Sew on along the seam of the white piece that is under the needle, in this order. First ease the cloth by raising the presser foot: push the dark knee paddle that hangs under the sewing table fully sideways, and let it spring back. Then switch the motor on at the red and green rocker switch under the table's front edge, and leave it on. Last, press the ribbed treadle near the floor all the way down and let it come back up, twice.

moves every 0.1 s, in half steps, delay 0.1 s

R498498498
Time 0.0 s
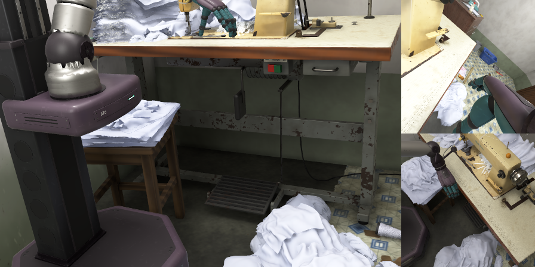C522 R505564619500600500590500456096t515488623i521606624m504606625r487607622l472604602e432473565

Rt507504501i500503499m500501500
Rt537527501i501509496m500509499r500504499
Rt558557487i503525486m500522495r499513495l497504497
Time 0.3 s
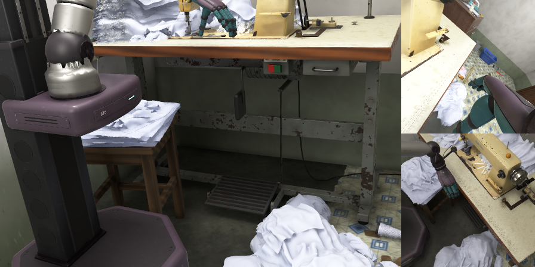C522 R505564619500600500590500456096t516489623i521606624m504606625r487607622l472604602e431473565

Rt550582467i505530479m500539482r497528485l494509493
Rt510587453i505528478m500535479r496531480l490516486
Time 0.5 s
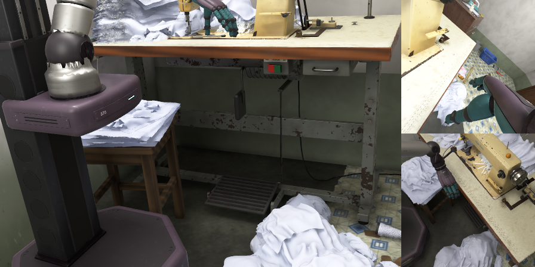C522 R505564619500600500590500456089t552512624i522615620m504617624r487612620l471605602e431473565

Rt485561464i503516485r496521484l491516485
Ri501505495l494508492
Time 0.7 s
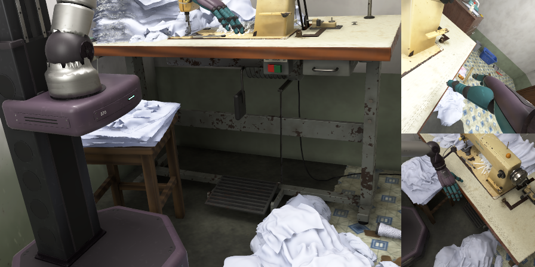C522 R505564619500600500590500456045t575583587i526638603m504648607r484638605l465614595e431473565

Rt489510495i500500499m501500501r499502498
Rt496497506i501490509m501476517r500489509l499499501
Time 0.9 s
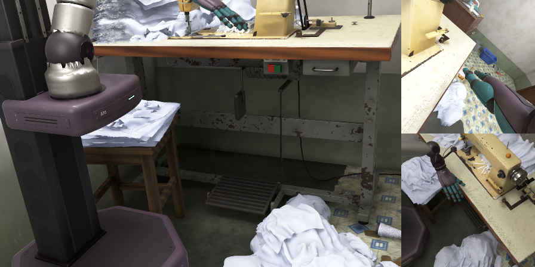C522 R505564619500600500590500456033t563599577i527642599m504651604r483642601l462619590e431473565

Rt491489513i502485512m501419517r503442521l503475513
Rt483483516i502474518m501394476r507402494l511434505
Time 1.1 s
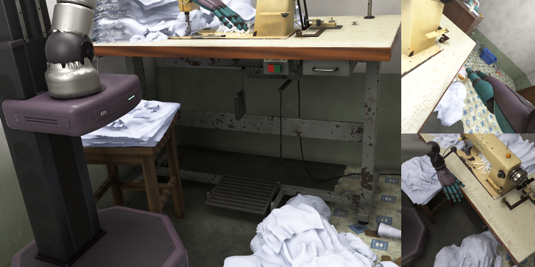C522 R505564619500600500590500456027t559600578i527638602m504646610r483640603l461617592e431473565

Rt476485511i501479513m501422445r507413452l516423471
Rt482489504m501469446r505456439l511449452
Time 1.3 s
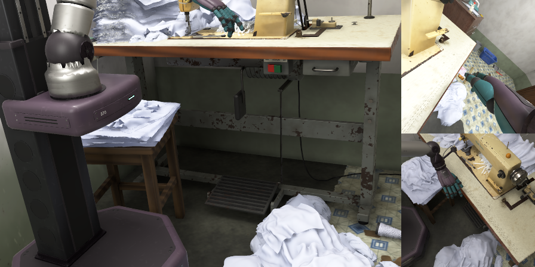C522 R505564619500600500590500456000t551590590i528625613m505570619r485582620l467588605e431473565

Rt490496500i500494503l507485462
Rt498497501m500500492r500501488l503500486
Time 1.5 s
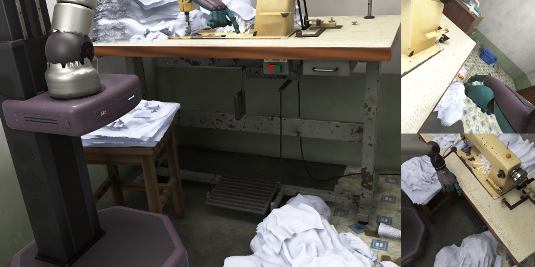C522 R505564619500600500590500456000t535582594i529613620m506541573r490537571l476537572e431473565

Rt500497501m500500497r500500497l501501495
R500500500i500499500l501500498e511502496
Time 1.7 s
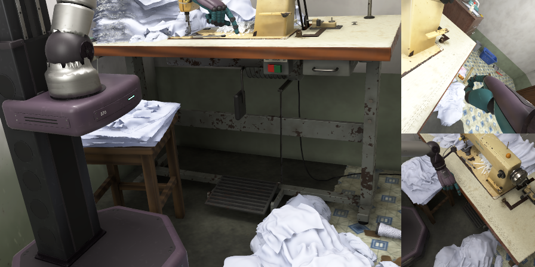C522 R505564619500600500590500456000t532581594i529611621m506540566r490538560l478537558e431473565

Rm500500499l500500498e525500487
Rl500500498e540500478
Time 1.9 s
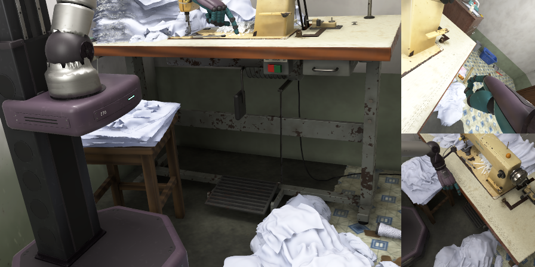C522 R505564619500600500590500456000t533579594i529610621m506540564r490538559l478537556e432473565

Re545502473
R498498498l500501499e547504471
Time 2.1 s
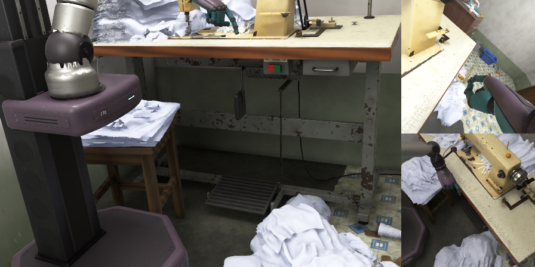C522 R505564619500600500590500456000t533578595i529610621m506540564r490537559l478537555e435473563

Re549506472
Re551508472
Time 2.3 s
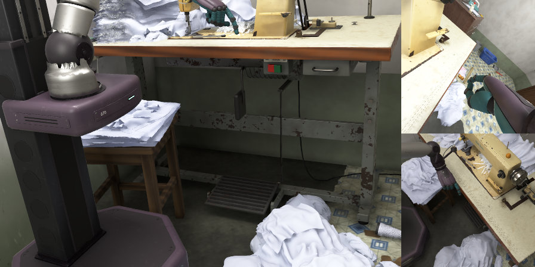C522 R505564619500600500590500456000t533578595i529610621m506540564r490538559l478537554e439473560

Re553510473
Re555514473
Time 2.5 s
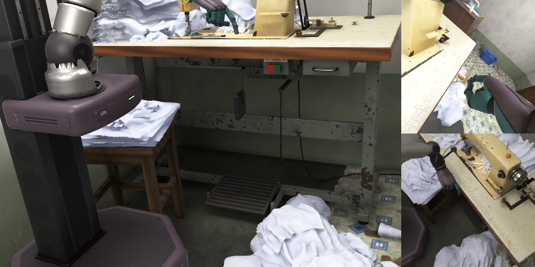C522 R505564619500600500590500456000t533578595i529610621m506540564r490538559l478538554e443474558

Re555516471
Re557520472
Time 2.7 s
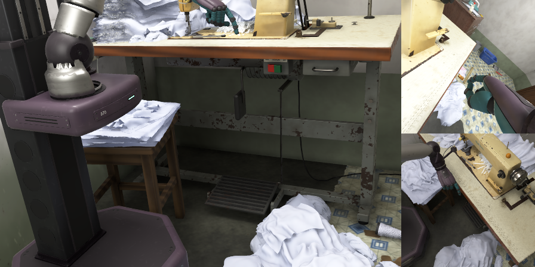C522 R505564619500600500590500456000t533578595i529610621m506540564r490538559l478538554e447475555

Re559524472
Re561528472
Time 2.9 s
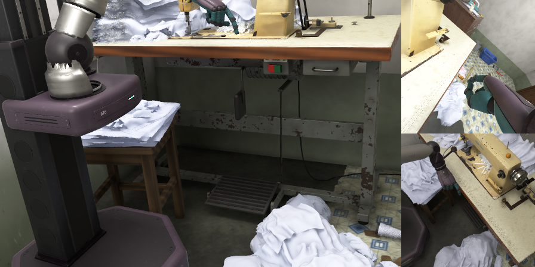C522 R505564619500600500590500456000t533578595i529610621m506540564r490538559l478538554e452476553

Re563534473
Re565540473
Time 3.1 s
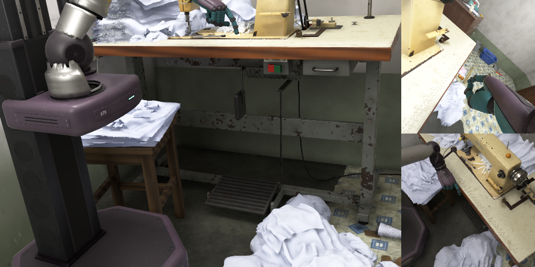C522 R505564619500600500590500456000t533578595i529610621m506540564r490538559l478538554e457478550

Re567546474
Re569550476
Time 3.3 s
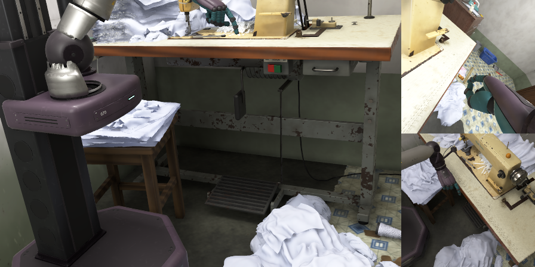C522 R505564619500600500590500456000t533578595i529610621m506540564r490538559l478538554e463481548

Re570556479
R494508499502498498500e564556479
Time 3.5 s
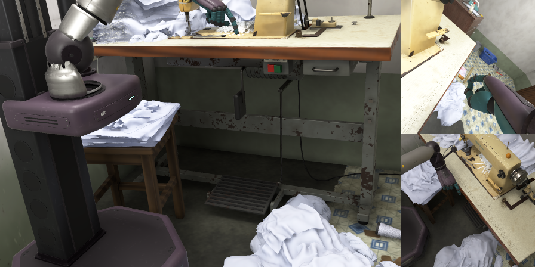C522 R505564619500600500590500456000t533578595i529610621m506540564r490538559l478538554e468485545

R484532497509494496500e546542477
R472562496516490493500e530528474
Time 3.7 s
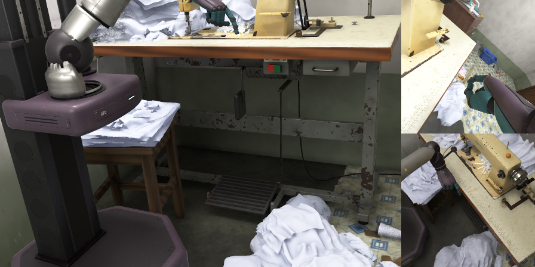C522 R505564619500600500590500456000t533578595i529610621m506540564r490538559l478538554e474490543

R460594495524484491500e522520474
R452616494529480488500e524522476
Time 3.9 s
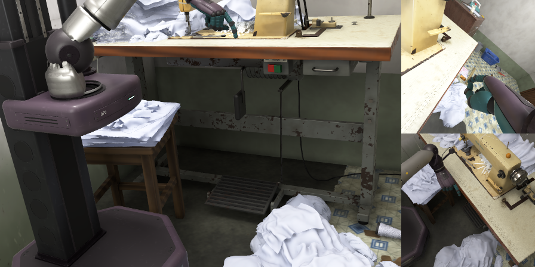C522 R504569619502600504591500458000t533578595i529610621m506540564r490538559l478538554e477493541

R448628493531478488500e528530486
R446630492533476489500e531540497
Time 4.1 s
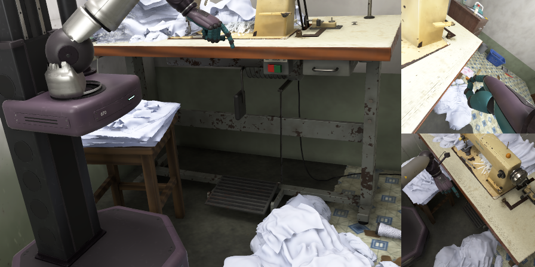C522 R500579619505599512593500464000t533578595i529610621m506540564r490538559l478538554e479495539

R446632492533476489500e537554508
R446634492533476489500e543572520
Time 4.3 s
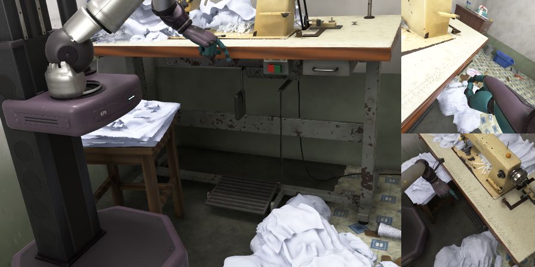C522 R496590619508597522595499470000t533578595i529610621m506540564r490538559l478538554e482498538

R447634497533476489500e554602524
R451634501536476487500e569650513
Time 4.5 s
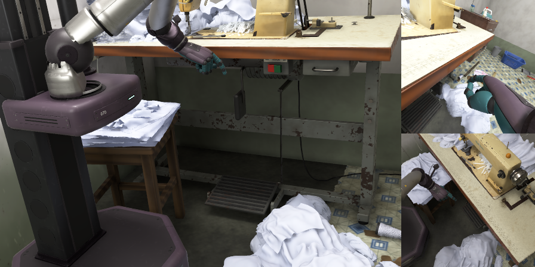C522 R492601619509594532597498477000t533578595i529610621m506540564r490538559l478538554e485503539

R460632514537474488500e574698492
R472626527540474486500e564720471
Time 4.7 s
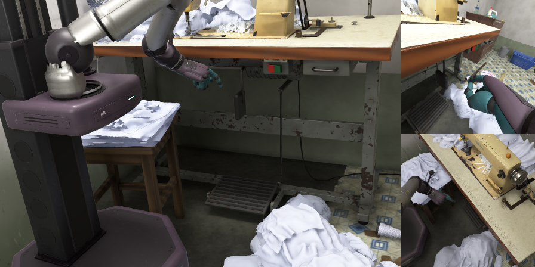C522 R488613619510590542599497484000t533578595i529610621m506540564r490538559l478538554e491514541

R484598535533480489500e535662489
R492558525520488492500e511586505
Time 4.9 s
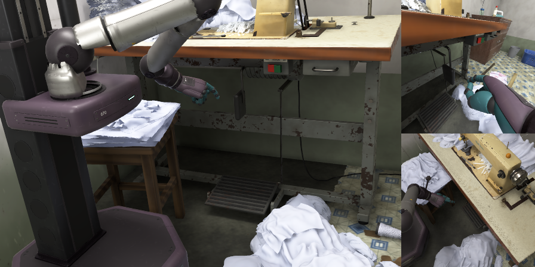C522 R485627622508583555600495493000t533578595i529610621m506540564r490538559l478538554e498540539

Re499526512
hold
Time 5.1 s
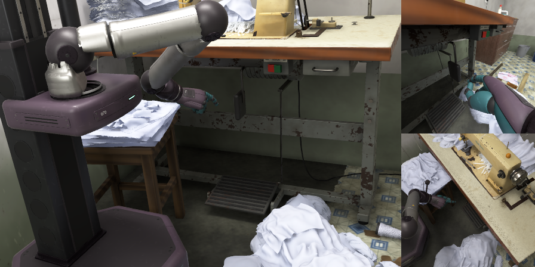C522 R484631625508580559600493496000t533578595i529610621m506540564r490538559l478538554e499542539

hold
hold
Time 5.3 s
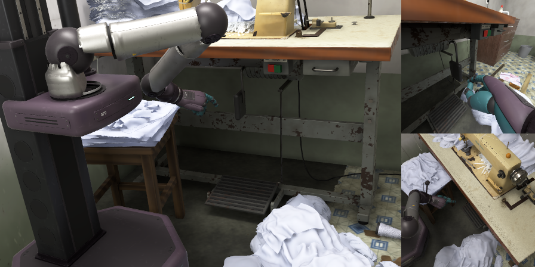C522 R484632625508580560600492496000t533578595i529610621m506540564r490538559l478538554e499543540

R500498500
hold
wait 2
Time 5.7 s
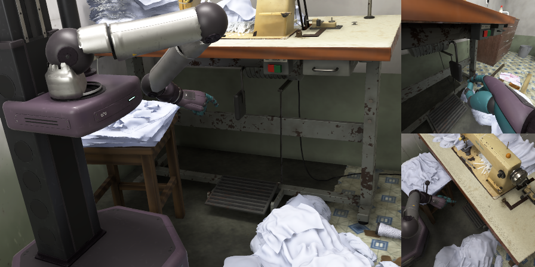C522 R484632625508580560600492496000t533578595i529610621m506540564r490538559l478538554e498543540

R498496500
hold
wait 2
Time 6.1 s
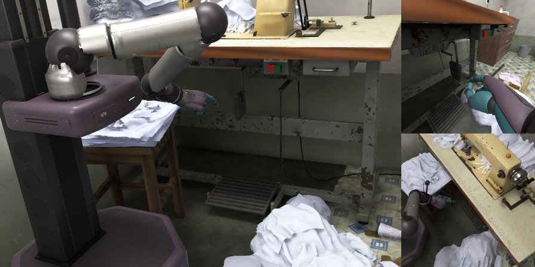C522 R484631625508580560600492496000t533578595i529610621m506540564r490538559l478538554e498543540

R506510520497500497500e501532506
R516524540493500494500e500546520
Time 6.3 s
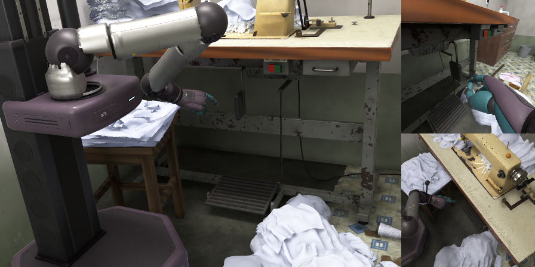C522 R484631625508580560600492496000t533578595i529610621m506540564r490538559l478538554e498543540

R525540565487498493500
R530550578483498492500
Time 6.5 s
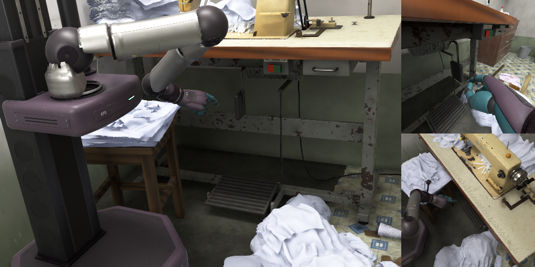C522 R485633628510581558600491496000t533578595i529610621m506540564r490538559l478538554e499546541

R534550587481498492500
R536550590481498492500
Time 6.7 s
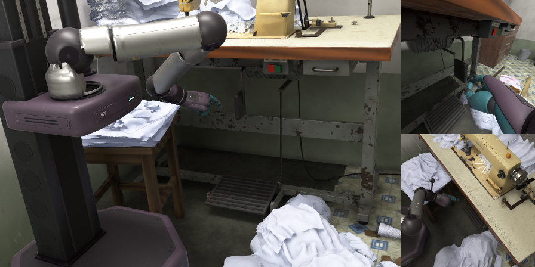C522 R488637634511583555599489497000t533578595i529610621m506540564r490538559l478538554e498549546

R539544584483498492500
R538538578483498492500e468516579
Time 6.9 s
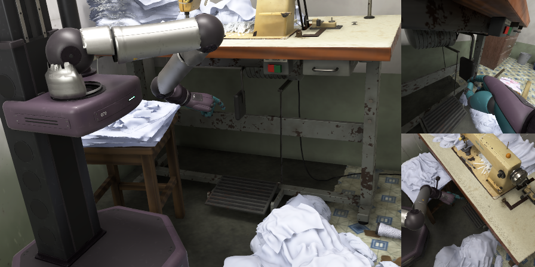C522 R492642642513586550599486499000t533578595i529610621m506540564r490538559l478538554e496552554

R537528565485500493500e468508573
R531520554489500494500
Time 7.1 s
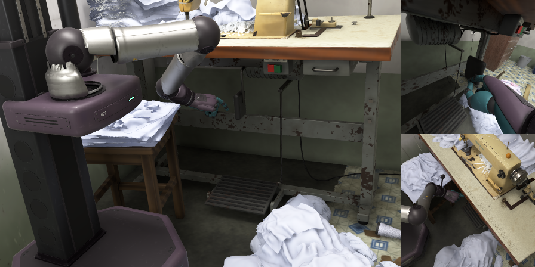C522 R495646649514588545599484500000t533578595i529610621m506540564r490538559l478538554e493554561

R519512533493500496500
hold
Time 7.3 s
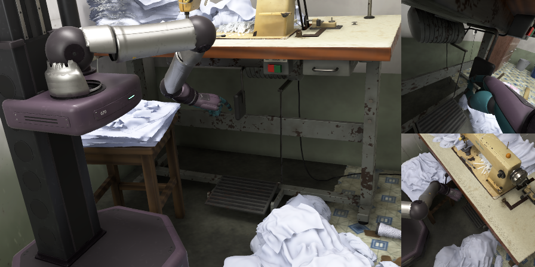C522 R499649655516590541598482501000t533578595i529610621m506540564r490538559l478538554e490554567

hold
hold
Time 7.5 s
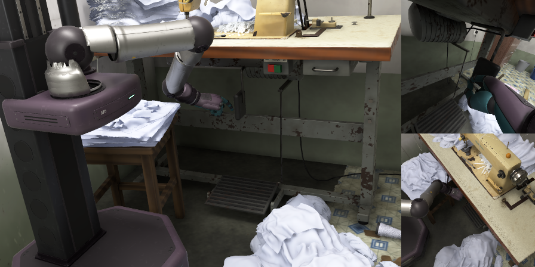C522 R499649656516590540598482501000t533578595i529610621m506540564r490538559l478538554e490554568

hold
R516500491
R532500483
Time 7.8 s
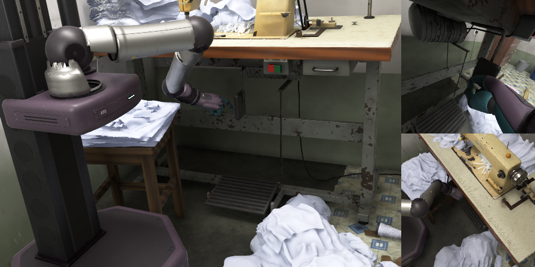C522 R499649656516590540598482501000t533578595i529610621m506540564r490538559l478538554e490554568

R548500476
R553498473
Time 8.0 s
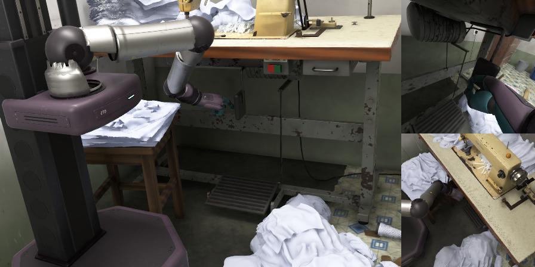C522 R502649655516590540598482501000t533578595i529610621m506540564r490538559l478538554e490554567

R555498471
R555498471
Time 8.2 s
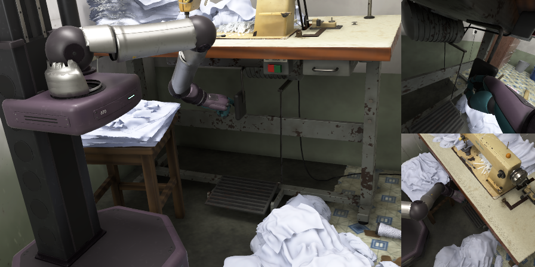C522 R506649653516590540598482501000t533578595i529608622m506540564r490538559l478538554e492553564

R555498471
R551498474
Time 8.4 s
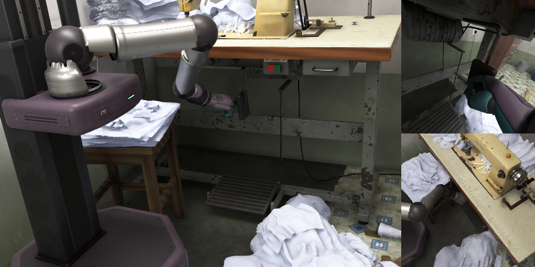C522 R510649651516590540598482502000t533578595i530604623m506540564r490538559l478538554e493553562

R544496477500502500500i498507498
R537496479
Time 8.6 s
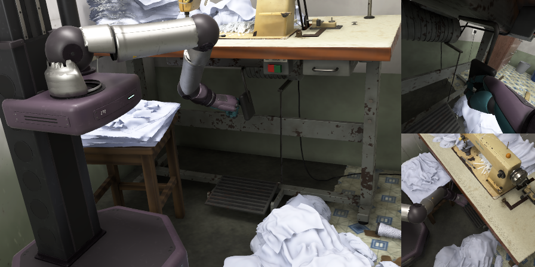C522 R514650649516590540598481502000t533578595i530605623m506540564r490538559l478538554e493552560

R528498486i497507497
R521496490i497506497
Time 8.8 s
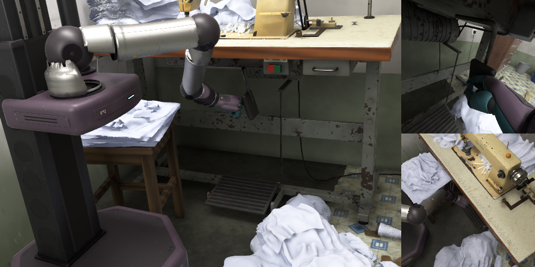C522 R516650648517590540598481502000t533578595i530608622m506540564r490538559l478538554e494552558

hold
R514496493i496508497
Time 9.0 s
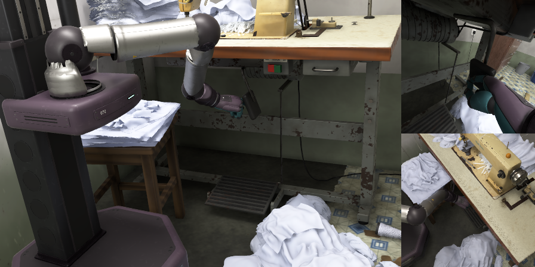C522 R517650647517590540598480503000t533578595i530609622m506540564r490538559l478538554e494552558

hold
Ri496508496
R518496492i496508496
R523496489m499500500
R528496486i496509496
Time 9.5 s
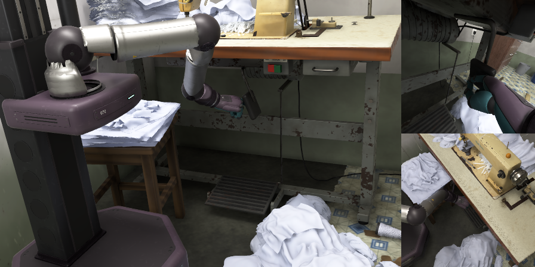C522 R517650647517590540598480503000t533578595i529608622m506540564r490538559l478538554e494552558

hold
hold
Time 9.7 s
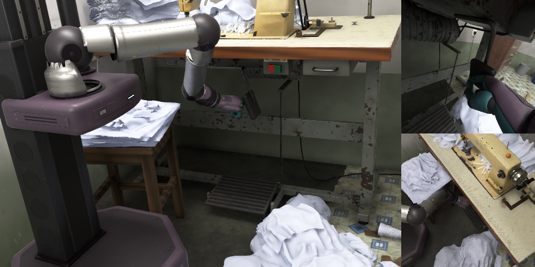C522 R517650647517590540598480504000t533578595i530609622m505540564r490538559l478538554e494552558

Ri495509496
R527494488i495509495m501500500
Ri495509495
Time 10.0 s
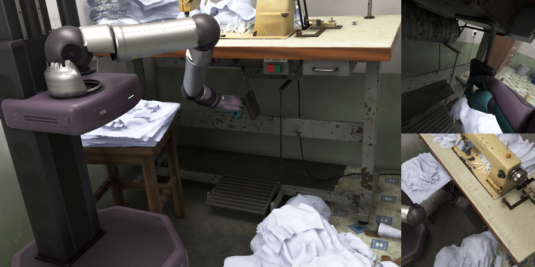C522 R517650647518590540598479504000t533578595i529607622m505540564r490538559l478538554e494552558

R530494486
R534494483i495512494
R539494482
Ri494514494
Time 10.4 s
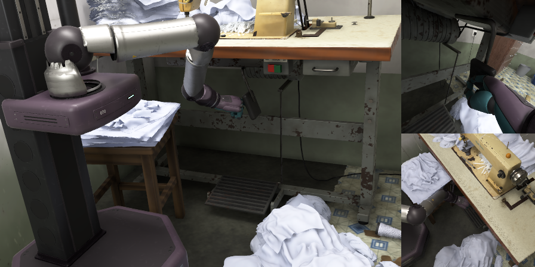C522 R517650647518590540598479504000t533578595i529605623m506540564r490538559l478538554e494552558

R539494482
Ri494515493
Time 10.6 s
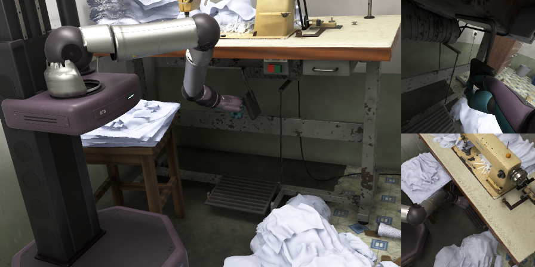C522 R517650647518590540597478505000t533578595i529605623m506540564r490538559l478538554e494552558

R539492482i493515493
Ri493516492m500501500
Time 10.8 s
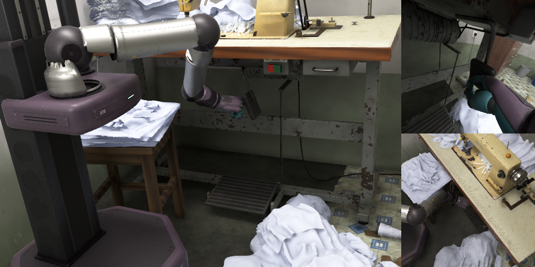C522 R517650647519590540597478505000t533578595i530608622m506540564r490538559l478538554e494552558

Ri493517492
R528492486
R507492495i492516492
R484492507i492515491m500500501
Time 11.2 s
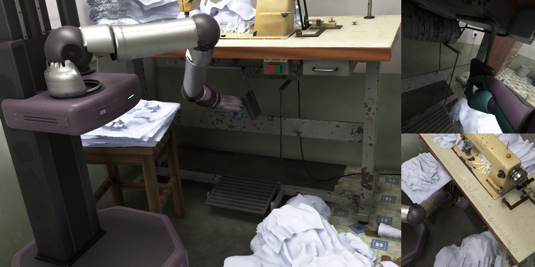C522 R517650647519590540597478505000t533578595i530610622m506541564r490538559l478538554e494552558

R462492514i492514492
R442492520i494510494m500499500
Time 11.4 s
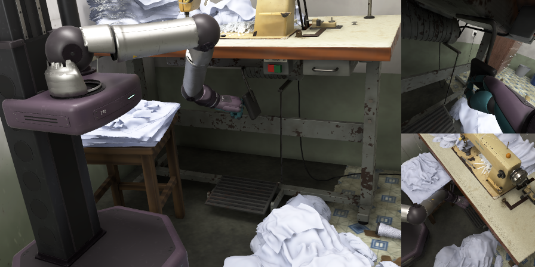C522 R517650648518590539598479504000t533578595i527614620m506541564r490538559l478538554e494552559

R431492524i495510494
R429492517500502500500i496509494
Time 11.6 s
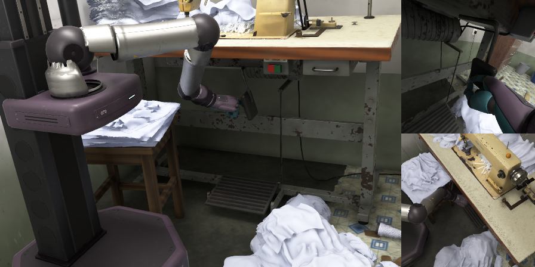C522 R512650649516590539598481503000t533578595i525615619m506541564r490538559l478538554e493552561

R432492502497500493500i496509495
R440490473489498485500i499507496
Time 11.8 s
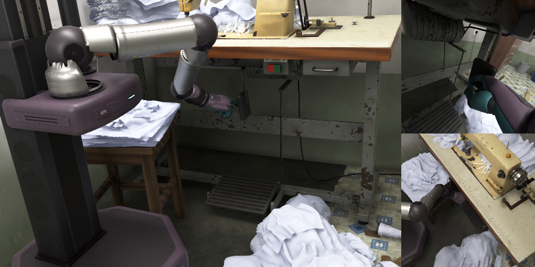C522 R505650652516590540598481503000t533578595i524617618m506540564r490538559l478538554e492553564

R445486443483492476500i499503498
R456482423476488470500i501500500
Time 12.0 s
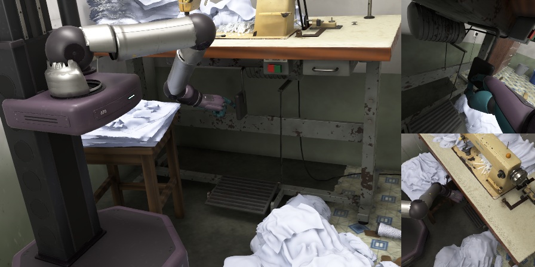C522 R500649650519591538597478505000t533578595i522622615m506540564r490538559l478538554e491552566

R468478411473486465500i505493504
R488474415473490463500i506491505
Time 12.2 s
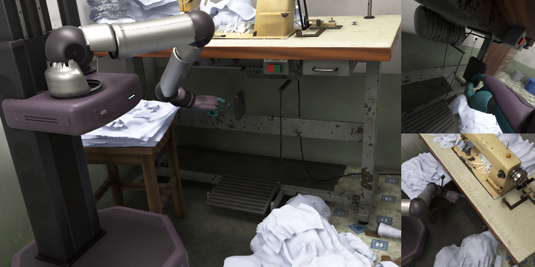C522 R496647644525591533595470510000t533578595i523623614m506540564r490538559l478538554e490549567

R509468422476494460500i505492505
R530464431476496458500i502493504
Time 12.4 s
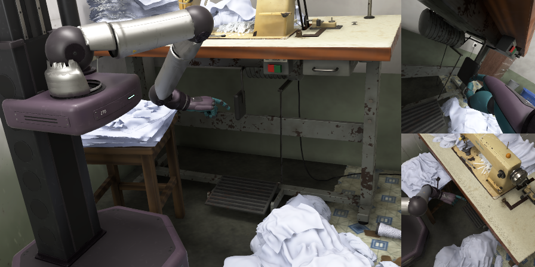C522 R495645636534590526591461516000t533578595i527617617m506540564r490538559l478538554e490546567

R546460438479498456500
R559456443479500456500i500496501
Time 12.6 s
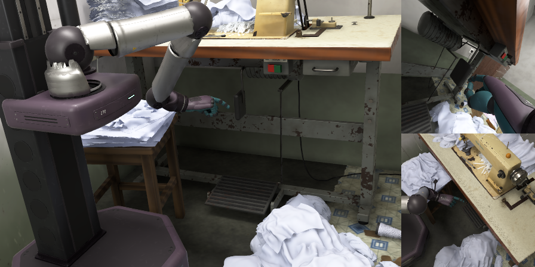C522 R497642629545587521585451520000t533578595i529613620m506540564r490538559l478538554e489544568

R565454445481500457500e483464521
R569452446481500457500e469456540
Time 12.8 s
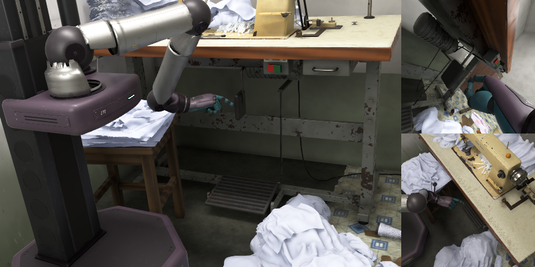C522 R503639624556582516578442524000t533578595i529610621m506540564r490538559l478538554e489542569

R571450446481500455500e463456547
R574446444479502455500e458462550
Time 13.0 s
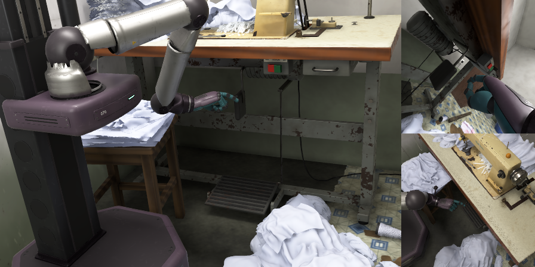C522 R509635619565575511570434528000t533578595i529609621m506540564r490538559l478538554e487538572

R574446444479502455500e464474543
R574446444481500455500e462482545
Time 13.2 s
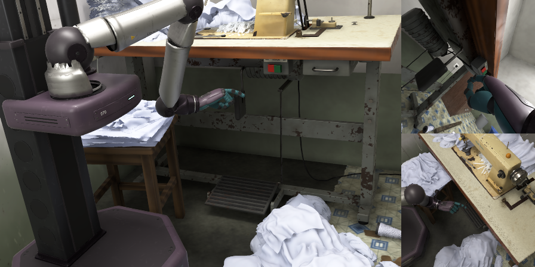C522 R516630614575566507561427532000t533578595i529609621m506540564r490538559l478538554e483534576

R574446442481500455500e464492543
R574446444481500455500e461500547
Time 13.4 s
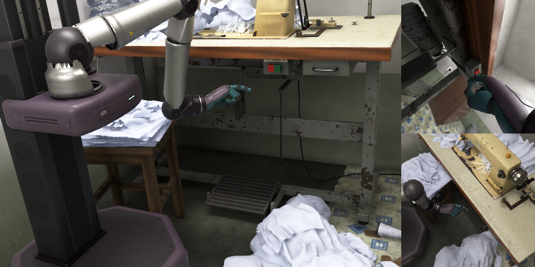C522 R523625610583555504551422536000t533578595i529609621m506540564r490538559l478538554e480532579

R575444447479502455500e463512545
R577450457483498455500e468528542
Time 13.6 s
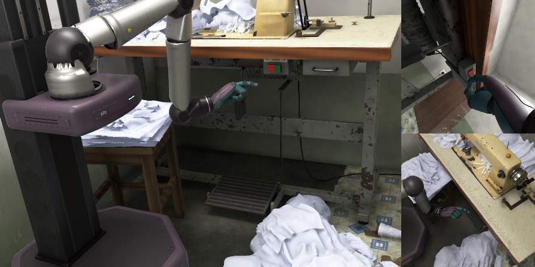C522 R530620604590544501540418541000t533578595i529609621m506540564r490538559l478538554e477532583

R578460472489494457500e476544536
R572472491496490462500e486558526
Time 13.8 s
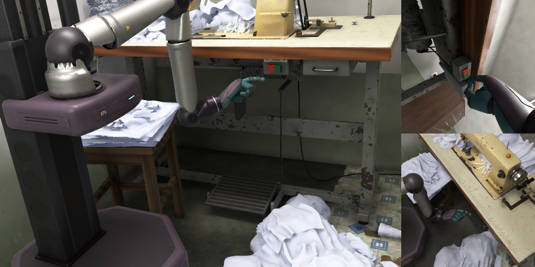C522 R537615600595532499529416546000t533578595i529609621m506540564r490538559l478538554e474533587

R557484502501490469500e484560525
R537492508500492480500e488548518
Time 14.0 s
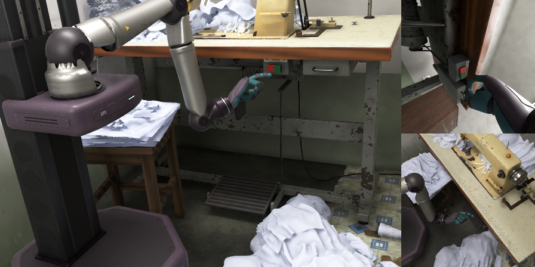C522 R544612599598520501517414548000t533578595i529609621m506540564r490538559l478538554e473538589

R519496506e489530514
R505498503501498496500e497514503
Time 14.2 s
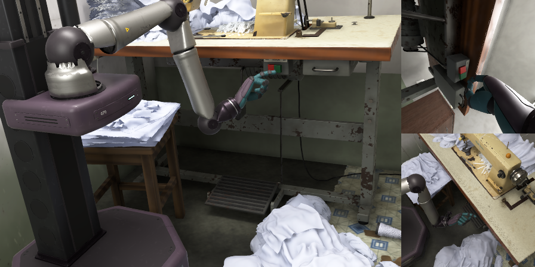C522 R548611600599513504510413548000t533578595i529609621m506540564r490538559l478538554e471543591

Re500504500
hold
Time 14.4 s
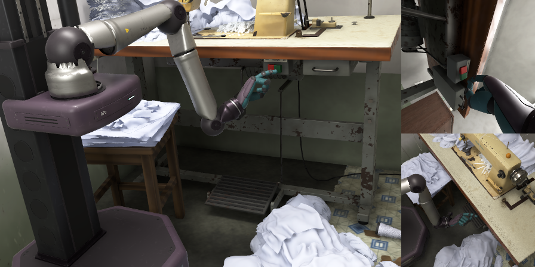C522 R549611600599512505508413548000t533578595i529609621m506540564r490538559l478538554e471544592

hold
R506496510
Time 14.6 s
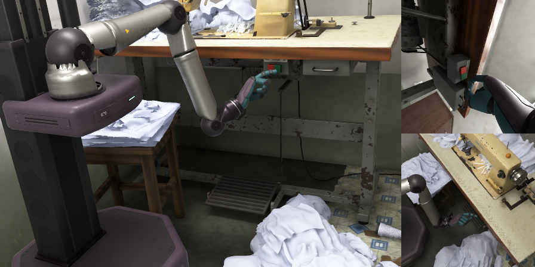C522 R549611600599511505508413548000t533578595i529609621m506540564r490538559l478538554e471544592

R514496521
R516496528
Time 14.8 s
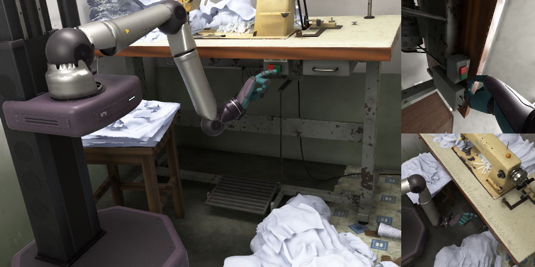C522 R549611601599512505508413548000t533578595i529609621m506540564r490538559l478538554e471544592

R513498525
R511498523
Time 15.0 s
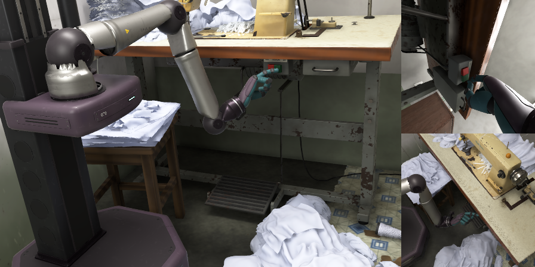C522 R551610603599511505508413548000t533578595i529609621m506540564r490538559l478538554e471544592

R510498521
R507498516i501500500
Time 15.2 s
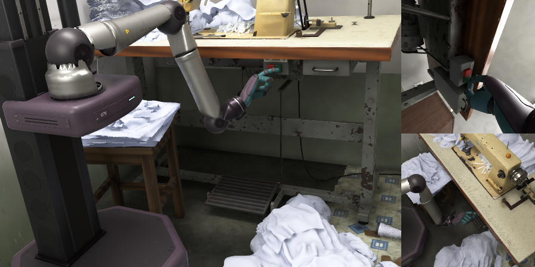C522 R552610605599511505508413548000t533578595i528609621m506540564r490538559l478538554e471545592

R501498506i503502500
R491500484i504503500
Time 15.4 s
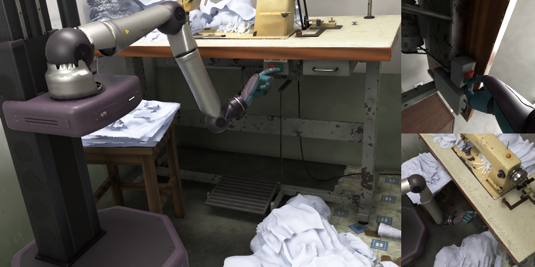C522 R552610606599511505507412548000t533578595i525607622m506540564r490538559l478538554e471545592

R479502465499500504500i504504499
R473500463503504515500i504504499
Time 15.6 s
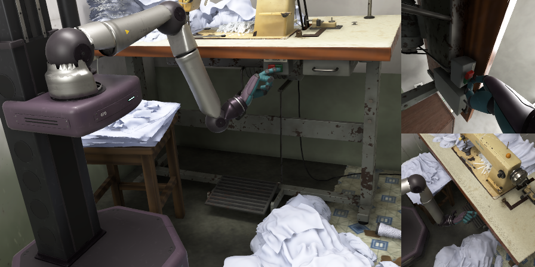C522 R552611606599511505507412547000t533578595i526608622m506540564r490538559l478538554e471545592

R471498473507508526500i501501499
R470498487511510535500i500499500
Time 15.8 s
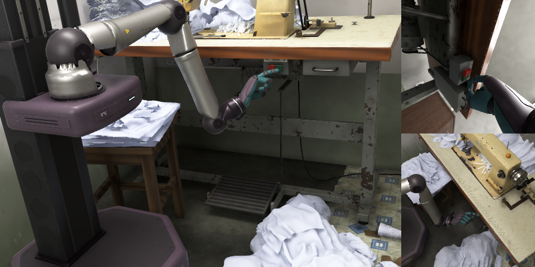C522 R550611602599514505510412547000t533578595i529611621m506540564r490538559l478538554e471543592

R471500494512512539500i499499500
R470498496513512542500
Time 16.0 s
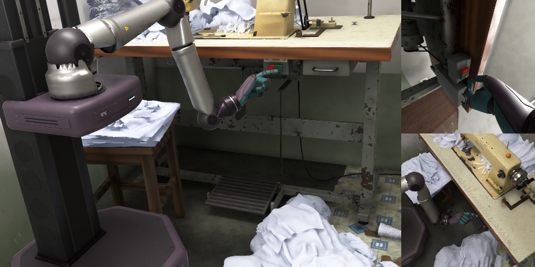C522 R547611601597524503520413544000t533578595i530610621m506540564r490538559l478538554e470537591

R472498496513510542500
R474496496515510542500
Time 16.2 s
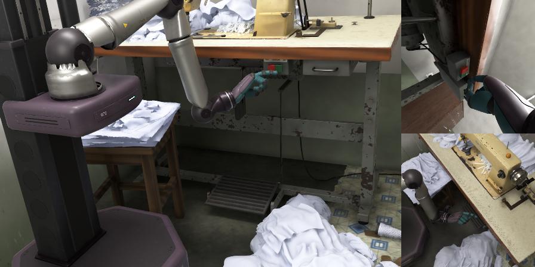C522 R545612601594535500532414540000t533578595i529610621m506540564r490538559l478538554e470531590

R474498496516510540500
R476498499520508539500
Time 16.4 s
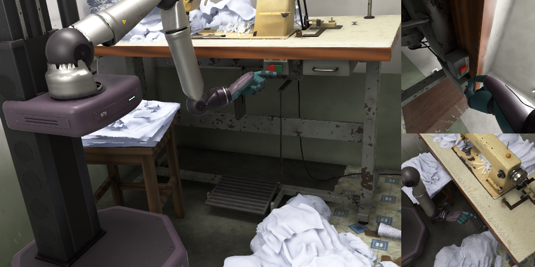C522 R542612600588547499544417535000t533578595i529610621m506540564r490538559l478538554e469524588

R478500499523506536500
R480500500527506535500e501448469
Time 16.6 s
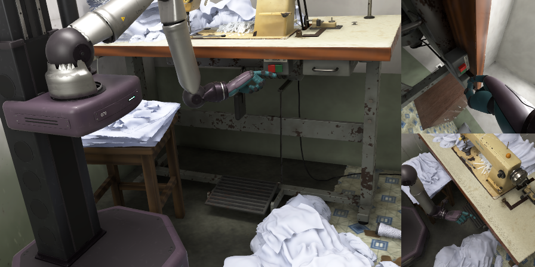C522 R540613600582557500554421529000t533578595i529610621m506540564r490538559l478538554e469518585

R480502500527506535500e506452464
R482502500527504535500e517454449
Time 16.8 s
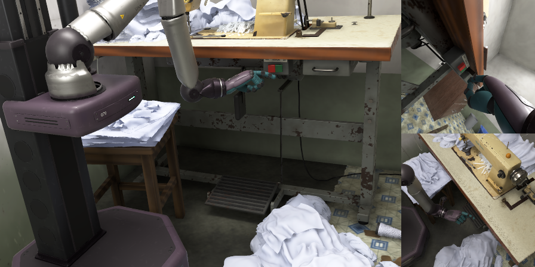C522 R538613600576565503563425522000t533578595i529610621m506540564r490538559l478538554e470513582

R484502499527504535500e532458427
R486500499526504532500e536466420
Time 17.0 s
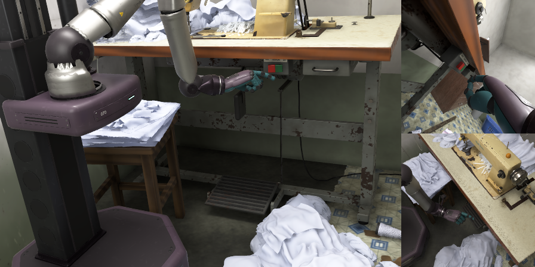C522 R536614601569572508571431515000t533578595i529610621m506540564r490538559l478538554e471509579

R486498499523504527500e533472423
R490496500516502520500e525482442
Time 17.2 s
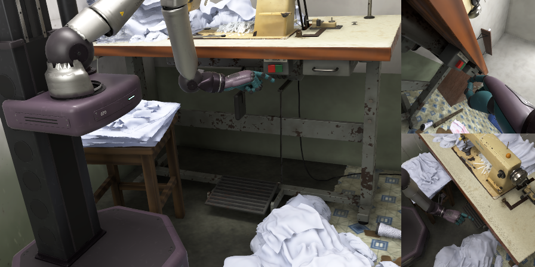C522 R535614601561578513578437509000t533578595i529610621m506540564r490538559l478538554e474506572

R494496501512502513500e516490463
hold
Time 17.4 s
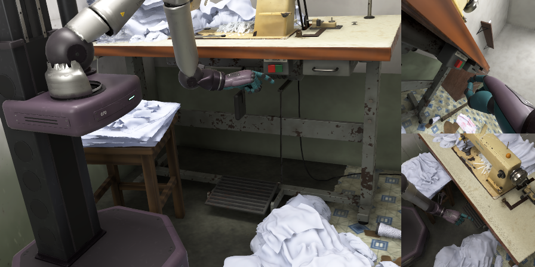C522 R534614601556581517582442505000t533578595i529610621m506540564r490538559l478538554e476504566

hold
hold
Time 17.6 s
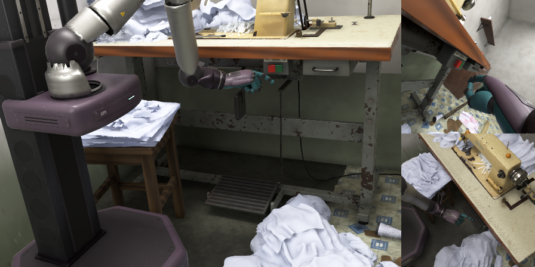C522 R533614601554582518583445503000t533578595i529610621m506540564r490538559l478538554e477504564

R498498500
R498502500
R498508500e500510498
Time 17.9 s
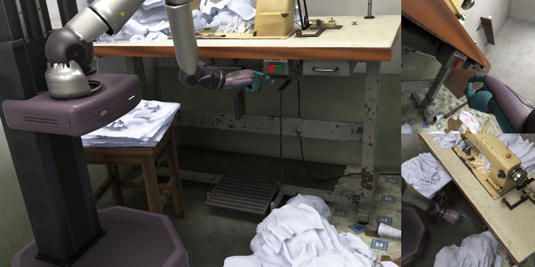C522 R533614601554582519583445503000t533578595i529610621m506540564r490538559l478538554e477504564

R498516500e500518498
R498524500e500526498
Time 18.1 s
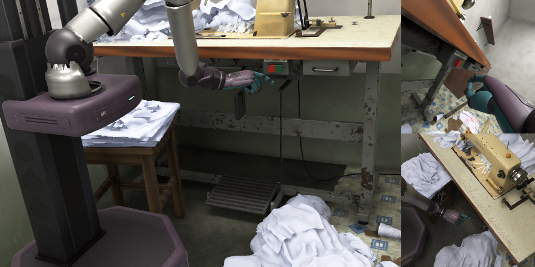C522 R533615601554582519583445503000t533578595i529610621m506540564r490538559l478538554e477504564

R498530500e500532500
R498538500e500540500
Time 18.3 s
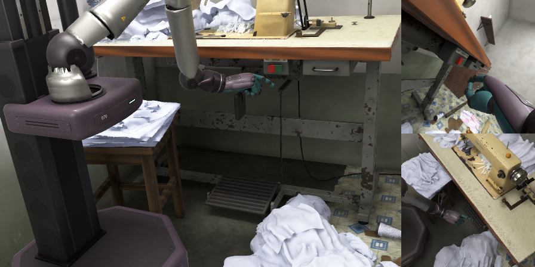C522 R533618601554582518583445503000t533578595i529610621m506540564r490538559l478538554e477506563

R498546498e500548500
R498554498e502556502
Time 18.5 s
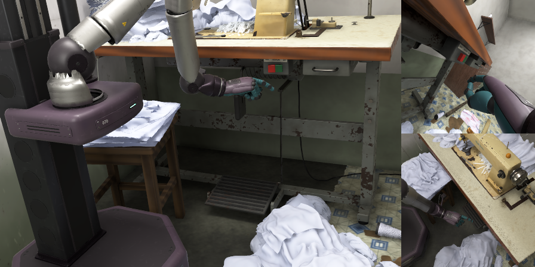C522 R533621601554582518583445503000t533578595i529610621m506540564r490538559l478538554e477510563

R498560498e505562503
R498560500e505560503
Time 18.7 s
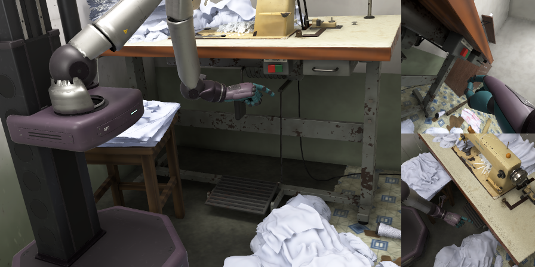C522 R533626601554582518583445503000t533578595i529610621m506540564r490538559l478538554e477514563

R500554500e502556502
R500550500e500554502
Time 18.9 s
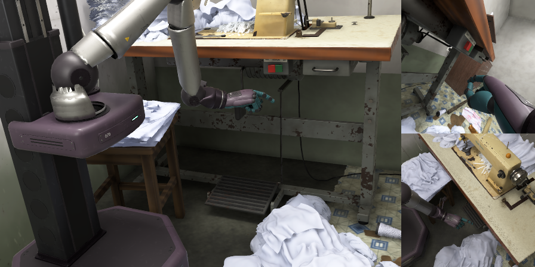C522 R533633601554582518583445503000t533578595i529610621m506540564r490538559l478538554e478522564

R498550500e500552500
R498550500e500552500
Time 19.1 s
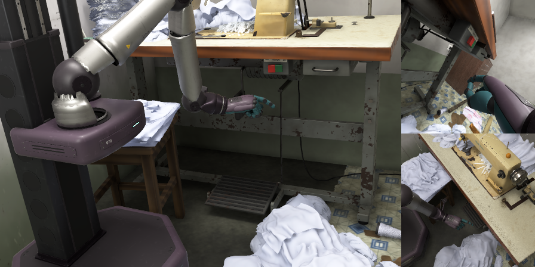C522 R533636601554582519583445503000t533578595i529610621m506540564r490538559l478538554e478524564

R498550500e500554500
R498552500e500554500
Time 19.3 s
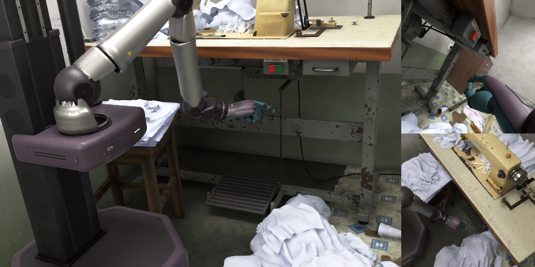C522 R533642601554582518583445503000t533578595i529610621m506540564r490538559l478538554e478531564

R498552500e500554500
R498550500e500554500
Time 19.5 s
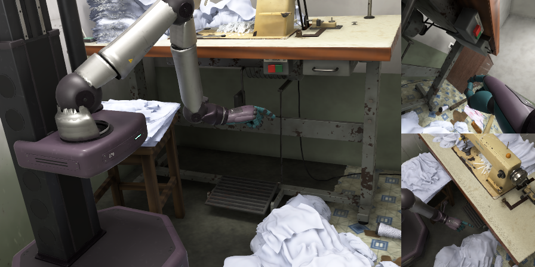C522 R533646601554582518583445503000t533578595i529610621m506540564r490538559l478538554e478533564

R498552500e500554502
R500550500e500552500
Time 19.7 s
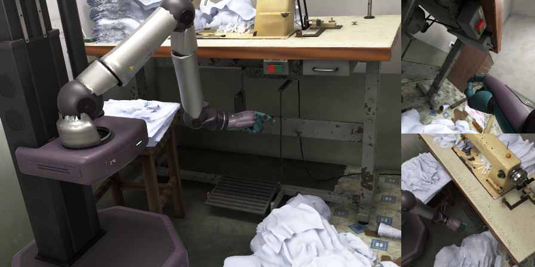C522 R533650601554582518583445503000t533578595i529610621m506540564r490538559l478538554e478538564

R500554500e502554502
R500548500e500550500
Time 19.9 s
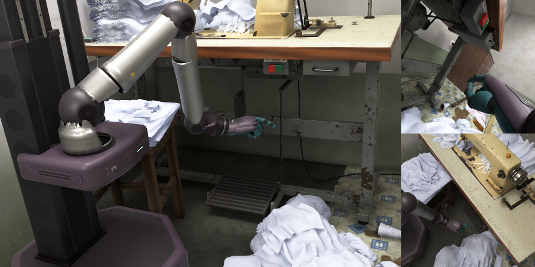C522 R533655601554582518583445503000t533578595i529610621m506540564r490538559l478538554e478543564

R498550500e500552500
R498548500e498552500
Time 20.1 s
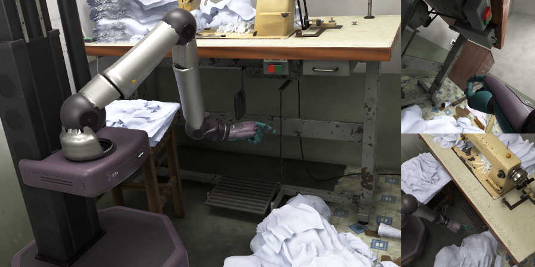C522 R533659601554582519583445503000t533578595i529610621m506540564r490538559l478538554e478547564

R498552498e500554500
R498552500e500554500
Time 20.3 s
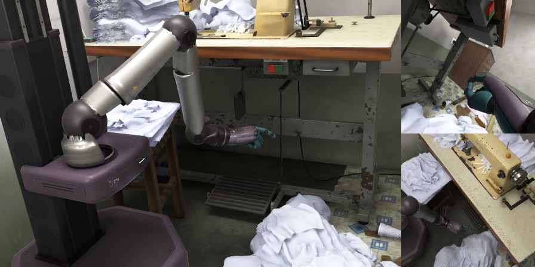C522 R533664601554582518583445503000t533578595i529610621m506540564r490538559l478538554e478552564

R498554500e502556500
R500552500e500554500
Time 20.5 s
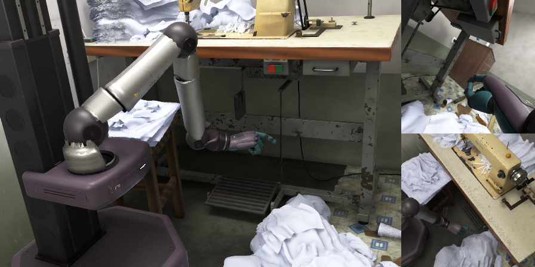C522 R533669601554582519583445503000t533578595i529610621m506540564r490538559l478538554e478556564

R500552500e500554500
R500554500e500556502
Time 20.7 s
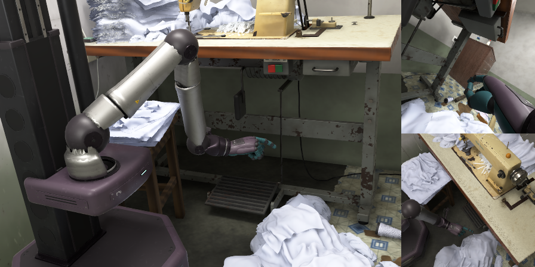C522 R533673601554582518583445503000t533578595i529610621m506540564r490538559l478538554e478561564

R498554500e500556502
R498550500e500554500
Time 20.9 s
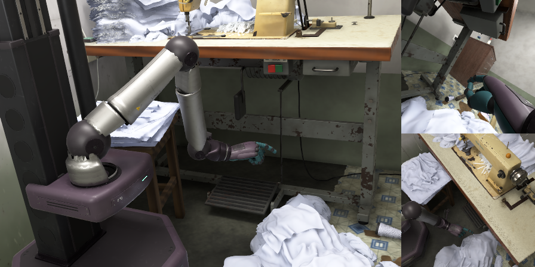C522 R533678601554582519583445503000t533578595i529610621m506540564r490538559l478538554e478566564

R498550500e500552500
R500550500e500552500
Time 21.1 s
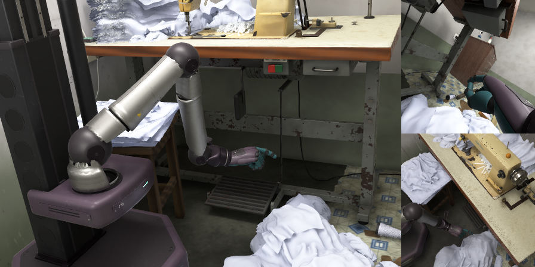C522 R533683601554582519583445503000t533578595i529610621m506540564r490538559l478538554e478571564

R500550500e500552500
R500550500e500552500
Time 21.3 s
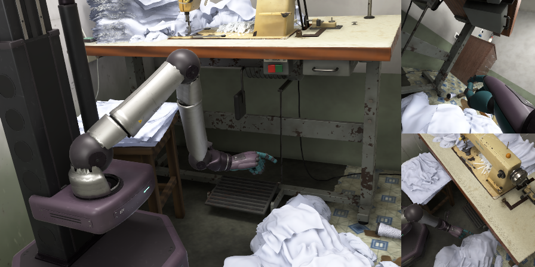C522 R533687601554582518583445503000t533578595i529610621m506540564r490538559l478538554e478575564

R498550500e500552500
R498552498e500552500
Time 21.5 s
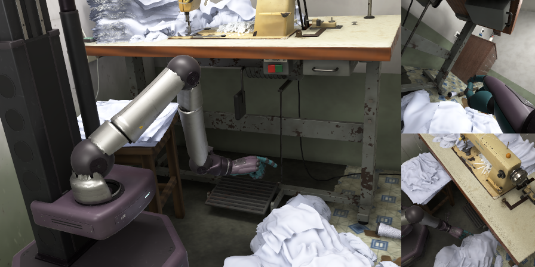C522 R533692601554582518583445503000t533578595i529610621m506540564r490538559l478538554e478580564

R498552500e500554500
R500552500e500554500
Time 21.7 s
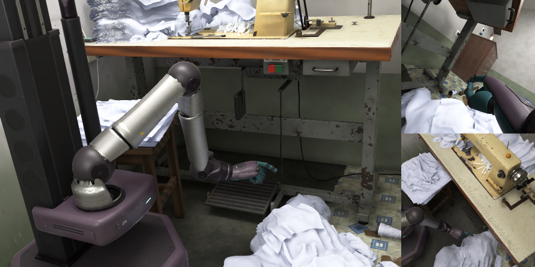C522 R533696601554582519583445503000t533578595i529610621m506540564r490538559l478538554e478584564

R500552500e500554500
R500552500e500554500
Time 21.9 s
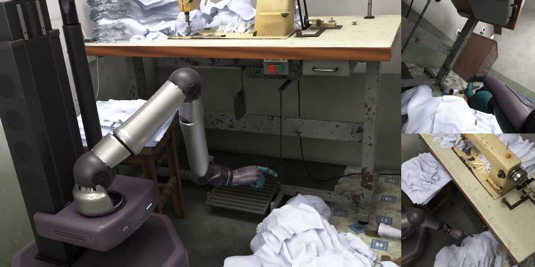C522 R533701601554582518583445503000t533578595i529610621m506540564r490538559l478538554e478589564

R500550500e498552500
R498544500e494546499
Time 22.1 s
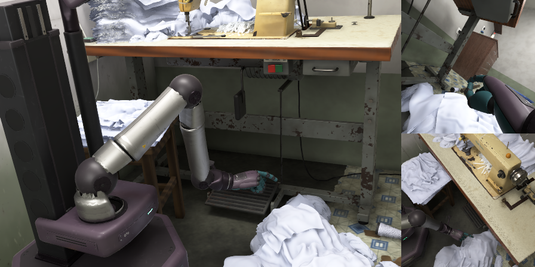C522 R533706601554582518583445503000t533578595i529610621m506540564r490538559l478538554e478594564

R498536500e495538497
R498528500e496530499
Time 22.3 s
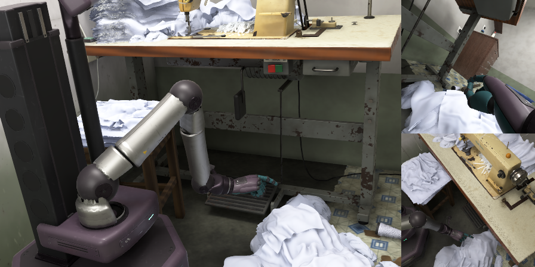C522 R533710601554582519583445503000t533578595i529610621m506540564r490538559l478538554e478598564

R500520500e500522500
R500512500
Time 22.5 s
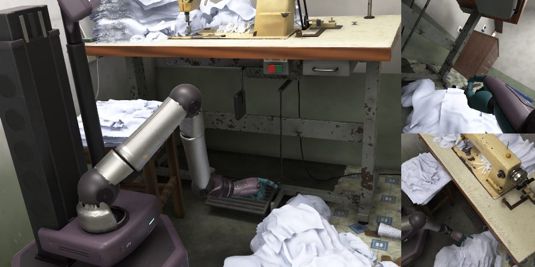C522 R533712601554582518583445503000t533578595i529610621m506540564r490538559l478538554e477601563

hold
hold
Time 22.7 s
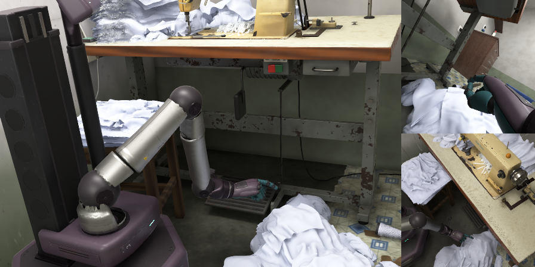C522 R533713601554582518583445503000t533578595i529610621m506540564r490538559l478538554e477602563

hold
R497504522495494505500e504502493
R496508548492488510500e506504489
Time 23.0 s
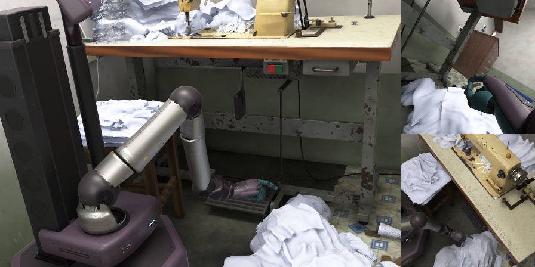C522 R533713601554582519583445503000t533578595i529610621m506540564r490538559l478538554e477602563

R493514578486484517500e502504500
R493518599481480520500e492502519
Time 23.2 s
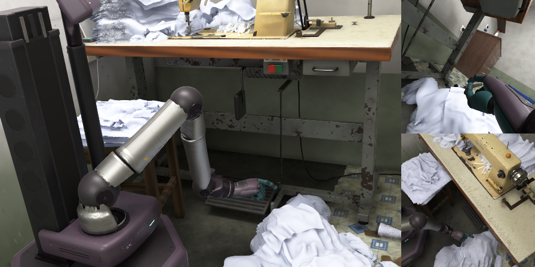C522 R533714604551584518585447506000t533578595i529610621m506540564r490538559l478538554e478603563

R492520613478476524500e484504533
R491518617478474526500
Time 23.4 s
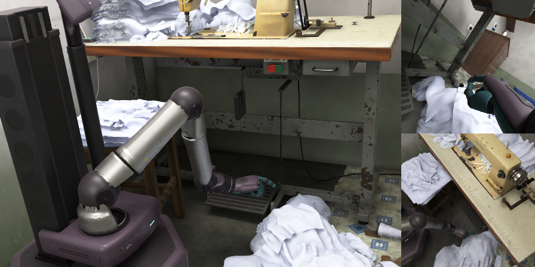C522 R532716612545588516587453514000t533578595i529610621m506540564r490538559l478538554e477603564

R493518617478476526500
R495518618478476526500e473518556
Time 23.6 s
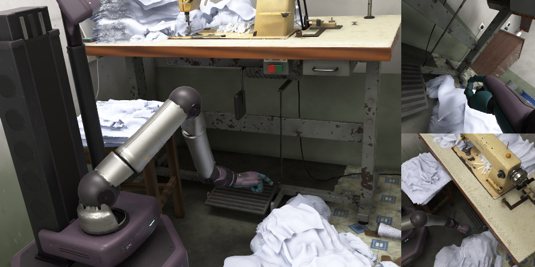C522 R531718622537592513589461523000t533578595i529610621m506540564r490538559l478538554e476603567

R498518620478476524500e467526568
R502518621479474522500
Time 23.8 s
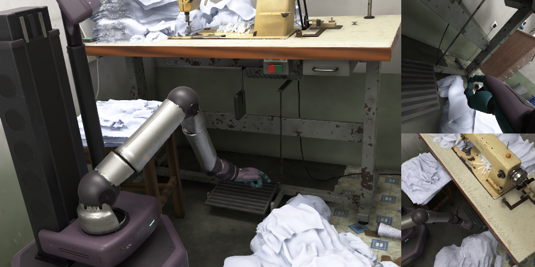C522 R531720632529595509590470532000t533578595i529610621m506540564r490538559l478538554e474605571

R511518617482470518500
R521522611486464515500
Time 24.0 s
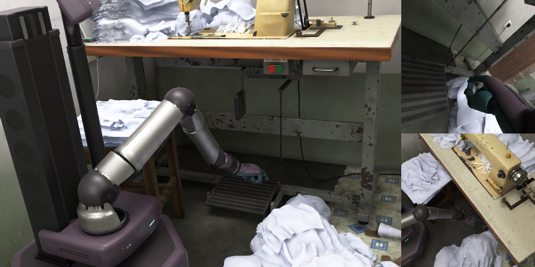C522 R530722642522598504589479540000t533578595i529610621m506540564r490538559l478538554e471608578

R531528601489458512500
R540534591492456508500
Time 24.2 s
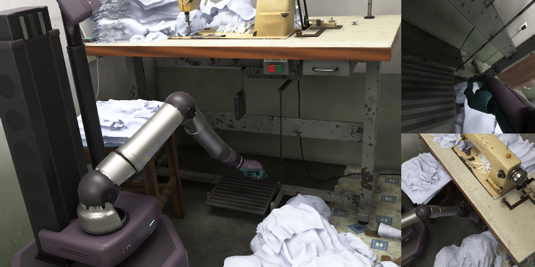C522 R532724652516599501586486550000t533578595i529610621m506540564r490538559l478538554e471613581

R543544573494456507500
R544554553497458505500
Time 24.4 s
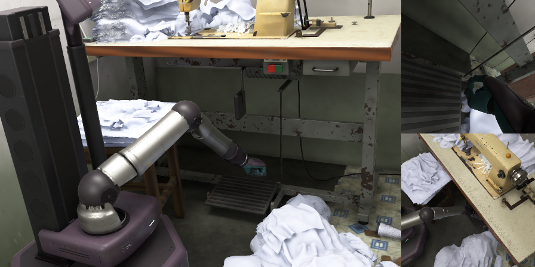C522 R534727661513599500579490561000t533578595i529610621m506540564r490538559l478538554e476622581

R537558529497464505500
R528556510497470503500
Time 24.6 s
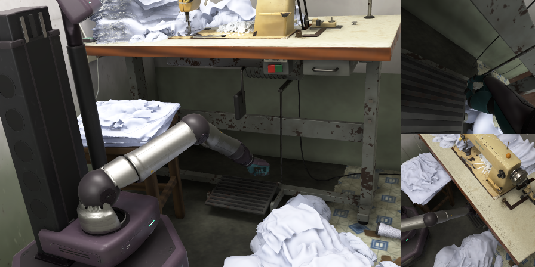C522 R538731667511599500570493571000t533578595i529610621m506540564r490538559l478538554e481633579

R518538500
R509520496500490500500
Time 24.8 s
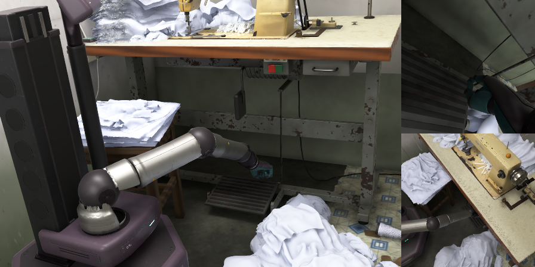C522 R540736668509600499563495577000t533578595i529610621m506540564r490538559l478538554e484643577

hold
hold
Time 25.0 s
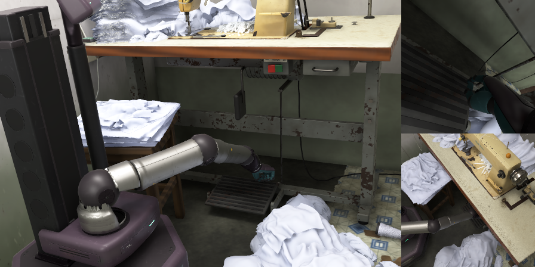C522 R541739668509600499560495580000t533578595i529610621m506540564r490538559l478538554e485647576

hold
hold
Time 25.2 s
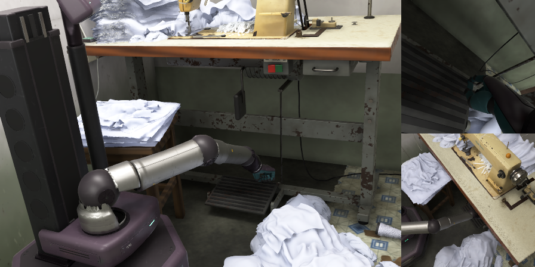C522 R542739668509600500560495580000t533578595i529610621m506540564r490538559l478538554e485647575

R498514500
R496532499500502500500
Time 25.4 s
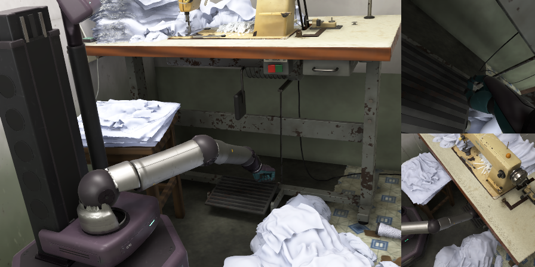C522 R542739668509600500560495580000t533578595i529610621m506540564r490538559l478538554e485647575

R495546497
R495548497
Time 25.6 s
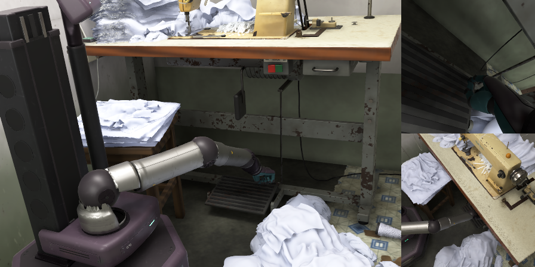C522 R541742668509600500560495580000t533578595i529610621m506540564r490538559l478538554e485649576

R495548495
R495554495
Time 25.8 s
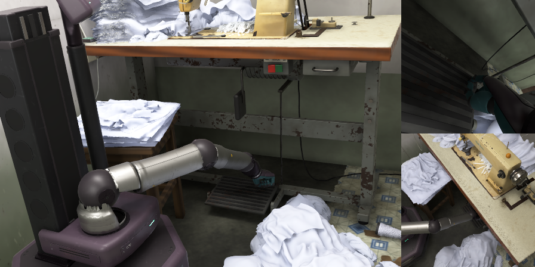C522 R541745668509600501560494579000t533578595i529611621m506540564r490538559l478538554e484651577

R493556494i499498501
R492556492i499496501
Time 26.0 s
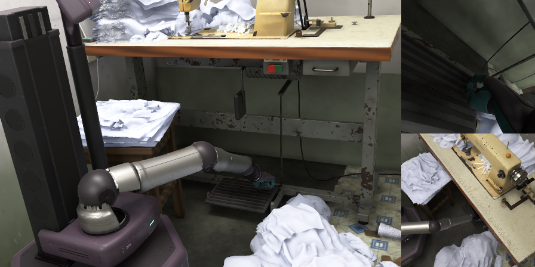C522 R541749668510599502560492579000t533578595i530613620m506540564r490538559l478538554e484653577

R492552492i499495502
R492548490
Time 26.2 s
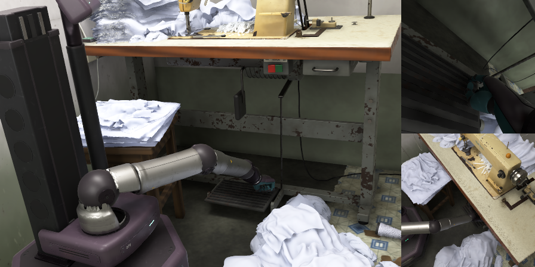C522 R541751668511599504560491579000t533578595i529614619m506540564r490538559l478538554e484656577

R490540490i499492504
Ri499489505
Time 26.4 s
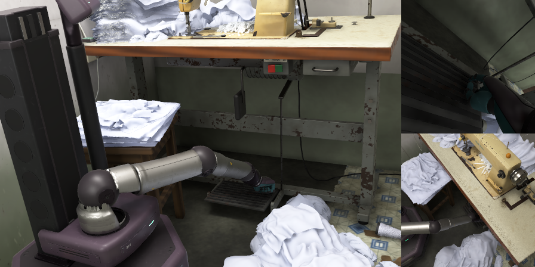C522 R542753668511599505560489579000t533578595i529617618m506540564r490538559l478538554e483658577

R488534489i499488505
Ri499487506
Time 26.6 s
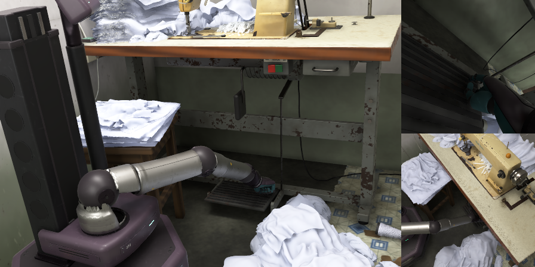C522 R542753668512599507560488579000t533578595i529617618m506540564r490538559l478538554e483658577

Ri499486506
Ri498485506
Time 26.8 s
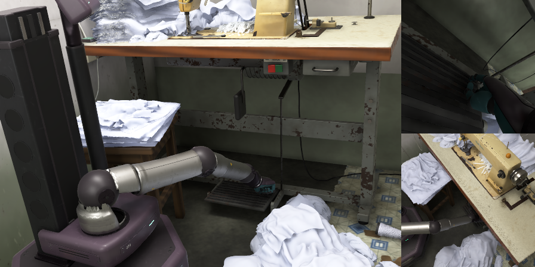C522 R542753668512599507560487579000t533578595i529616618m506540564r490538559l478538554e483658577

Ri499487505
Ri498484506
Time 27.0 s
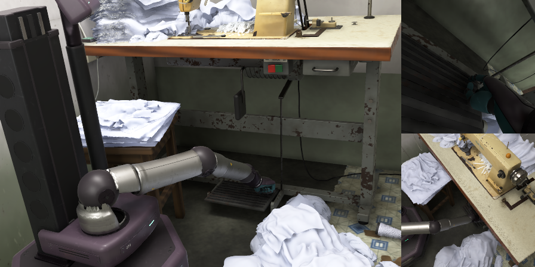C522 R542753669512599507560487579000t533578595i529616619m506540564r490538559l478538554e483658577

R486524489i498483506
R486508489i498482507
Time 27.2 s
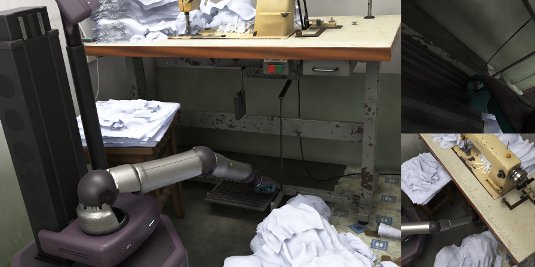C522 R542753669512599507560487579000t533578595i529616619m506540564r490538559l478538554e483658577

R488490489i498481507e502492498
R490474492i499483506e506482493
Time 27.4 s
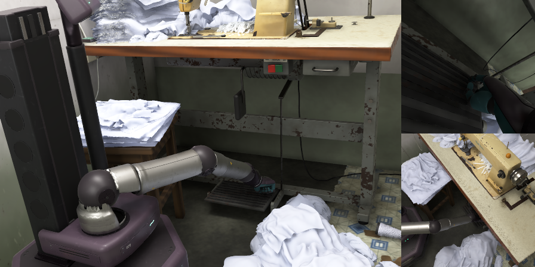C522 R542752668512599506560488579000t533578595i529615619m506540564r490538559l478538554e483657577

R492464492i499482506
R491458494i499481506
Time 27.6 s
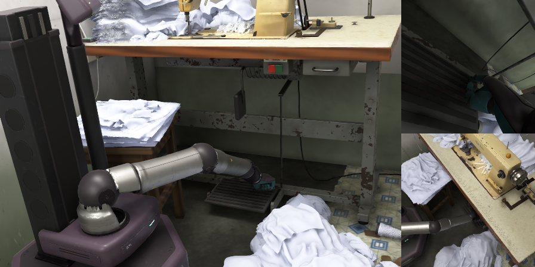C522 R542749668511599504560490579000t533578595i529614620m506540564r490538559l478538554e484655577

R493456494i499481506
R493456496i499484504
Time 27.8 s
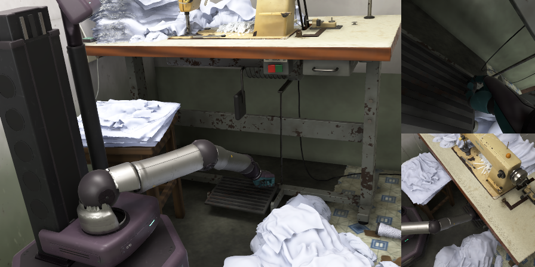C522 R541745668511599503560492579000t533578595i528607623m506540564r490538559l478538554e485652576

R497464497
R498472500i500506498
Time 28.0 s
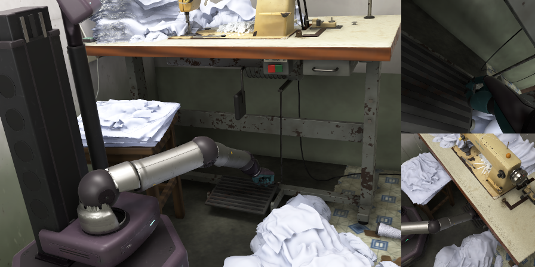C522 R541742668510600501560494579000t533578595i528595626m506540564r490538559l478538554e485649576

R498496498i501511497
R498520498i501511497
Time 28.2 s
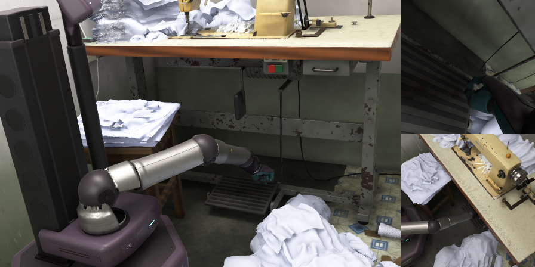C522 R541740668509600500560494579000t533578595i528598625m506540564r490538559l478538554e485647575

R498536498i501509497
R498546498
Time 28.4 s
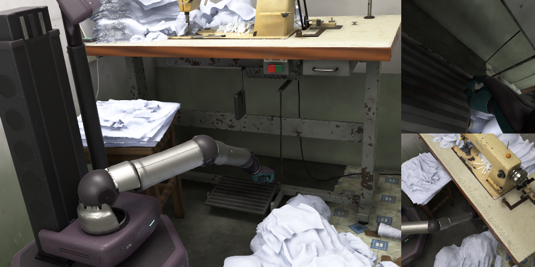C522 R541742667509600500560495579000t533578595i529605623m506540564r490538559l478538554e485647575

R498548498
R499552496i500501500
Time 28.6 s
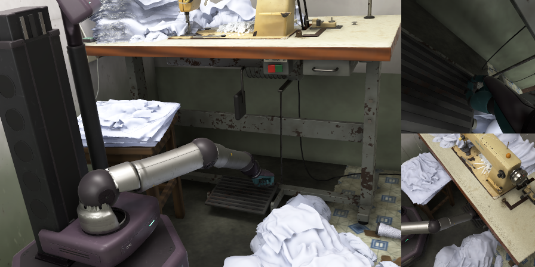C522 R541745668509600500560494579000t533578595i529609621m506540564r490538559l478538554e485650576

R497556495
R495554495
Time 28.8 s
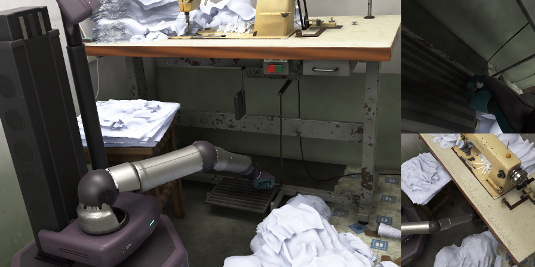C522 R541748668510599502560493579000t533578595i530611621m506540564r490538559l478538554e484653576

R493552492
R492550492i498496502
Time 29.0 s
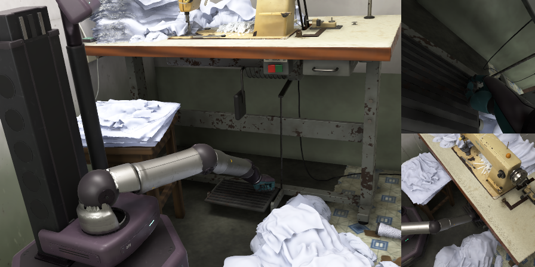C522 R541751668511599503560491579000t533578595i530613620m506540564r490538559l478538554e484655577

R492546492i498496502
Ri498495503
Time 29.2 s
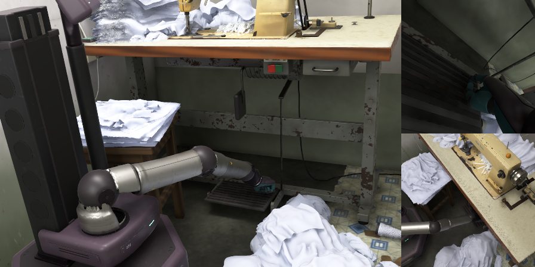C522 R542752668511599505560489579000t533578595i530617618m506540564r490538559l478538554e484657577

Ri498490505
hold
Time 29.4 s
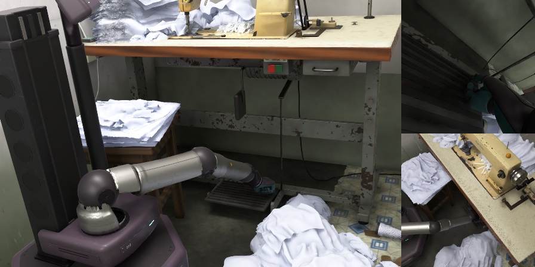C522 R542753668512599506560488579000t533578595i529621616m506540564r490538559l478538554e483658577

Ri499486507
Ri499485507
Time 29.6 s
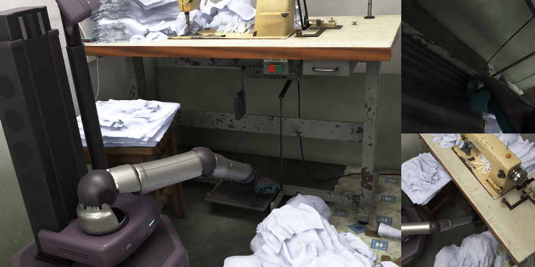C522 R542754668512599506560488579000t533578595i529621616m506540564r490538559l478538554e483659577

Ri499484507
hold
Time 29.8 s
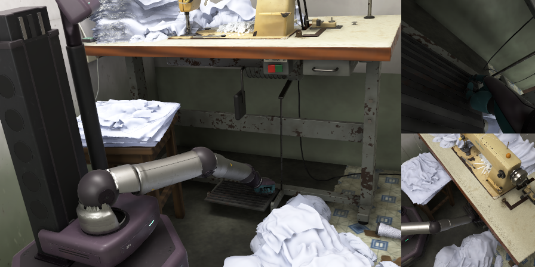C522 R542753668512599507560487579000t533578595i529620617m506540564r490538559l478538554e483659577

Ri499483507
R486512489484504507500i499483507
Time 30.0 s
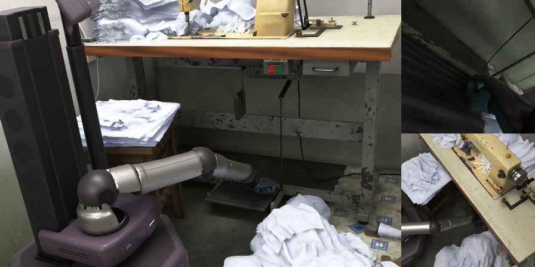C522 R542753668512599507560487579000t533578595i529620617m506540564r490538559l478538554e483659577

R484490490484506507500i499482507
R483464492484508507500i499480507
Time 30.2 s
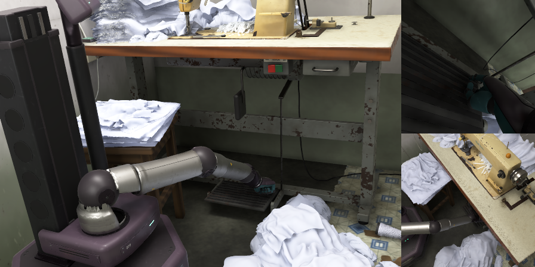C522 R542753668512599506560488579000t533578595i530619617m506540564r490538559l478538554e483658577

R485444495486510507500i498479508e501446506
R485434495489512506500i498477507e500438498
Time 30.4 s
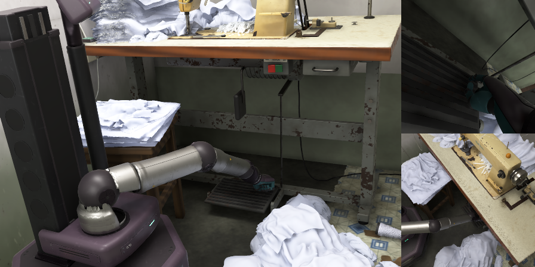C522 R541749668511599504562490578000t533578595i529617618m506540564r490538559l478538554e483654578

R485428493491512504500i498476506
R488422489493512503500i499482503
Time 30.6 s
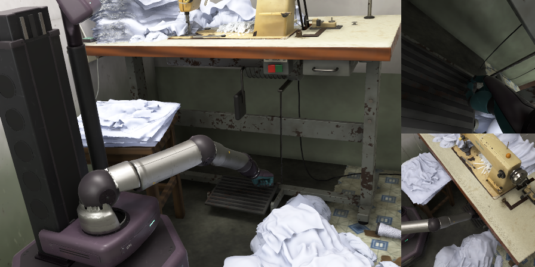C522 R540743668510600501565493576000t533578595i528601624m506540564r490538559l478538554e483648578

R489414485496512501500i501505499
R484414470498512502500i501511498
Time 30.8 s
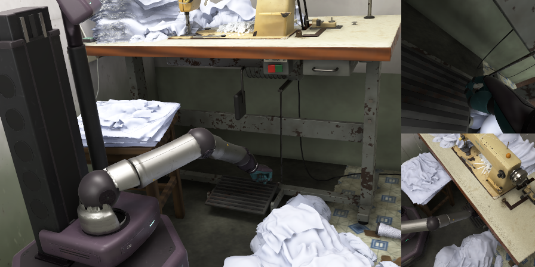C522 R539736667509600500568494573000t533578595i527591625m506540564r490538559l478538554e483642578

R480414453498514502500i501512498
R474414431498516502500i501510497
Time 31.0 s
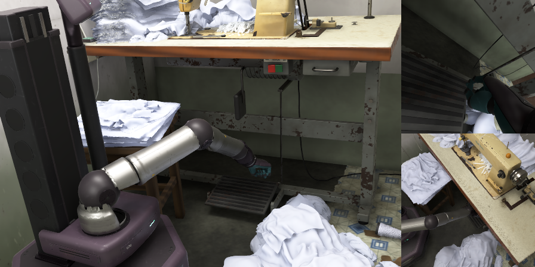C522 R538729664509600499570494571000t533578595i528601624m506540564r490538559l478538554e483634577

R468420413498516502500
R465426400498516502500e469376456
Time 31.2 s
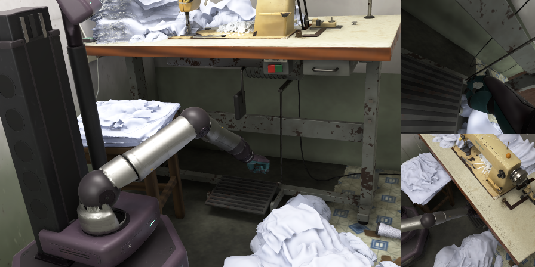C522 R535722658509600498574495567000t533578595i529607622m506540564r490538559l478538554e481623575

R464428394498516502500e464382451
R464430392500518502500e458390448
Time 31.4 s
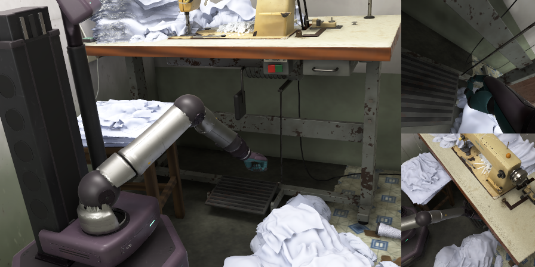C522 R532716650508600497577495564000t533578595i529609621m506540564r490538559l478538554e478611571

R464430392500518502500e452398447
R462430391498518502500e449406444
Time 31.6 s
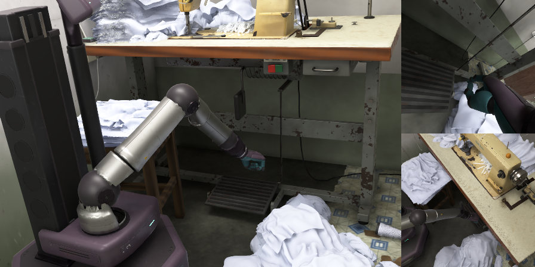C522 R529709641508600497580495560000t533578595i529609621m506540564r490538559l478538554e474601567

R464430394498516502500e448414439
R467440407498514502500e453428445
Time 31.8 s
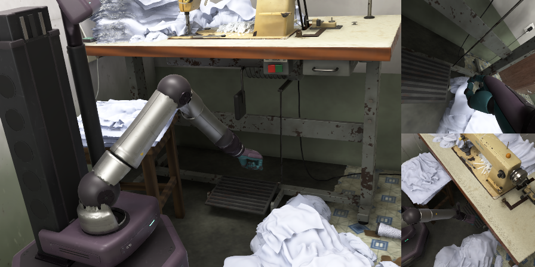C522 R526703631508600496583496555000t533578595i529609621m506540564r490538559l478538554e470593562

R474452425498512502500e461446455
R482470451e476468470
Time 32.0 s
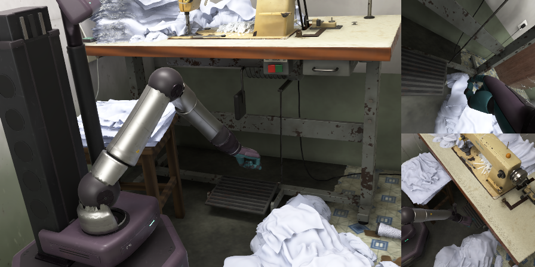C522 R524698623507600496585496552000t533578595i529609621m506540564r490538559l478538554e465586557

R491484476500504500500
hold
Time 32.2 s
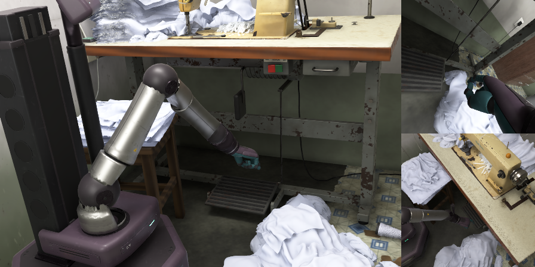C522 R522696619507600495586496550000t533578595i529609621m506540564r490538559l478538554e462582554

R498498498
hold
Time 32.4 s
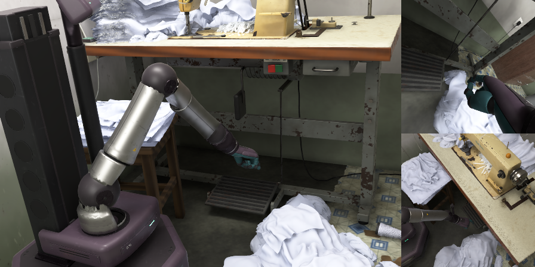C522 R522695619507600496587496550000t533578595i529609621m506540564r490538559l478538554e461581554

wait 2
Rt499490511i498500501m500499507r500499502
Rt496465527i495499502m499504531r500497518l501496508
Rt490437530i493496503m499527553r498513549l501499532
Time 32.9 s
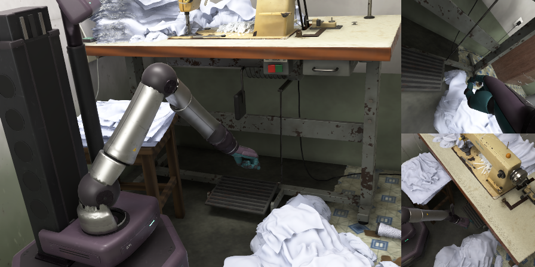C522 R522695619507600495587496550000t533576597i529610621m506540565r490537559l478538554e461581554

Rt486424518i494496502m499559551r497554560l497527551
Rt486443503m499555529r497570542l492565540
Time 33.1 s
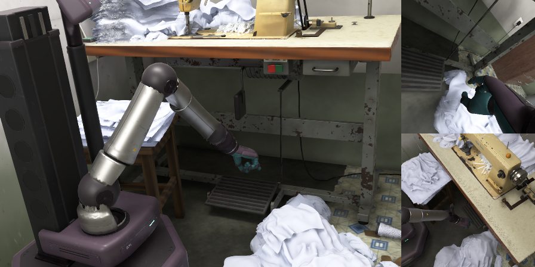C522 R522695619507600495587496550032t527534625i523608623m505552608r490539595l480533576e461581554

Rt491468496m499535507r499556513l494561517
Rt496488497m500518500l498537497
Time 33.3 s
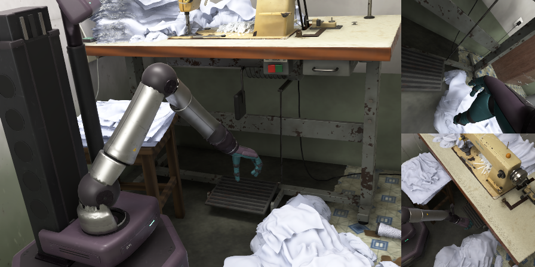C522 R522695619507600495587496550083t519500626i521606624m504588625r487581624l474562608e461581554

Rm500510500r500508498l500512495
Rr500503499l500507496
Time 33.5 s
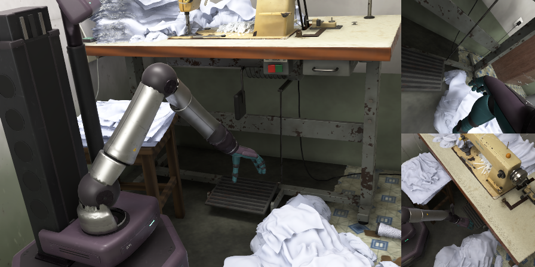C522 R522695619507600495587496550096t516490624i521606624m504600625r487604623l472596607e461581554

Rl500506497
hold
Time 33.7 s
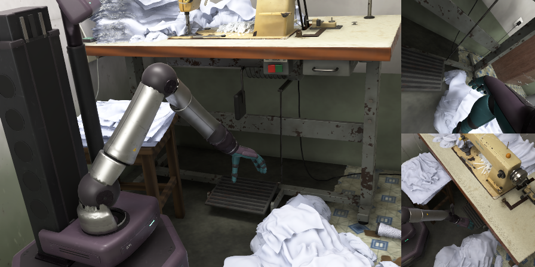C522 R522695619507600495587496550096t515488623i521606624m504606626r487606622l472600604e461581554

hold
hold
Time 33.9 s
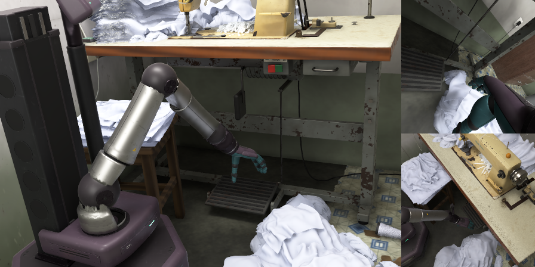C522 R522695619507600495587496550096t515488623i521606624m504606626r487607622l472603603e461581554

hold
hold
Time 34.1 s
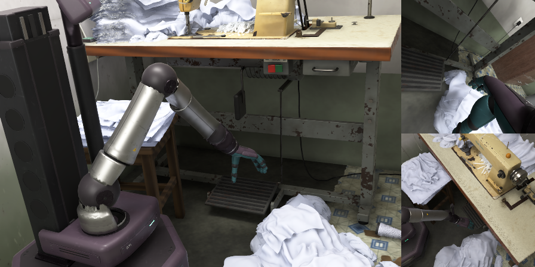C522 R522695619507600495587496550096t515488623i521606624m504606626r487607622l472604603e461581554

hold
hold
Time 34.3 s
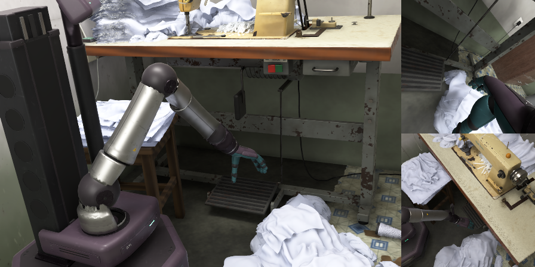C522 R522695619507600495587496550096t515488623i521606624m504606626r487607622l472604603e461581554

hold
hold
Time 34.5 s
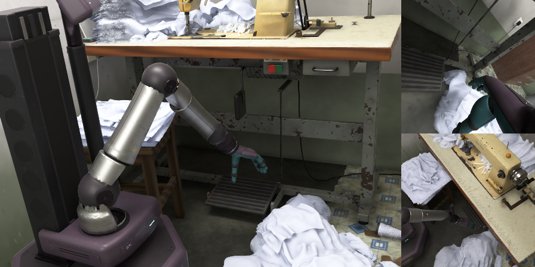C522 R522695619507600495587496550096t515488623i521606624m504606626r487607622l472604603e461581554

hold
hold
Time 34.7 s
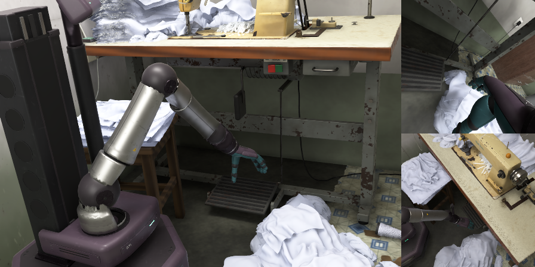C522 R522695619507600495587496550096t515488623i521606624m504606626r487607622l472604603e461581554

done
